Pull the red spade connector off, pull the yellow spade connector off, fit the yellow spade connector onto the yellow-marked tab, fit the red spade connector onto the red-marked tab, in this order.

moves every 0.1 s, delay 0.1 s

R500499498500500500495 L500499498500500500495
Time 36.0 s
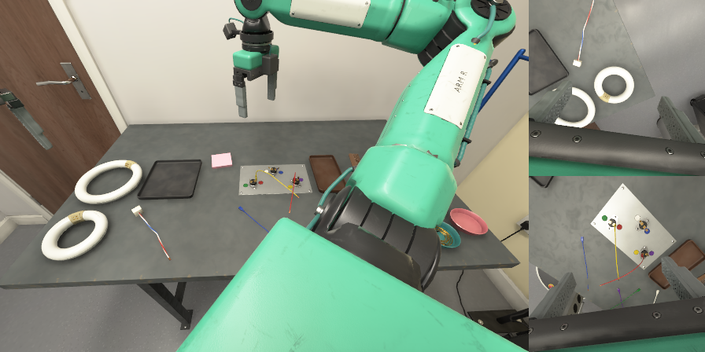C544 R496560376501600500558499582110e585517354 L399552309500600500443500418110e381511218

R503502498500503500500 L504502500499499497500
R507506499500508500488 L509506503498498493493
R511511500500513500500 L514511506496496489500
R514515500500516500492 L519515509495495486493
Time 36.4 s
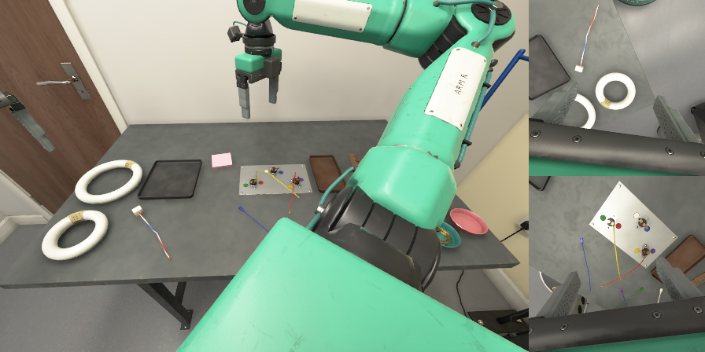C544 R498562376501600500564500577097e587519354 L401554310507600498445502417098e381513220

R515516499500517500500 L521517510495494485500
R515516499501518500492 L521517509495494484493
R515515498500518500500 L520516509494495484500
R515515498500518500492 L520516509494495484492e503523519
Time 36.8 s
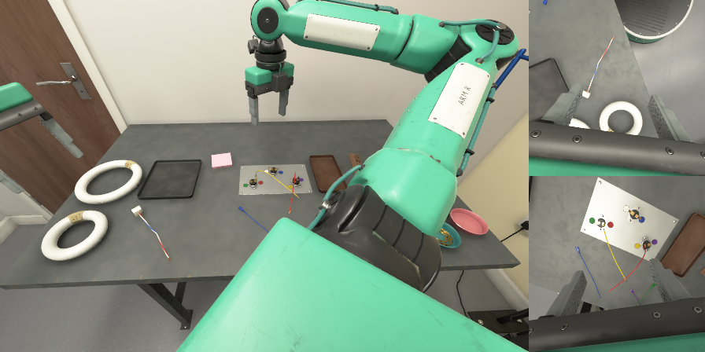C544 R504569376500600500582500557081e592525353 L409562315530595491453507412084e381522227

R515516499500518500500 L521516510495494484500e502523516
R515516499500518500492 L521516510495494484493e502526516
R515515499500518500500 L520515510494494484500e503528517
R515516500500518500492 L520515510494494483493e503529516
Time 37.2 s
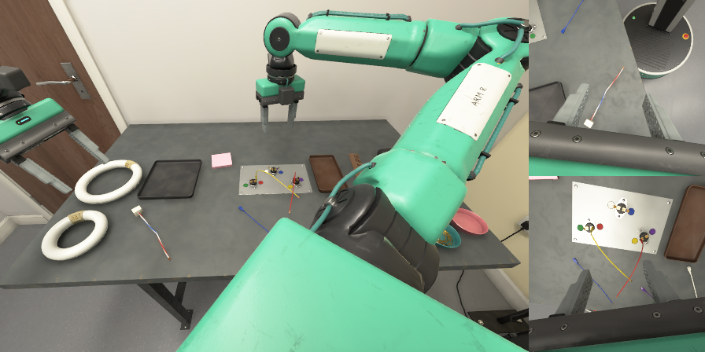C544 R510577376500600500594500533065e598524347 L418569320552584487463509408069e381531234

R515516500500517499500 L520515511495494483500e503529513
R515516499500518499492 L519515511495494484492
R515516499501518500500 L520514511494495484500
R515516499501518500492 L520514511495495484493
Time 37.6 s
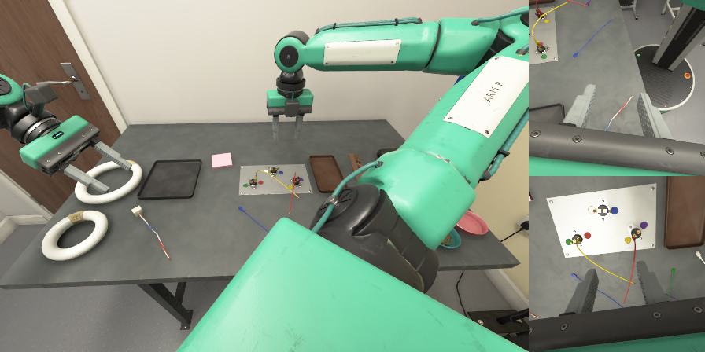C544 R517584377501600500600499506050e601520341 L427576325572567485473508404054e383544239

R515517499500517500500 L520514511495494484500e506540511
R514519500500517500494 L519514511494494484492e509544510
R513523500500517500500 L519515511494494484500e511544510
R513528499500515500500 L519514511494494484496e513544509
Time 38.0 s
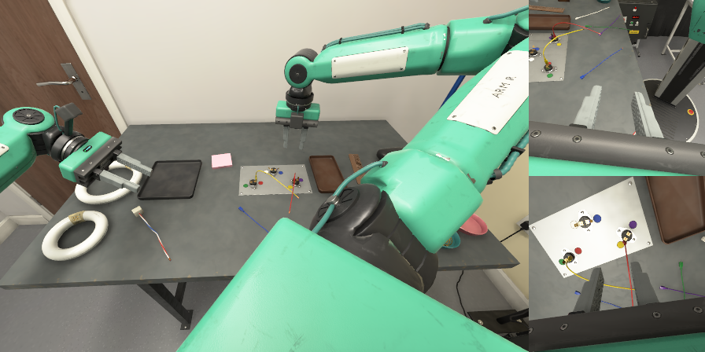C544 R523593377501600500598499480036e603516336 L435582331587547487483505402039e385560244

R510526499500511500500 L517512509495495485500e513538507
R505520499500506500500 L514510508496496488500e513530505
R501512499 L509506505498497492500e510521505
hold
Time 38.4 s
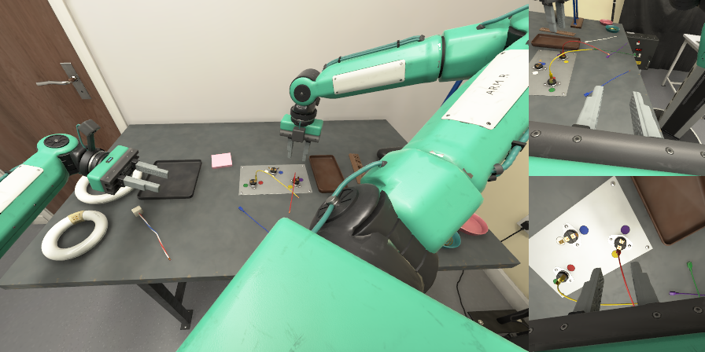C544 R526603377501600499594499467036e603515336 L442587335596527491490500400035e390576246

hold
hold
hold
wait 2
R501498498 L501498497
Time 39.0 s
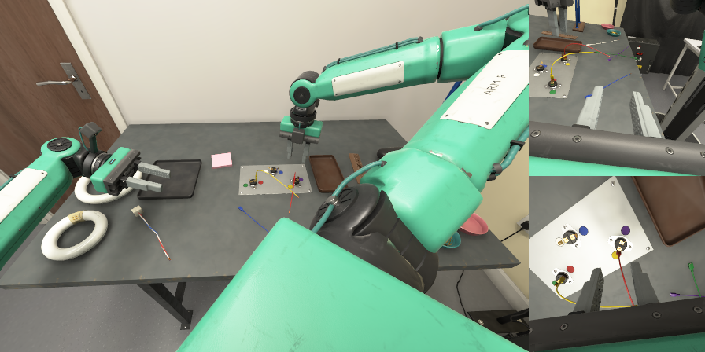C544 R526604377501600500594499467036e603516336 L442587335596526491491500400035e391578247

R501498497
hold
hold
R500500499
R500504499
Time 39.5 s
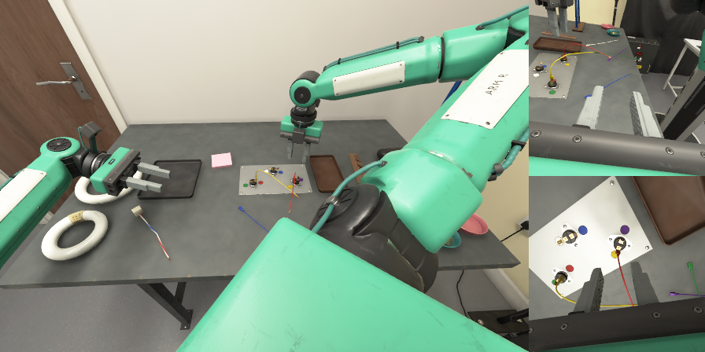C544 R526604377501600500594499467036e603515336 L442587335596526491491500400035e391578246

R500510499501500500500
R501518498
R501524498501501501497
R501526498
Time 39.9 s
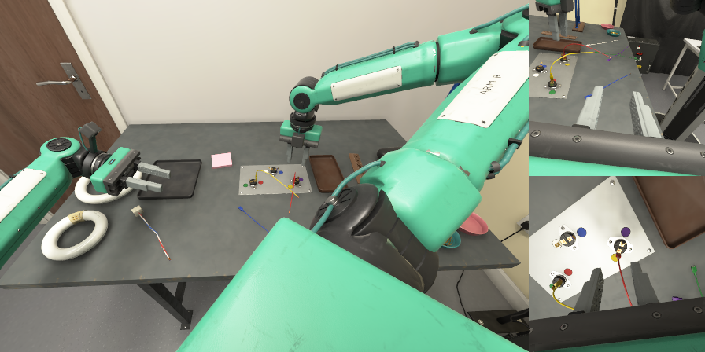C544 R527608377501600501594500467036e602516338 L442587335596526491491500400035e391578246

R501524499501500500492
R501518499
R500513499500500500492
R500510498 L500499498
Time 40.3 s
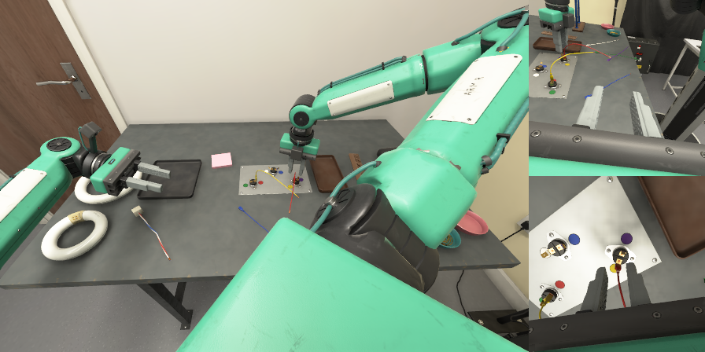C544 R527619377500600501594500467024e601519341 L442587335596526491491500400035e391578246

R500508499
R500504499
hold
hold
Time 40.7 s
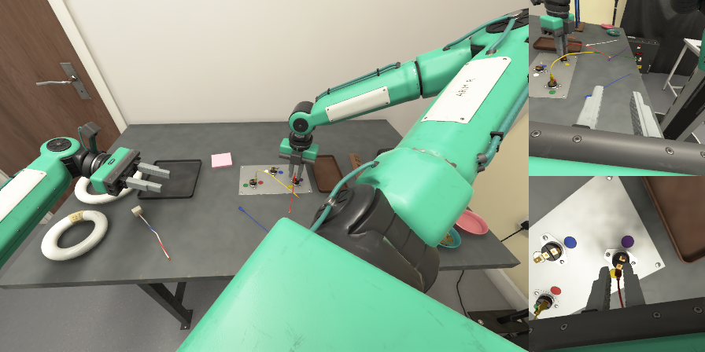C544 R527623377500600501594500467016e600521343 L442587335596526491491500400035e391578246

R500499498500500500484
hold
hold
R500500499
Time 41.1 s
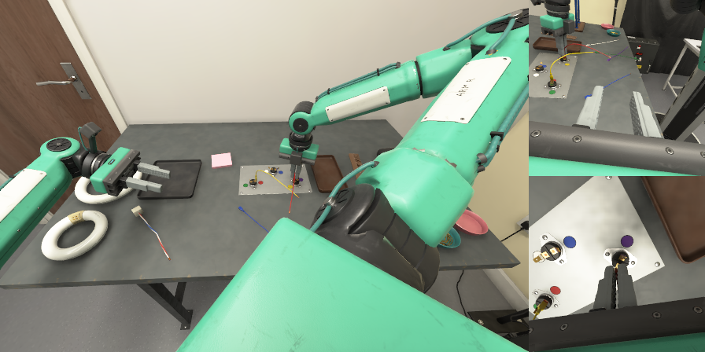C544 R527623377500600501594500466004e600521343 L442587335596526491491500400035e390578246

hold
hold
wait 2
R500496499
R500492499
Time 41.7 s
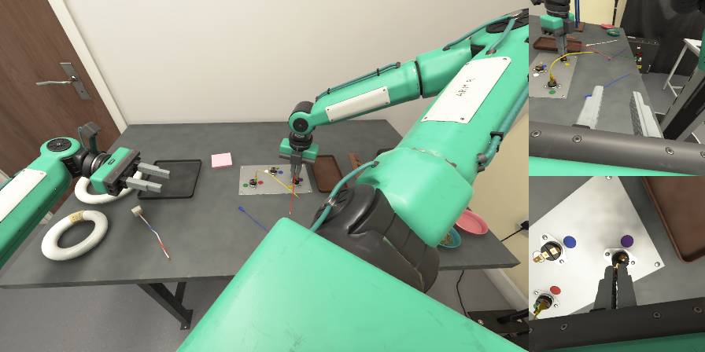C544 R527623377500600501594500467004e600521343 L442587335596526491491500400035e391578246

R500487499
R500480499 L500498497500500500500
R500470499
R499463498
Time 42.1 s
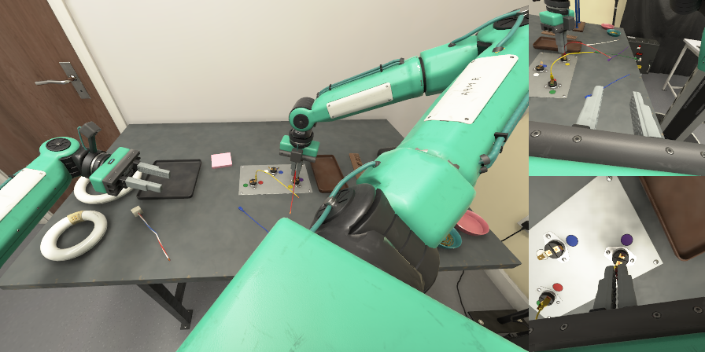C544 R527618377500600501594500466004e600519341 L442587335596526491491500400035e390578246

R495464495500498500500
R488464493501496501500
R475471485501492502500
R464480477502489503500
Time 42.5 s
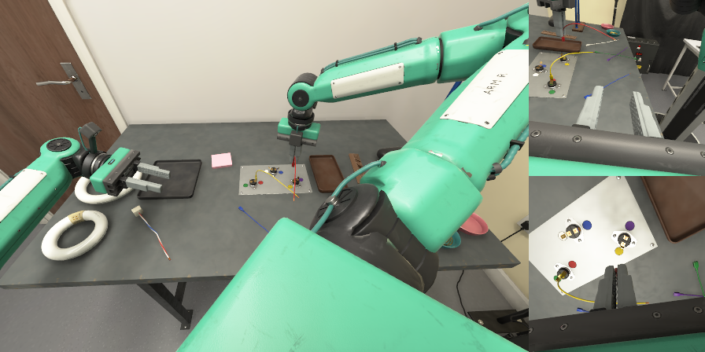C544 R523602375499600502595502470004e603515336 L442587335596526491491500400035e391578246

R457487474502487504500
R455489474502486505500
R455490473502485505500
R457491474502486504500e479548540
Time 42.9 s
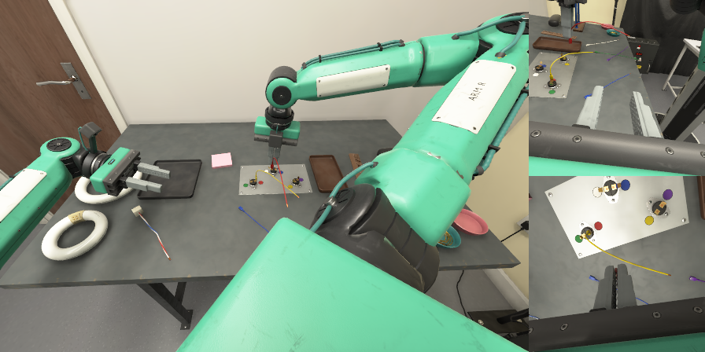C544 R504597365493600505599508490004e599522345 L442587335596526491491500400035e391578246

R466493479501490504500e479547534
R476495486501493503500e482543526
R482495488501494502500e480557525
R484495488501495502500
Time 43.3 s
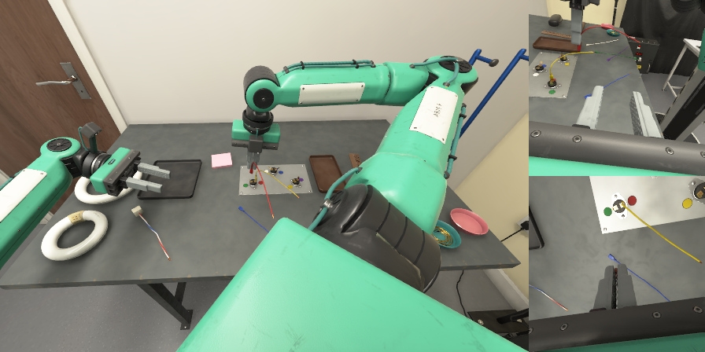C544 R490594357488599505599512505004e591540359 L442587335596526491491500400035e391578246

R482496489501494502500e459592524
R475495485501492502500e442587522
R467493481502490502500e434563520
R461491476503488503500e436530517
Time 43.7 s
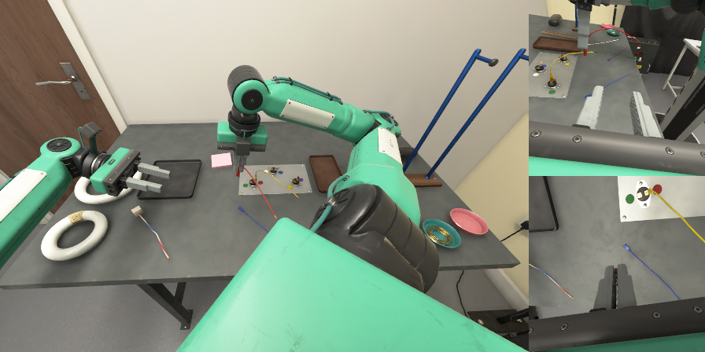C544 R480593351483599504598516515004e574575368 L442587335596526491491500400035e390578246

R457490473503487504500e441508515
R458490474502487504500e450495513 L501498498
R462491477502488504500e459490510
R470493481501490504500e470488506
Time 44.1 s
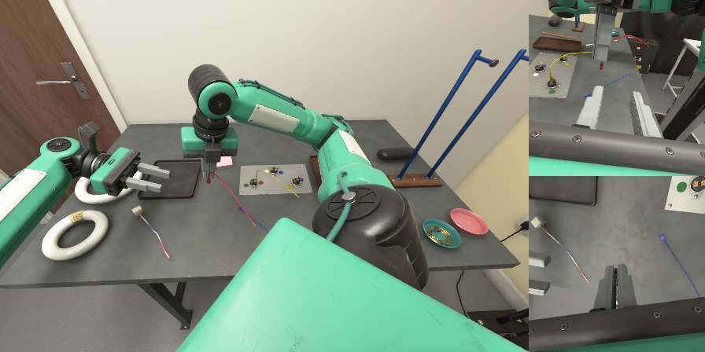C544 R463589341478597505592519534004e548581376 L442587335596526491491500400035e391578246

R479495486500493503500e482488504
R488497491500496502500e490491502
Re498496501
hold
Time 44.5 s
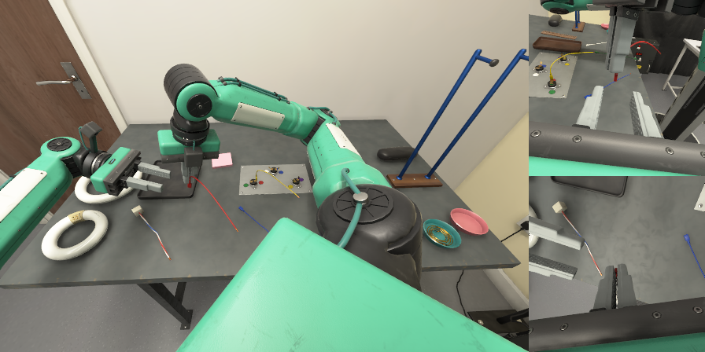C544 R455587336475597504588522542004e538577378 L442587335596526491491500400035e391578246

R501499499
hold
hold
hold
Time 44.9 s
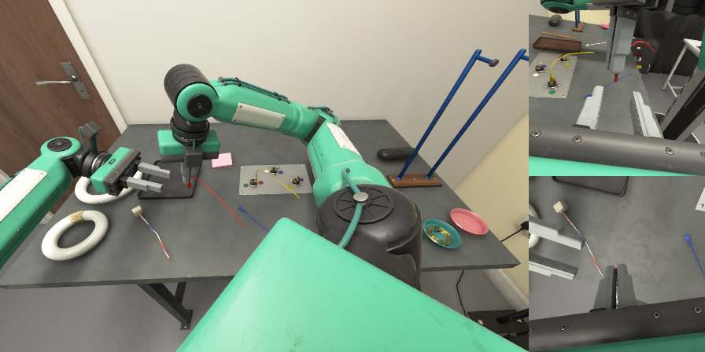C544 R455587336474597503588522542004e539576378 L442587335596526491491500400035e391578246

hold
hold
hold
L507501498499500500495
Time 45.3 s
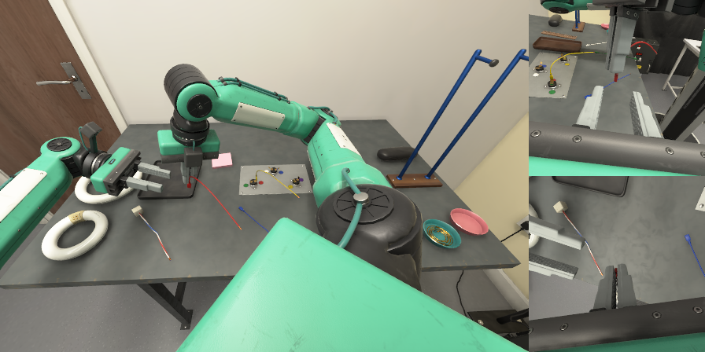C544 R455587336474597503588522542004e539576378 L442587335596526491491500400035e391578246

L515504498497499499486
L522506497496499499500e506514501
L524507497497499499500e508519501
L521505498498499499500e507514502
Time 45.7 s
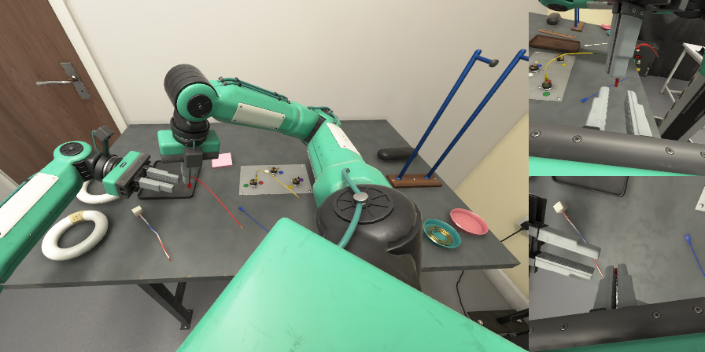C544 R455588336474597503588522542004e539576378 L449589334597525491492496400021e392581246

L516503498499500499495e506509502
L513502497500500500500
L511502497
L506500498
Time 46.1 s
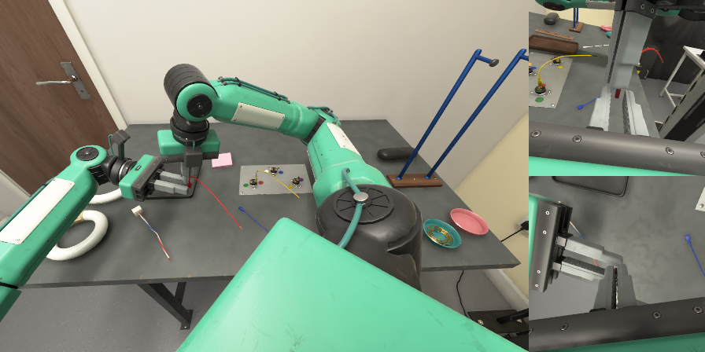C544 R455587336474597503588522542004e538576378 L456591334597524491492495400016e394586246

hold
hold
L500499498500500500484
hold
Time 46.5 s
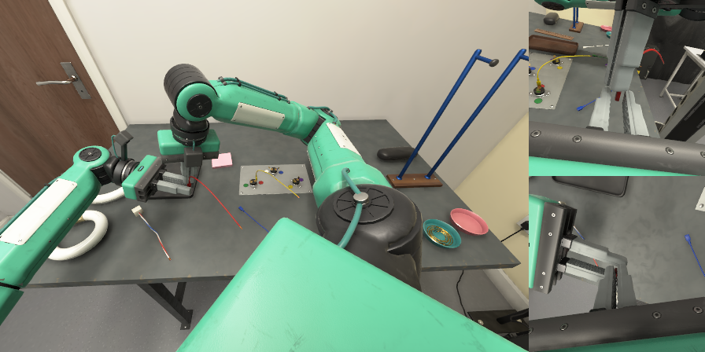C544 R455587336474597503588522542004e538576378 L457591334597524491492495400015e394587246

hold
hold
hold
hold
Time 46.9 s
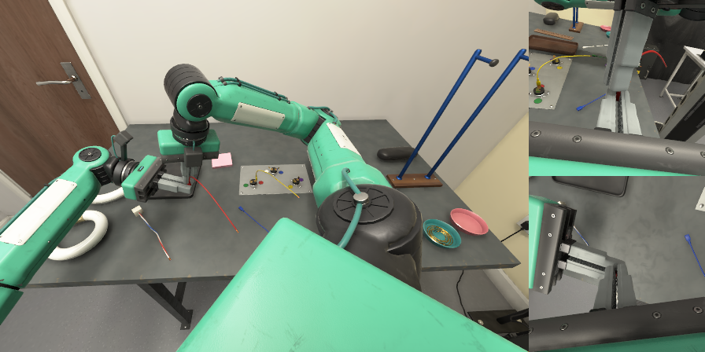C544 R455587336474597503588522542004e538576378 L457591334597524491492495400005e394587246

hold
hold
R500499498500500500522
hold
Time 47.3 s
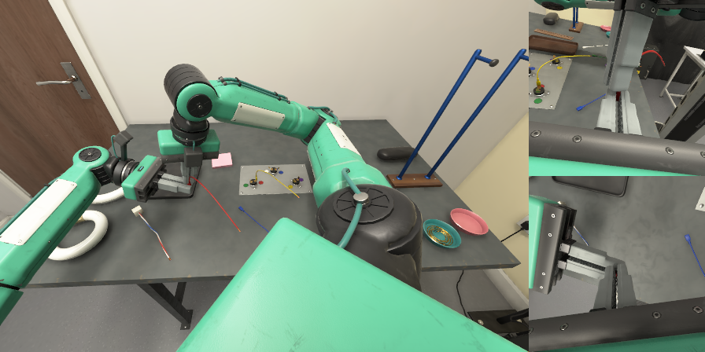C544 R455587336474597503588522542004e538576378 L457591334597524491492495400005e394587246

hold
hold
R501497499
R503492499e503491501
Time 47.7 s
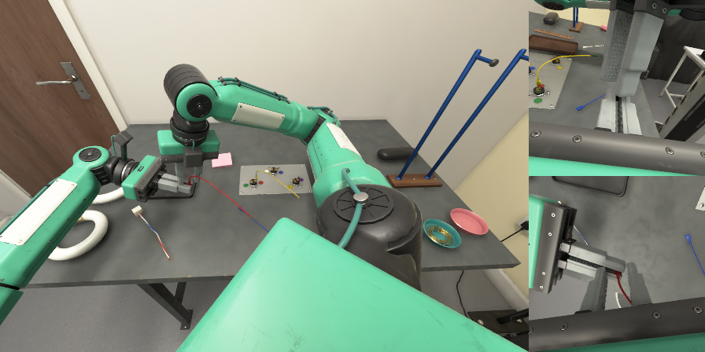C544 R455587336474597503588522542026e538576378 L457591334597524491492495400005e394587246

R505484498501500500506e505482503
R507473497e504470503
R510465498500500499507e506466503
R516465504500499498500e516466501
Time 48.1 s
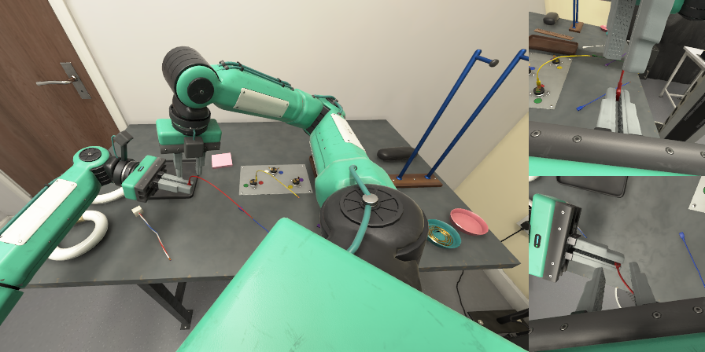C544 R457579336474597504588521542036e540569379 L457591334597524491492495400005e394587246

R522474513500498497500e526476498
R526495525500497496500
R528515533499496494500
R530525537499496492500
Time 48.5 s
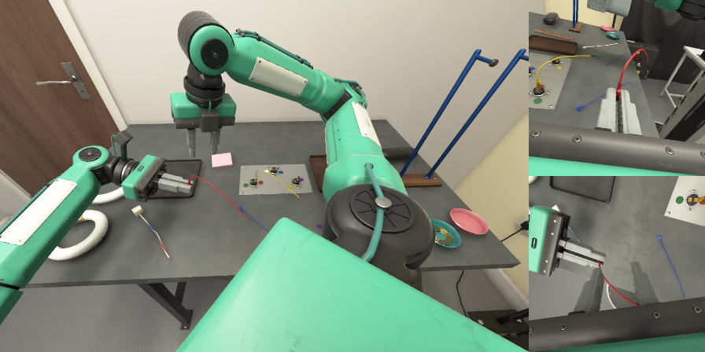C544 R467573344479598503587517545035e551559378 L457591334597524491492495400005e394587246

R530525538500496492500
R529525538501496493500
R529525537501495493500
R529526537500496493500
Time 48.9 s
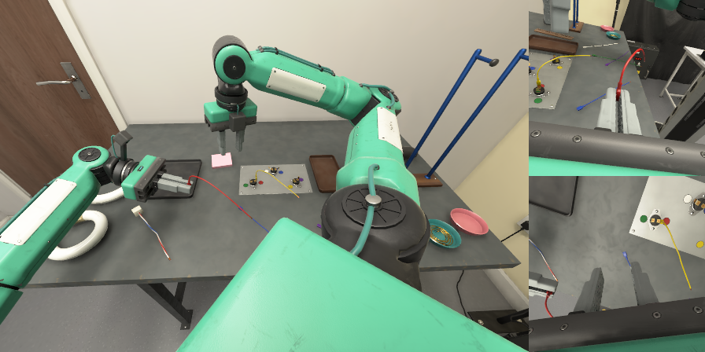C544 R479584361490600501586508551035e569560372 L457591334597524491492495400005e394587246

R528527536500496493500
R523530529501497494500
R517530521501498496500
R509526511
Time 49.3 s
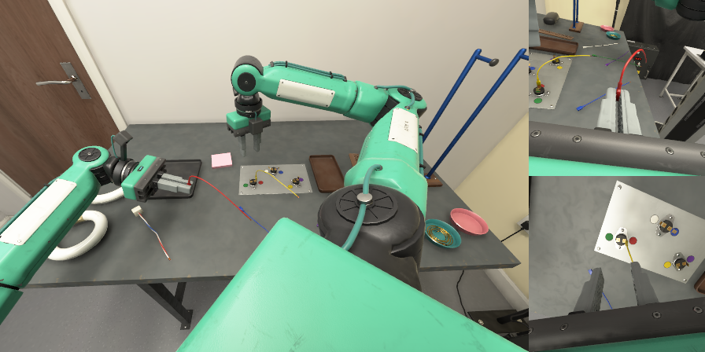C544 R490597375499600500583500556035e581559367 L457591334597524491492495400005e393587246

R504518504501499499500
R501509499
hold
hold
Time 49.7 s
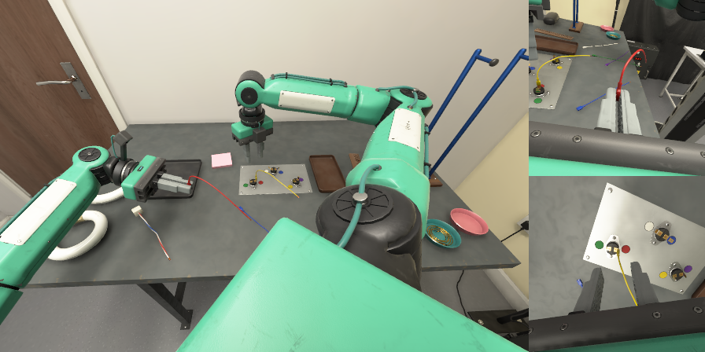C544 R492604378501600501582499557035e583558365 L457591334597524491492495400005e394587246

hold
hold
R500504499
R500510499
R500518499
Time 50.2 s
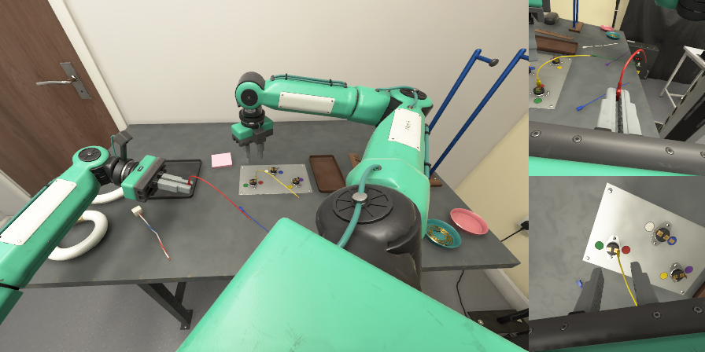C544 R492606378501600501582499557035e583558365 L457591334597524491492495400005e394587246

R501524499500500500497
R501525500
R500523500500500501491
R500518499
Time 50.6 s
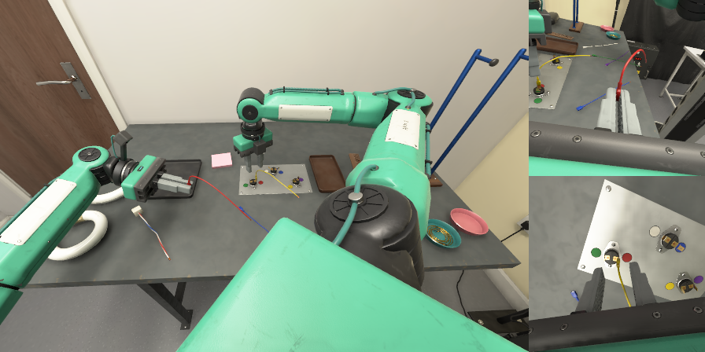C544 R492616378501600501582499557025e584559365 L457591334597524491492495400005e394587246

R500513499500501500492
R500509499
R500508499500500500500
hold
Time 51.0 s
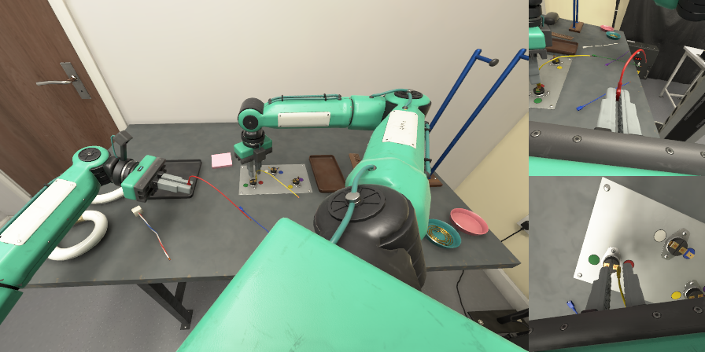C544 R492622378501600500583499556016e584559365 L457591334597524491492495400005e394587246

R501501499
hold
R500499498500500500484
hold
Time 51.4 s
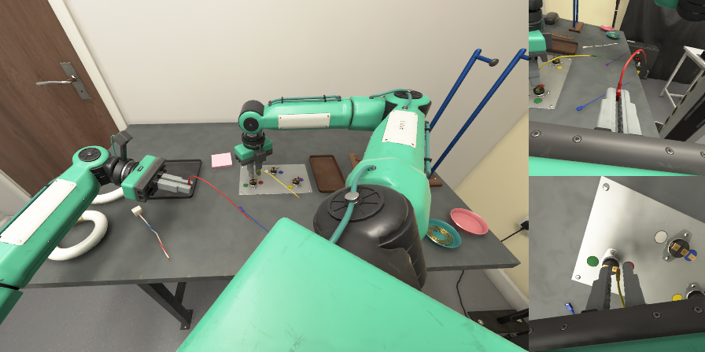C544 R492623378501600500583499556016e584559365 L457591334597524491492495400005e394587246

hold
hold
hold
hold
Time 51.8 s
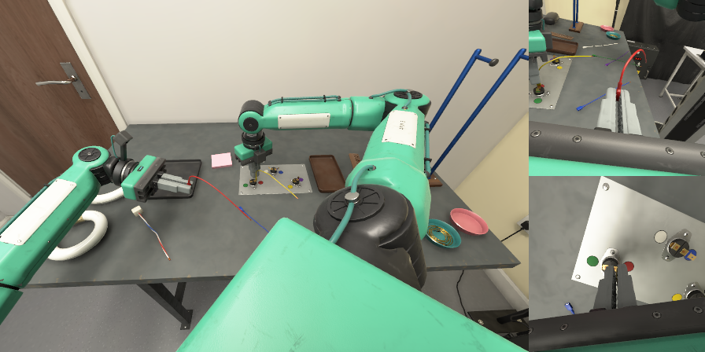C544 R492623378501600500583499556004e583559365 L457591334597524491492495400005e393587246

hold
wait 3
R500495499
R500490499
R500485498
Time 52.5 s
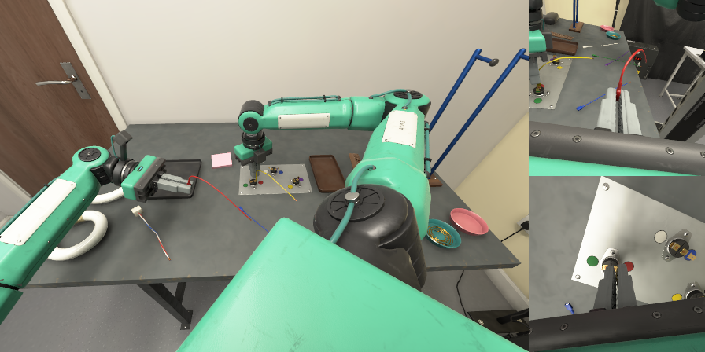C544 R492623378501600500583499556004e583559365 L457591334597524491492495400005e393587246

R501480498
R507474498501497501500
R517478497501493500500
R530487497500488500500
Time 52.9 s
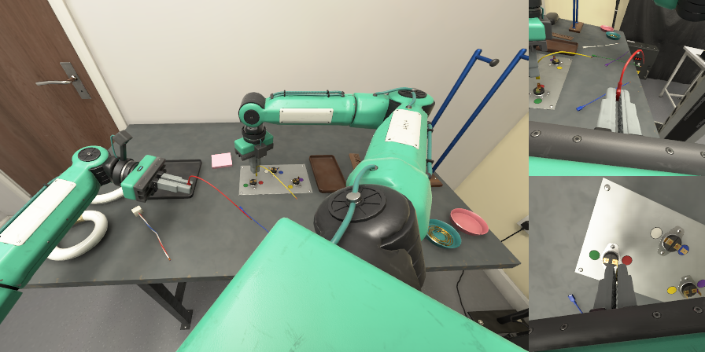C544 R494616378500600501582499558004e585558364 L457591334597524491492495400005e393587246

R540494497500484500500
R544498496501482500500
R544500496501482500500e534479467
R541504496500483500500e528482469
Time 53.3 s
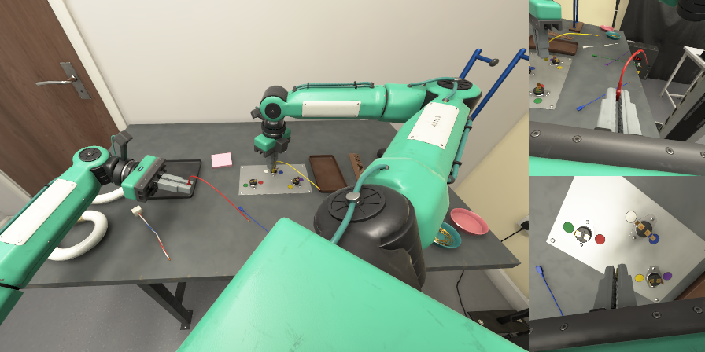C544 R509613377499600502567499574004e599548353 L457591334597524491492495400005e393587246

R536509497500486500500
R524513498501491500500
R511513498501496500500
R503508499
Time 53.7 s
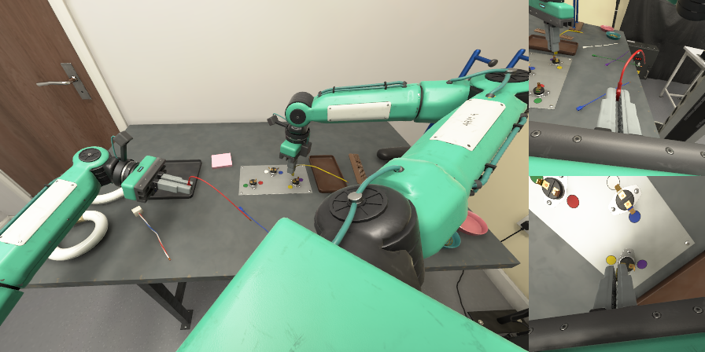C544 R523617376498600502551499586004e608541342 L456591334597524491492495400005e393587246

hold
R500499499500500500500
R500498498
hold
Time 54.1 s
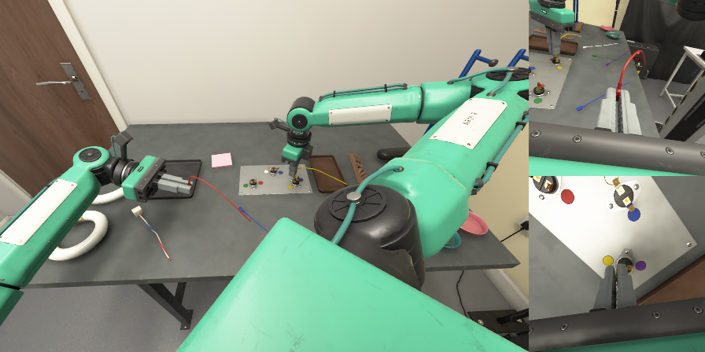C544 R524619376499600502550499587004e609541342 L456591334597524491492495400005e394587246

hold
hold
hold
hold
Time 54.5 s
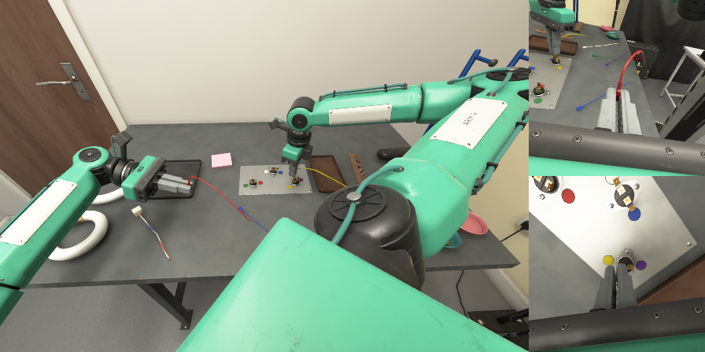C544 R524619376499600502550499587004e609541342 L456591334597524491492495400005e393587246

hold
hold
hold
R501501499
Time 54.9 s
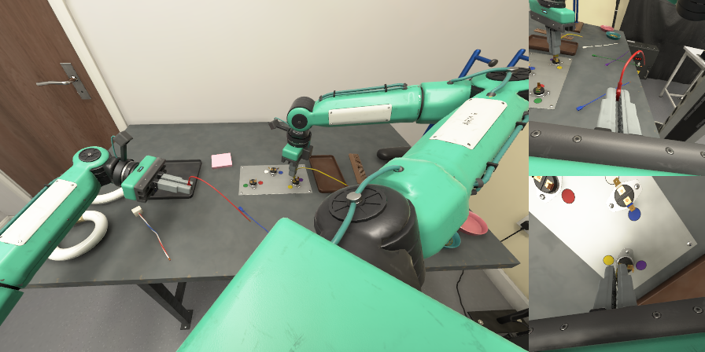C544 R524619376499600502550499587004e609541342 L456591334597524491492495400005e393587246

R501503499
R501503499
R501503499
R501502499
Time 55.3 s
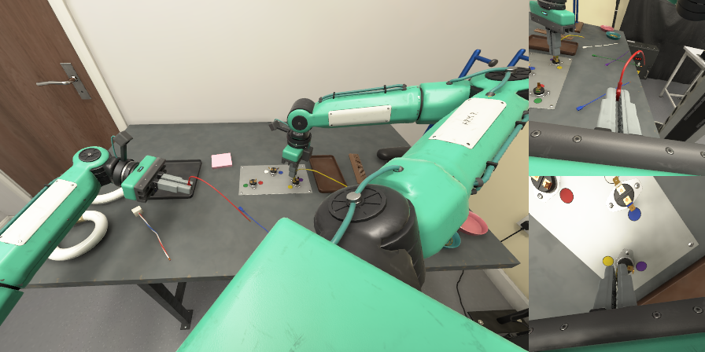C544 R525620376499600502550499587004e608540342 L456591334597524491492495400005e393587246

R500502499
R500502499
R500502499
R500502499
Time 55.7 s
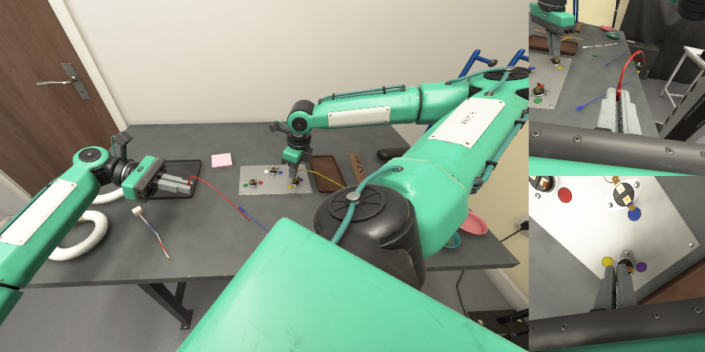C544 R525621376499600502550499587004e608541342 L456591334597524491492495400005e393587246

hold
hold
R500505499
R500508499
R500509499
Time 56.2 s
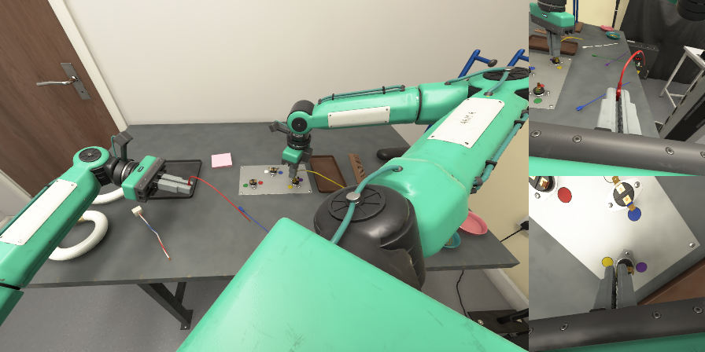C544 R525622376499600502550499587004e608541342 L456591334597524491492495400005e394587247

R500511499
R500512499
hold
R500506499
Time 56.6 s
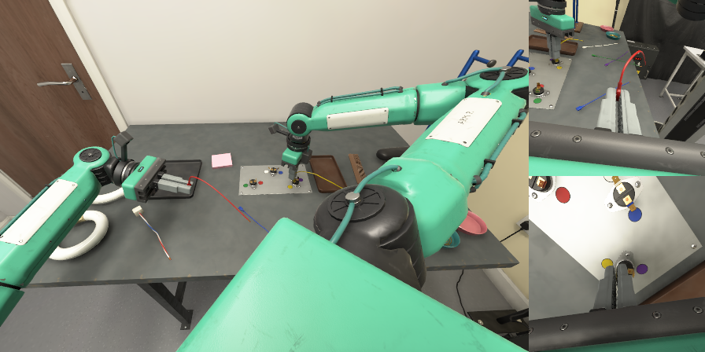C544 R525623377499600502550499587004e608541343 L456591334597524491492495400005e394587247

R500503499
R500500499
R500499499
R500498499
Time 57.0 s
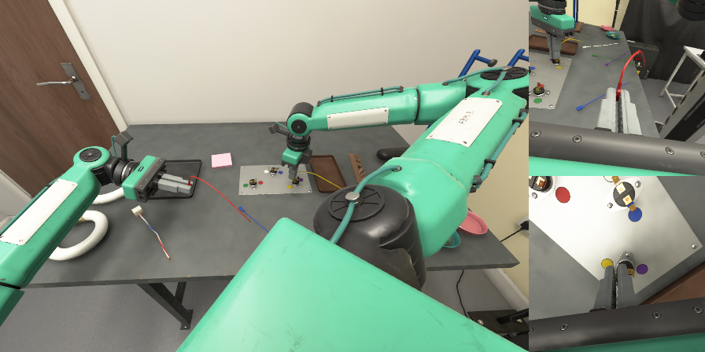C544 R525623376499600502550499587004e608541343 L456591334597524491492495400005e394587247

hold
hold
R500499499
R500499499500500500522
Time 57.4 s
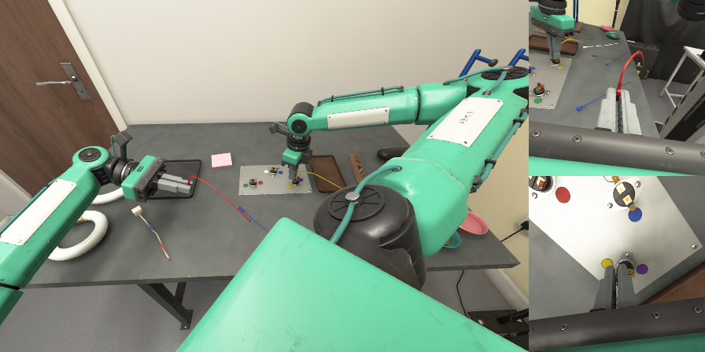C544 R525623376499600502550499587004e608540342 L456591334597524491492495400005e393587246

hold
hold
hold
R501498499
R501491499
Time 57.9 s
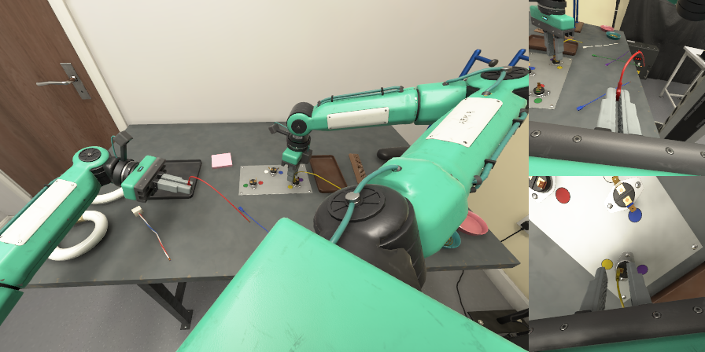C544 R525623376499600502550499587026e608540342 L456591334597524491492495400005e393587246

R500483498500500500506
R500471498
R501461498500500500504e505502494
R501454498
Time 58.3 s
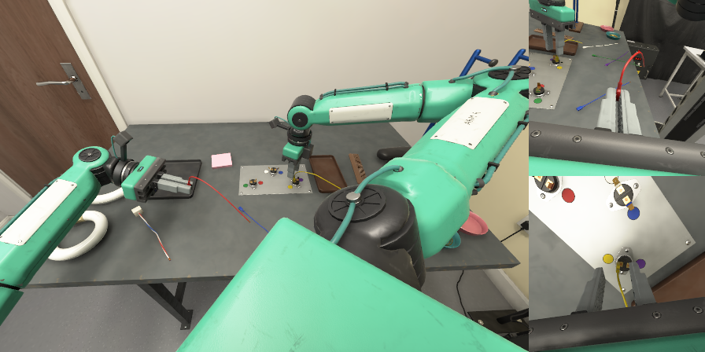C544 R525616376499600501550499587032e609540341 L456591334597524491492495400005e393587246

R501451498
R501447498500500499500
R499445498500500499504
R491446493500501501500e493509512
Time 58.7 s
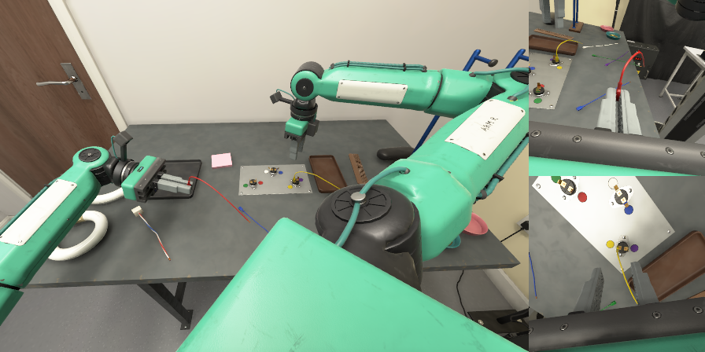C544 R525595376499600502550499587036e611540338 L456591334597524491492495400005e393587246

R482451487500501502500e484513522
R470462480499501503500
R459474474499501503500
R453483470499501504500
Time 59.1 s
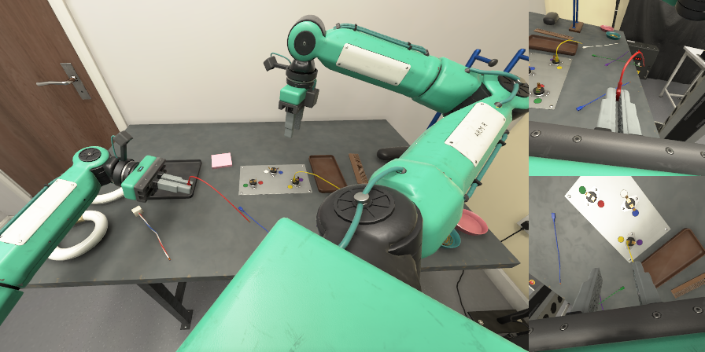C544 R517575371496600502551501586040e605544346 L456591334597524491492495400005e393587246

R451489469499502505497
R451492469498502505500
R451492469498502505500
R451492468499502505500e433523534
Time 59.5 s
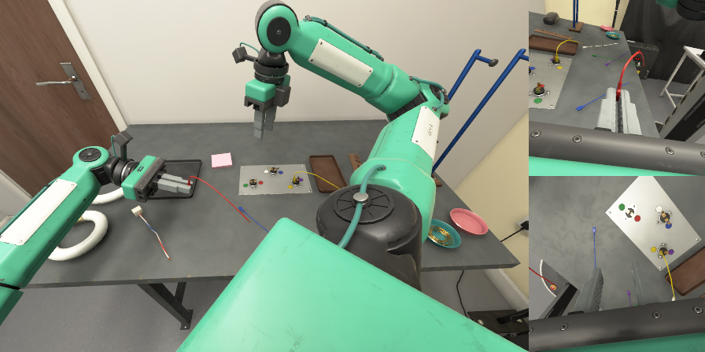C544 R497569359490599500553505585037e585555364 L456591334597524491492495400005e394587246

R451492468499501505500e437510526
R451491468499501505500e443497519 Le502501502
R452492469499502505500e450487513 Le502501503
R456496472499502505500e460483508 Le502500503
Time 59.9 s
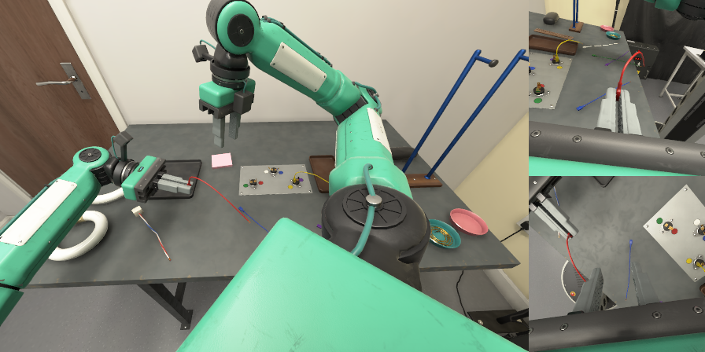C544 R475566346483599499554510583037e557560376 L457591334597524491492495400005e394587246

R462503477499501504500e467489505
R474509485499500503500e478500503 L501499499
R486512492499500502500
R496509497
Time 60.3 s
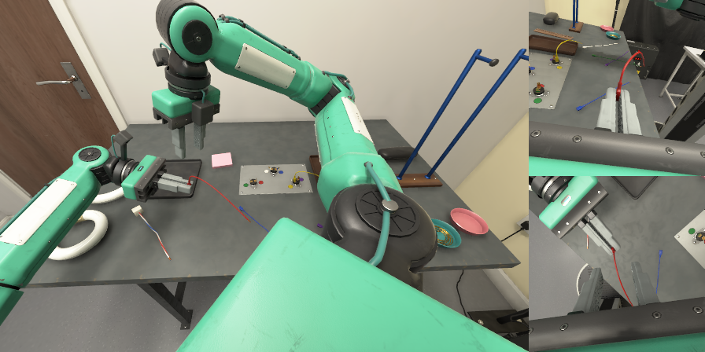C544 R459567337478598499556513582037e542556379 L457591334597524491492495400005e394587246

hold
R500499499
hold
hold
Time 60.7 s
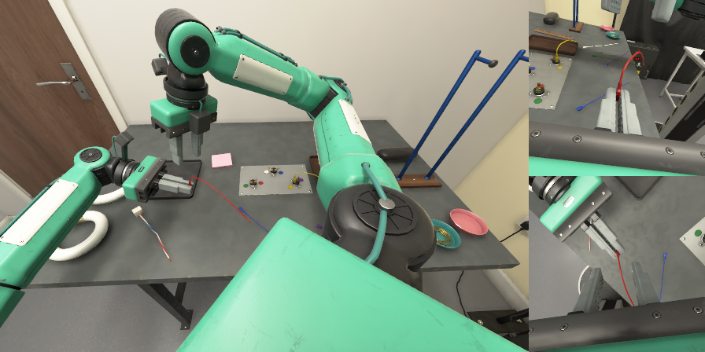C544 R458570336477597498556514582037e541557379 L457592334597524491492495400005e394587246

R499504499
R498510498
R496518498
R494523498500500500496
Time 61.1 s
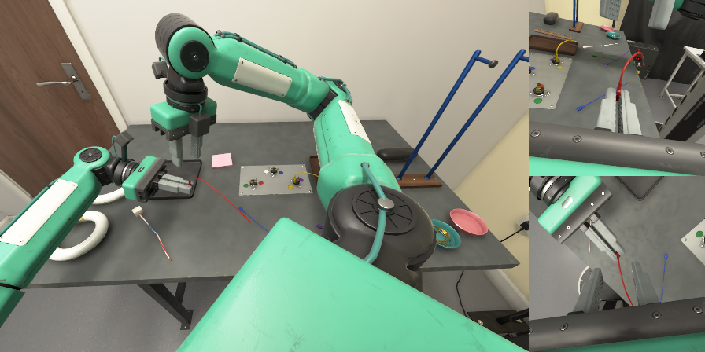C544 R457572336477597498555514582037e542558379 L457592334597524491492495400005e394587246

R494524498
R495522498500500501488
R496517498
R497513498500500500492
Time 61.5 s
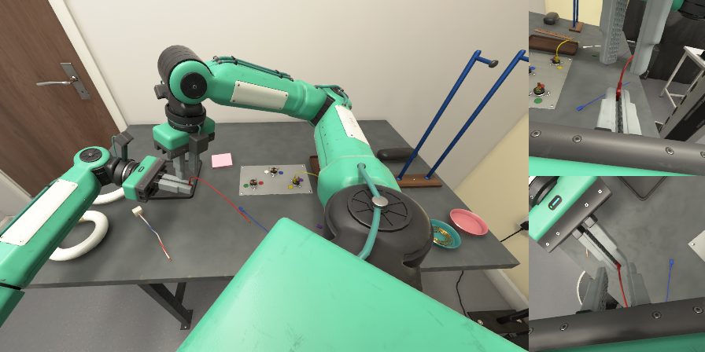C544 R455583336477597498555514582024e543562379 L457592334597524491492495400005e394587246

R498510498
R498508498
R499504499
hold
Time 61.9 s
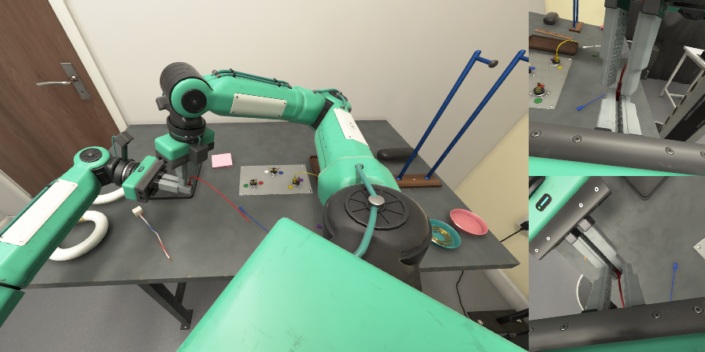C544 R454588336477597498556514582016e543565379 L457592334597524491492495400005e394587246

hold
R500498498500500500484
hold
hold
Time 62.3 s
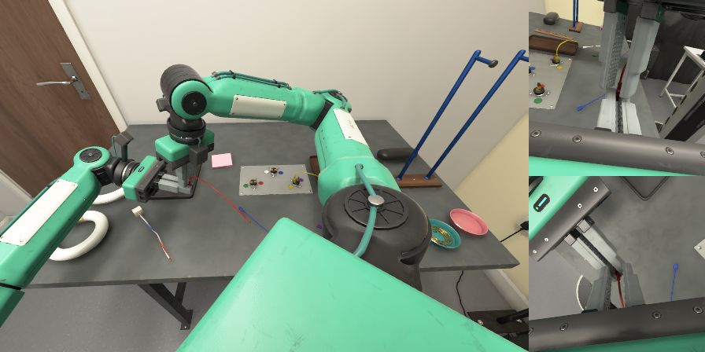C544 R454588336477597498555515582015e543565379 L457592334597524491492495400005e394587246

R500499498
hold
hold
hold
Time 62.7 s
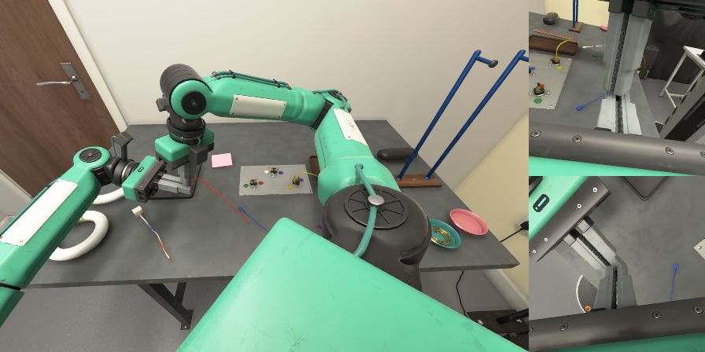C544 R454588336477597498556514582004e543565379 L457591334597524491492495400005e394587246

L501499499500500500520
hold
hold
hold
L497498498
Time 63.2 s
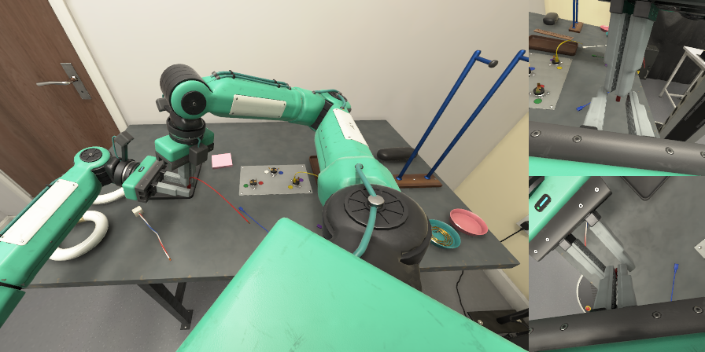C544 R454588336477597498555515582004e542565379 L457592334597524491492495400025e394587246

L492497499
L484495500501500500503
L475493501
R503500501500502500500 L470491501
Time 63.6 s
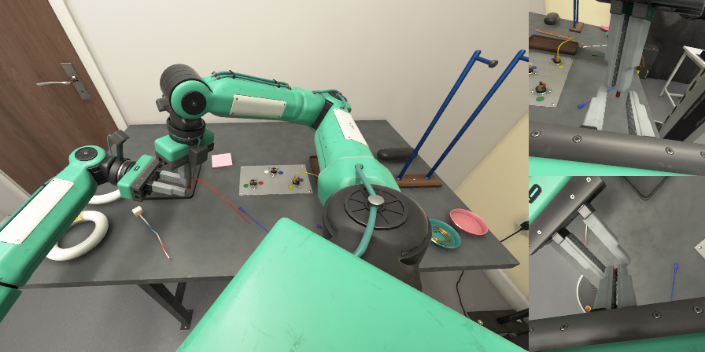C544 R454588336477597498555515582004e542565379 L453591334597524491492495400028e394586246

R507502506500506499500 L469491501
R513503512499511498500 L474492500
R517505517499515498500 L481494500
R519506519498516497500 L489496499500500500503
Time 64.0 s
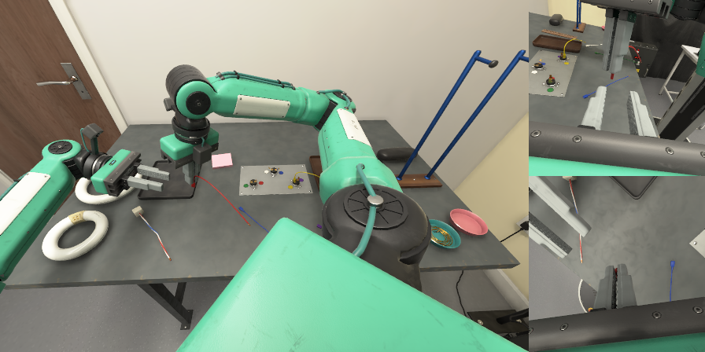C544 R457589339479598499563514577004e547565378 L441588335597524491492495400028e393582247

R520507519498517497500
R520506520499517497500
R519506520499517497500
R519506520498517496500
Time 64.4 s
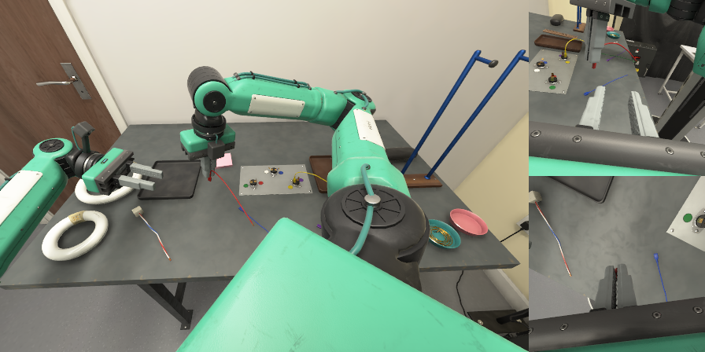C544 R465593348483598502580513558004e558564376 L437587336597524491492495400031e393581247

R520506519498517496500
R520506519499517497500
R520506519499518497500
R520506519498518497500
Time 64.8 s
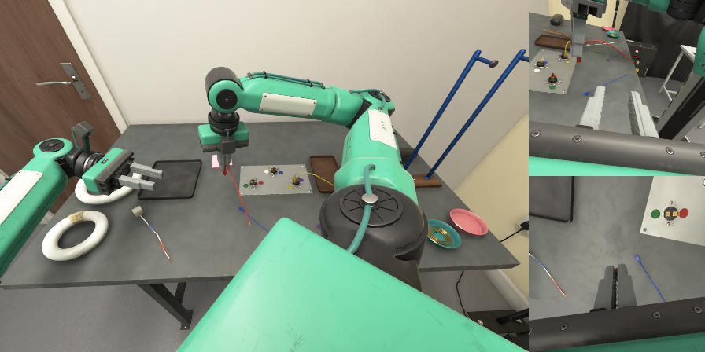C544 R473596357488599503593510535004e568562373 L437587336597524491492495400031e393581247

R519506519498517497500
R519507519499517497500
R520506520499517497500
R520507519498517497500
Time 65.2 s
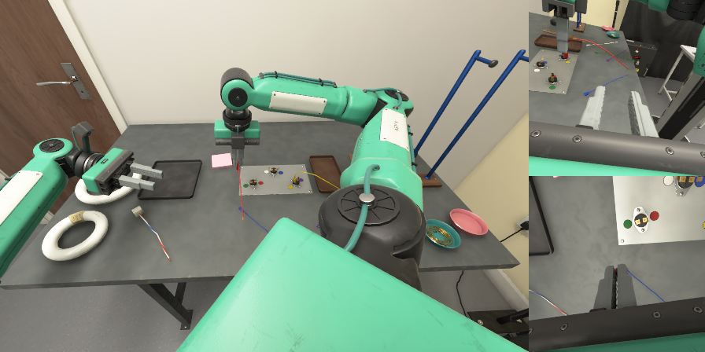C544 R482599366493600502599506509004e576560369 L437587336597524491492495400031e393581247

R520508519498517497500
R518513518499516497500
R517520517499515497500
R513527512499512498500
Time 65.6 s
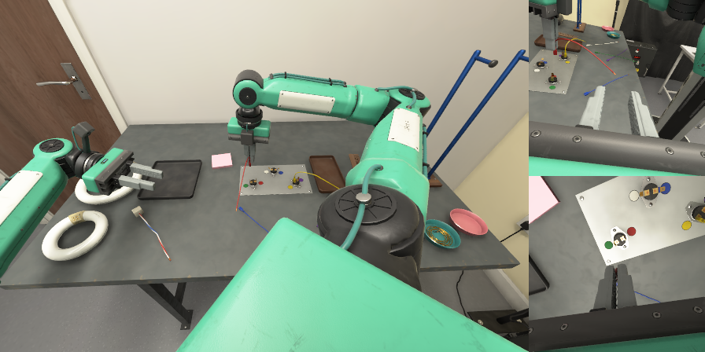C544 R490604375498600501599502484004e583558366 L437587336597524491492495400031e393581247

R507530506
R502527501500502500500
R500520499
R500512499
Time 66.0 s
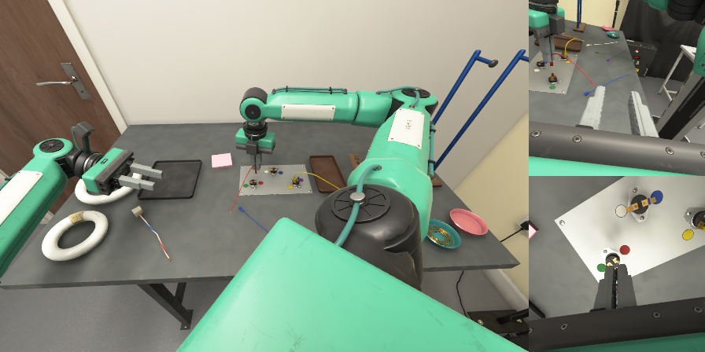C544 R494616378501600500596499473004e585558364 L437587336597524491492495400031e393581247

hold
hold
hold
hold
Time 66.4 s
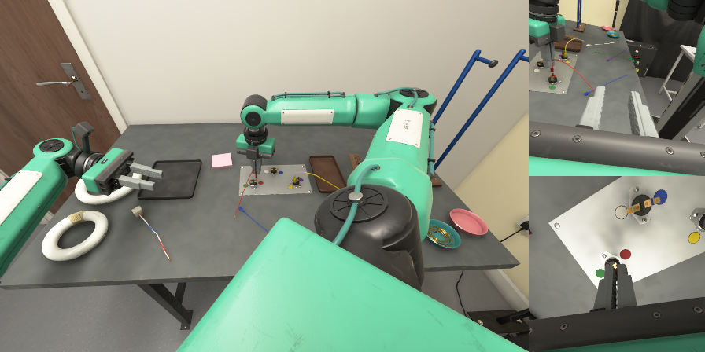C544 R494619378500600500596500473004e585558364 L437587336597524491492495400031e393581247

hold
hold
hold
hold
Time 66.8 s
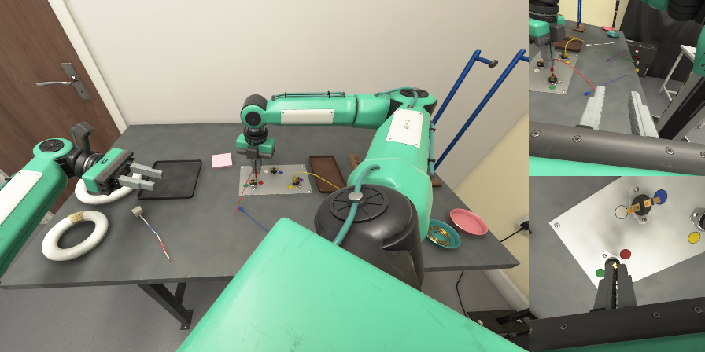C544 R494619378500600500596500473004e585558364 L437587336597524491492495400031e393581247

hold
R500502499501502499500
R501504499
R501504499501502500500
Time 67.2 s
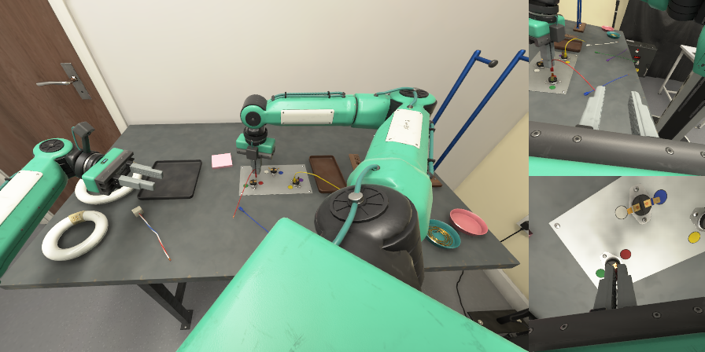C544 R494620378501600500596499472004e585558364 L437587336597524491492495400031e393581247

R501502499
R500501498500500500500
R500502499
R500503499
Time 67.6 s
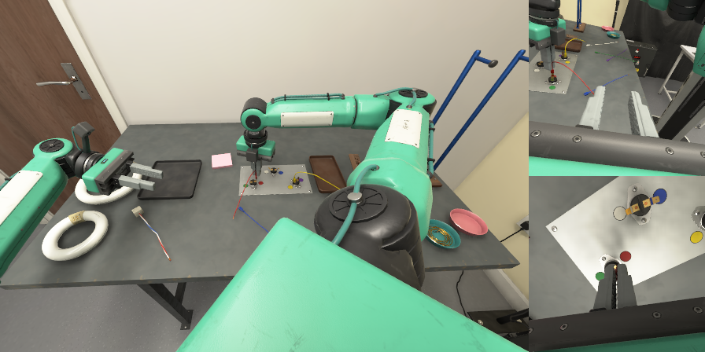C544 R494621378501600501596499470004e585558364 L437587336597524491492495400031e393581247

hold
R500502499 L500499499
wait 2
R500505499
R500508498
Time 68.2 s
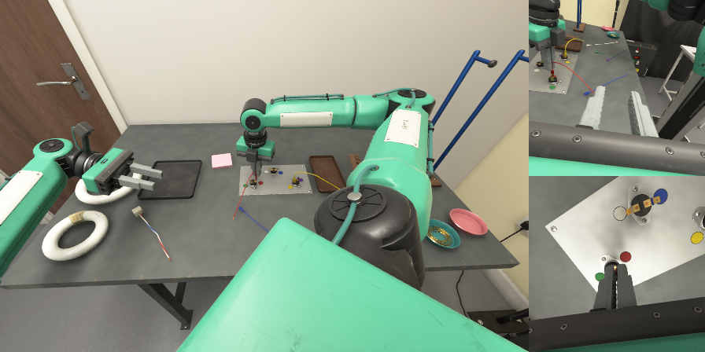C544 R494622379501600500596499471004e585558365 L437587336597524491492495400031e393581248

R500510498
R500512499
R501512499
R501511499
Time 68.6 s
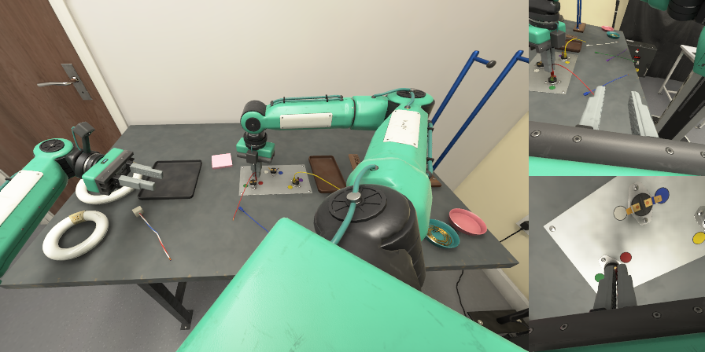C544 R494623379501600501596499471004e585559365 L437587336597524491492495400031e393581248

R501506499
R501503499
R501500499
R501498499
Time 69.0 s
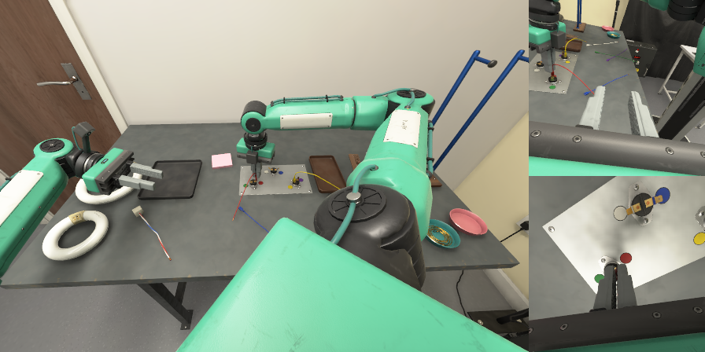C544 R494623379501600500596499471004e585559365 L437587336597524491492495400031e393581248

hold
hold
hold
R500499499501500500522
hold
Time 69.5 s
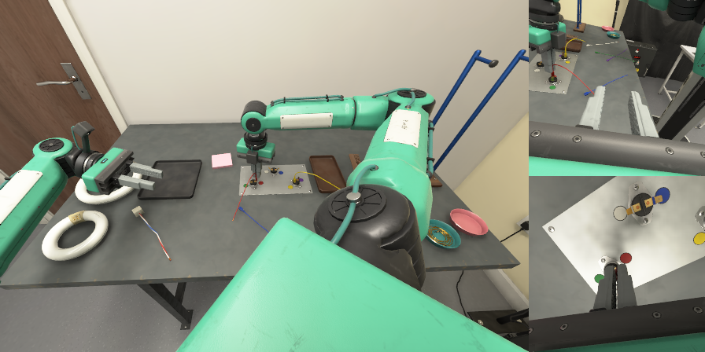C544 R494623378501600500596499471004e585558364 L437587336597524491492495400031e393581248

hold
hold
R500498499
R500494499
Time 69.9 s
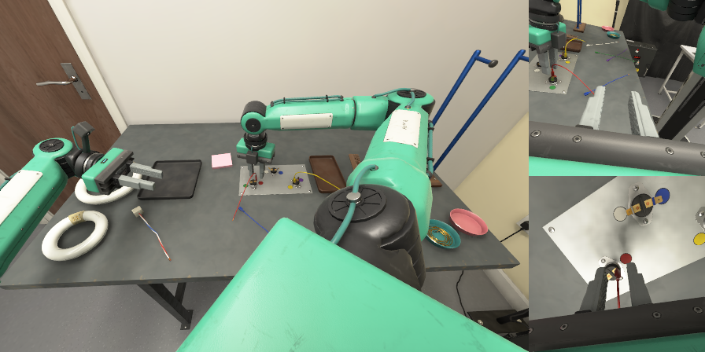C544 R494624378501600501596499471026e585559364 L437587336597524491492495400031e393581248

R500487498500500500504
R501478498
R501471499
R500465499
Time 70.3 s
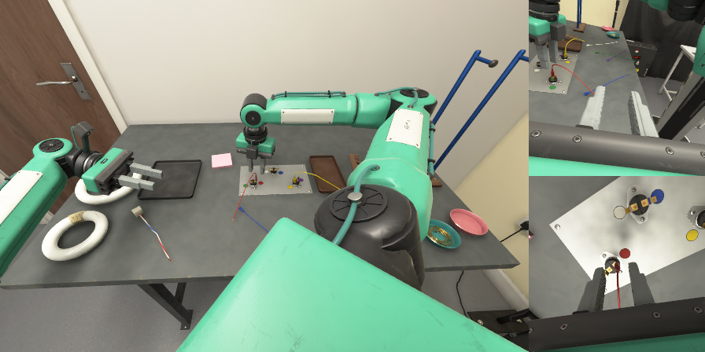C544 R494617378501600501596499471030e585558364 L437587336597524491492495400031e393581247

R500463498500500500505
R500464498
R500468498
R500476499
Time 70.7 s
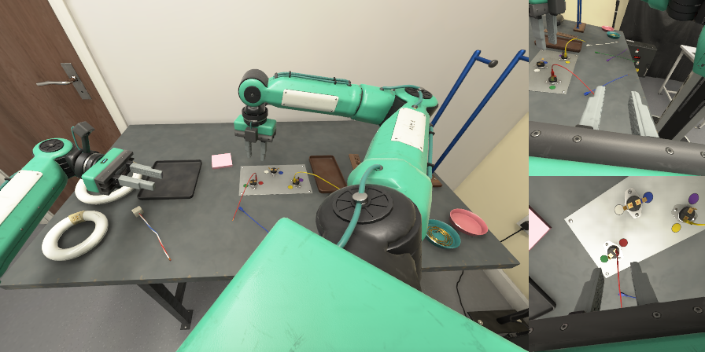C544 R494602378501600501596500471035e585557364 L437587336597524491492495400031e393581248

R500483499
R500491499
hold
hold
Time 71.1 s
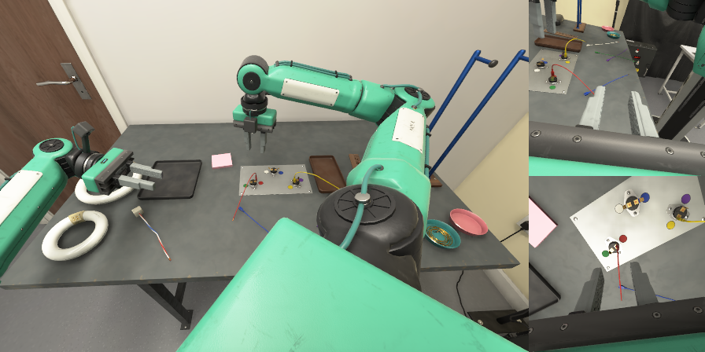C544 R494596378501600501596499471035e584557365 L437587336597524491492495400031e393581248

hold
hold
hold
hold
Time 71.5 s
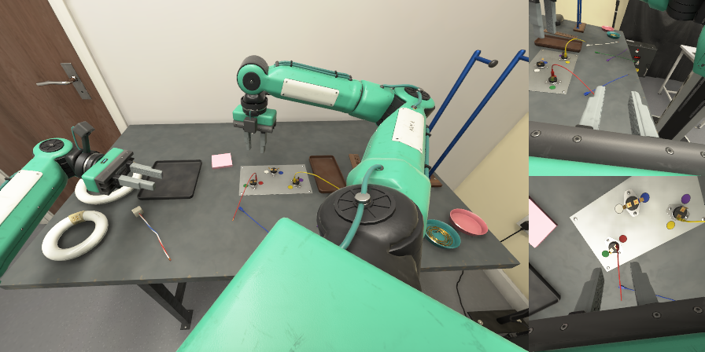C544 R494596378501600501596499471035e584557365 L437587336597524491492495400031e393581248

hold
hold
hold
hold
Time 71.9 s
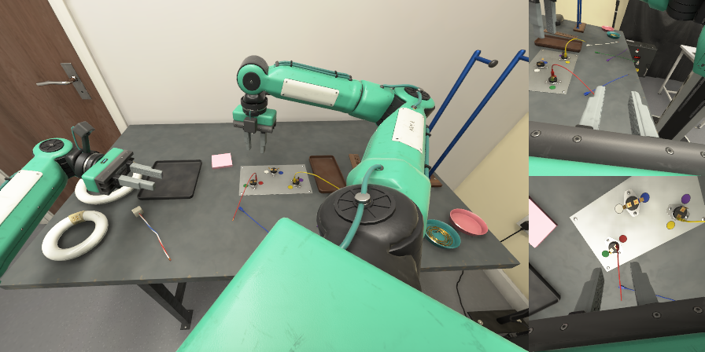C544 R494596378501600501596499471035e584557365 L437587336597524491492495400031e393581248

done
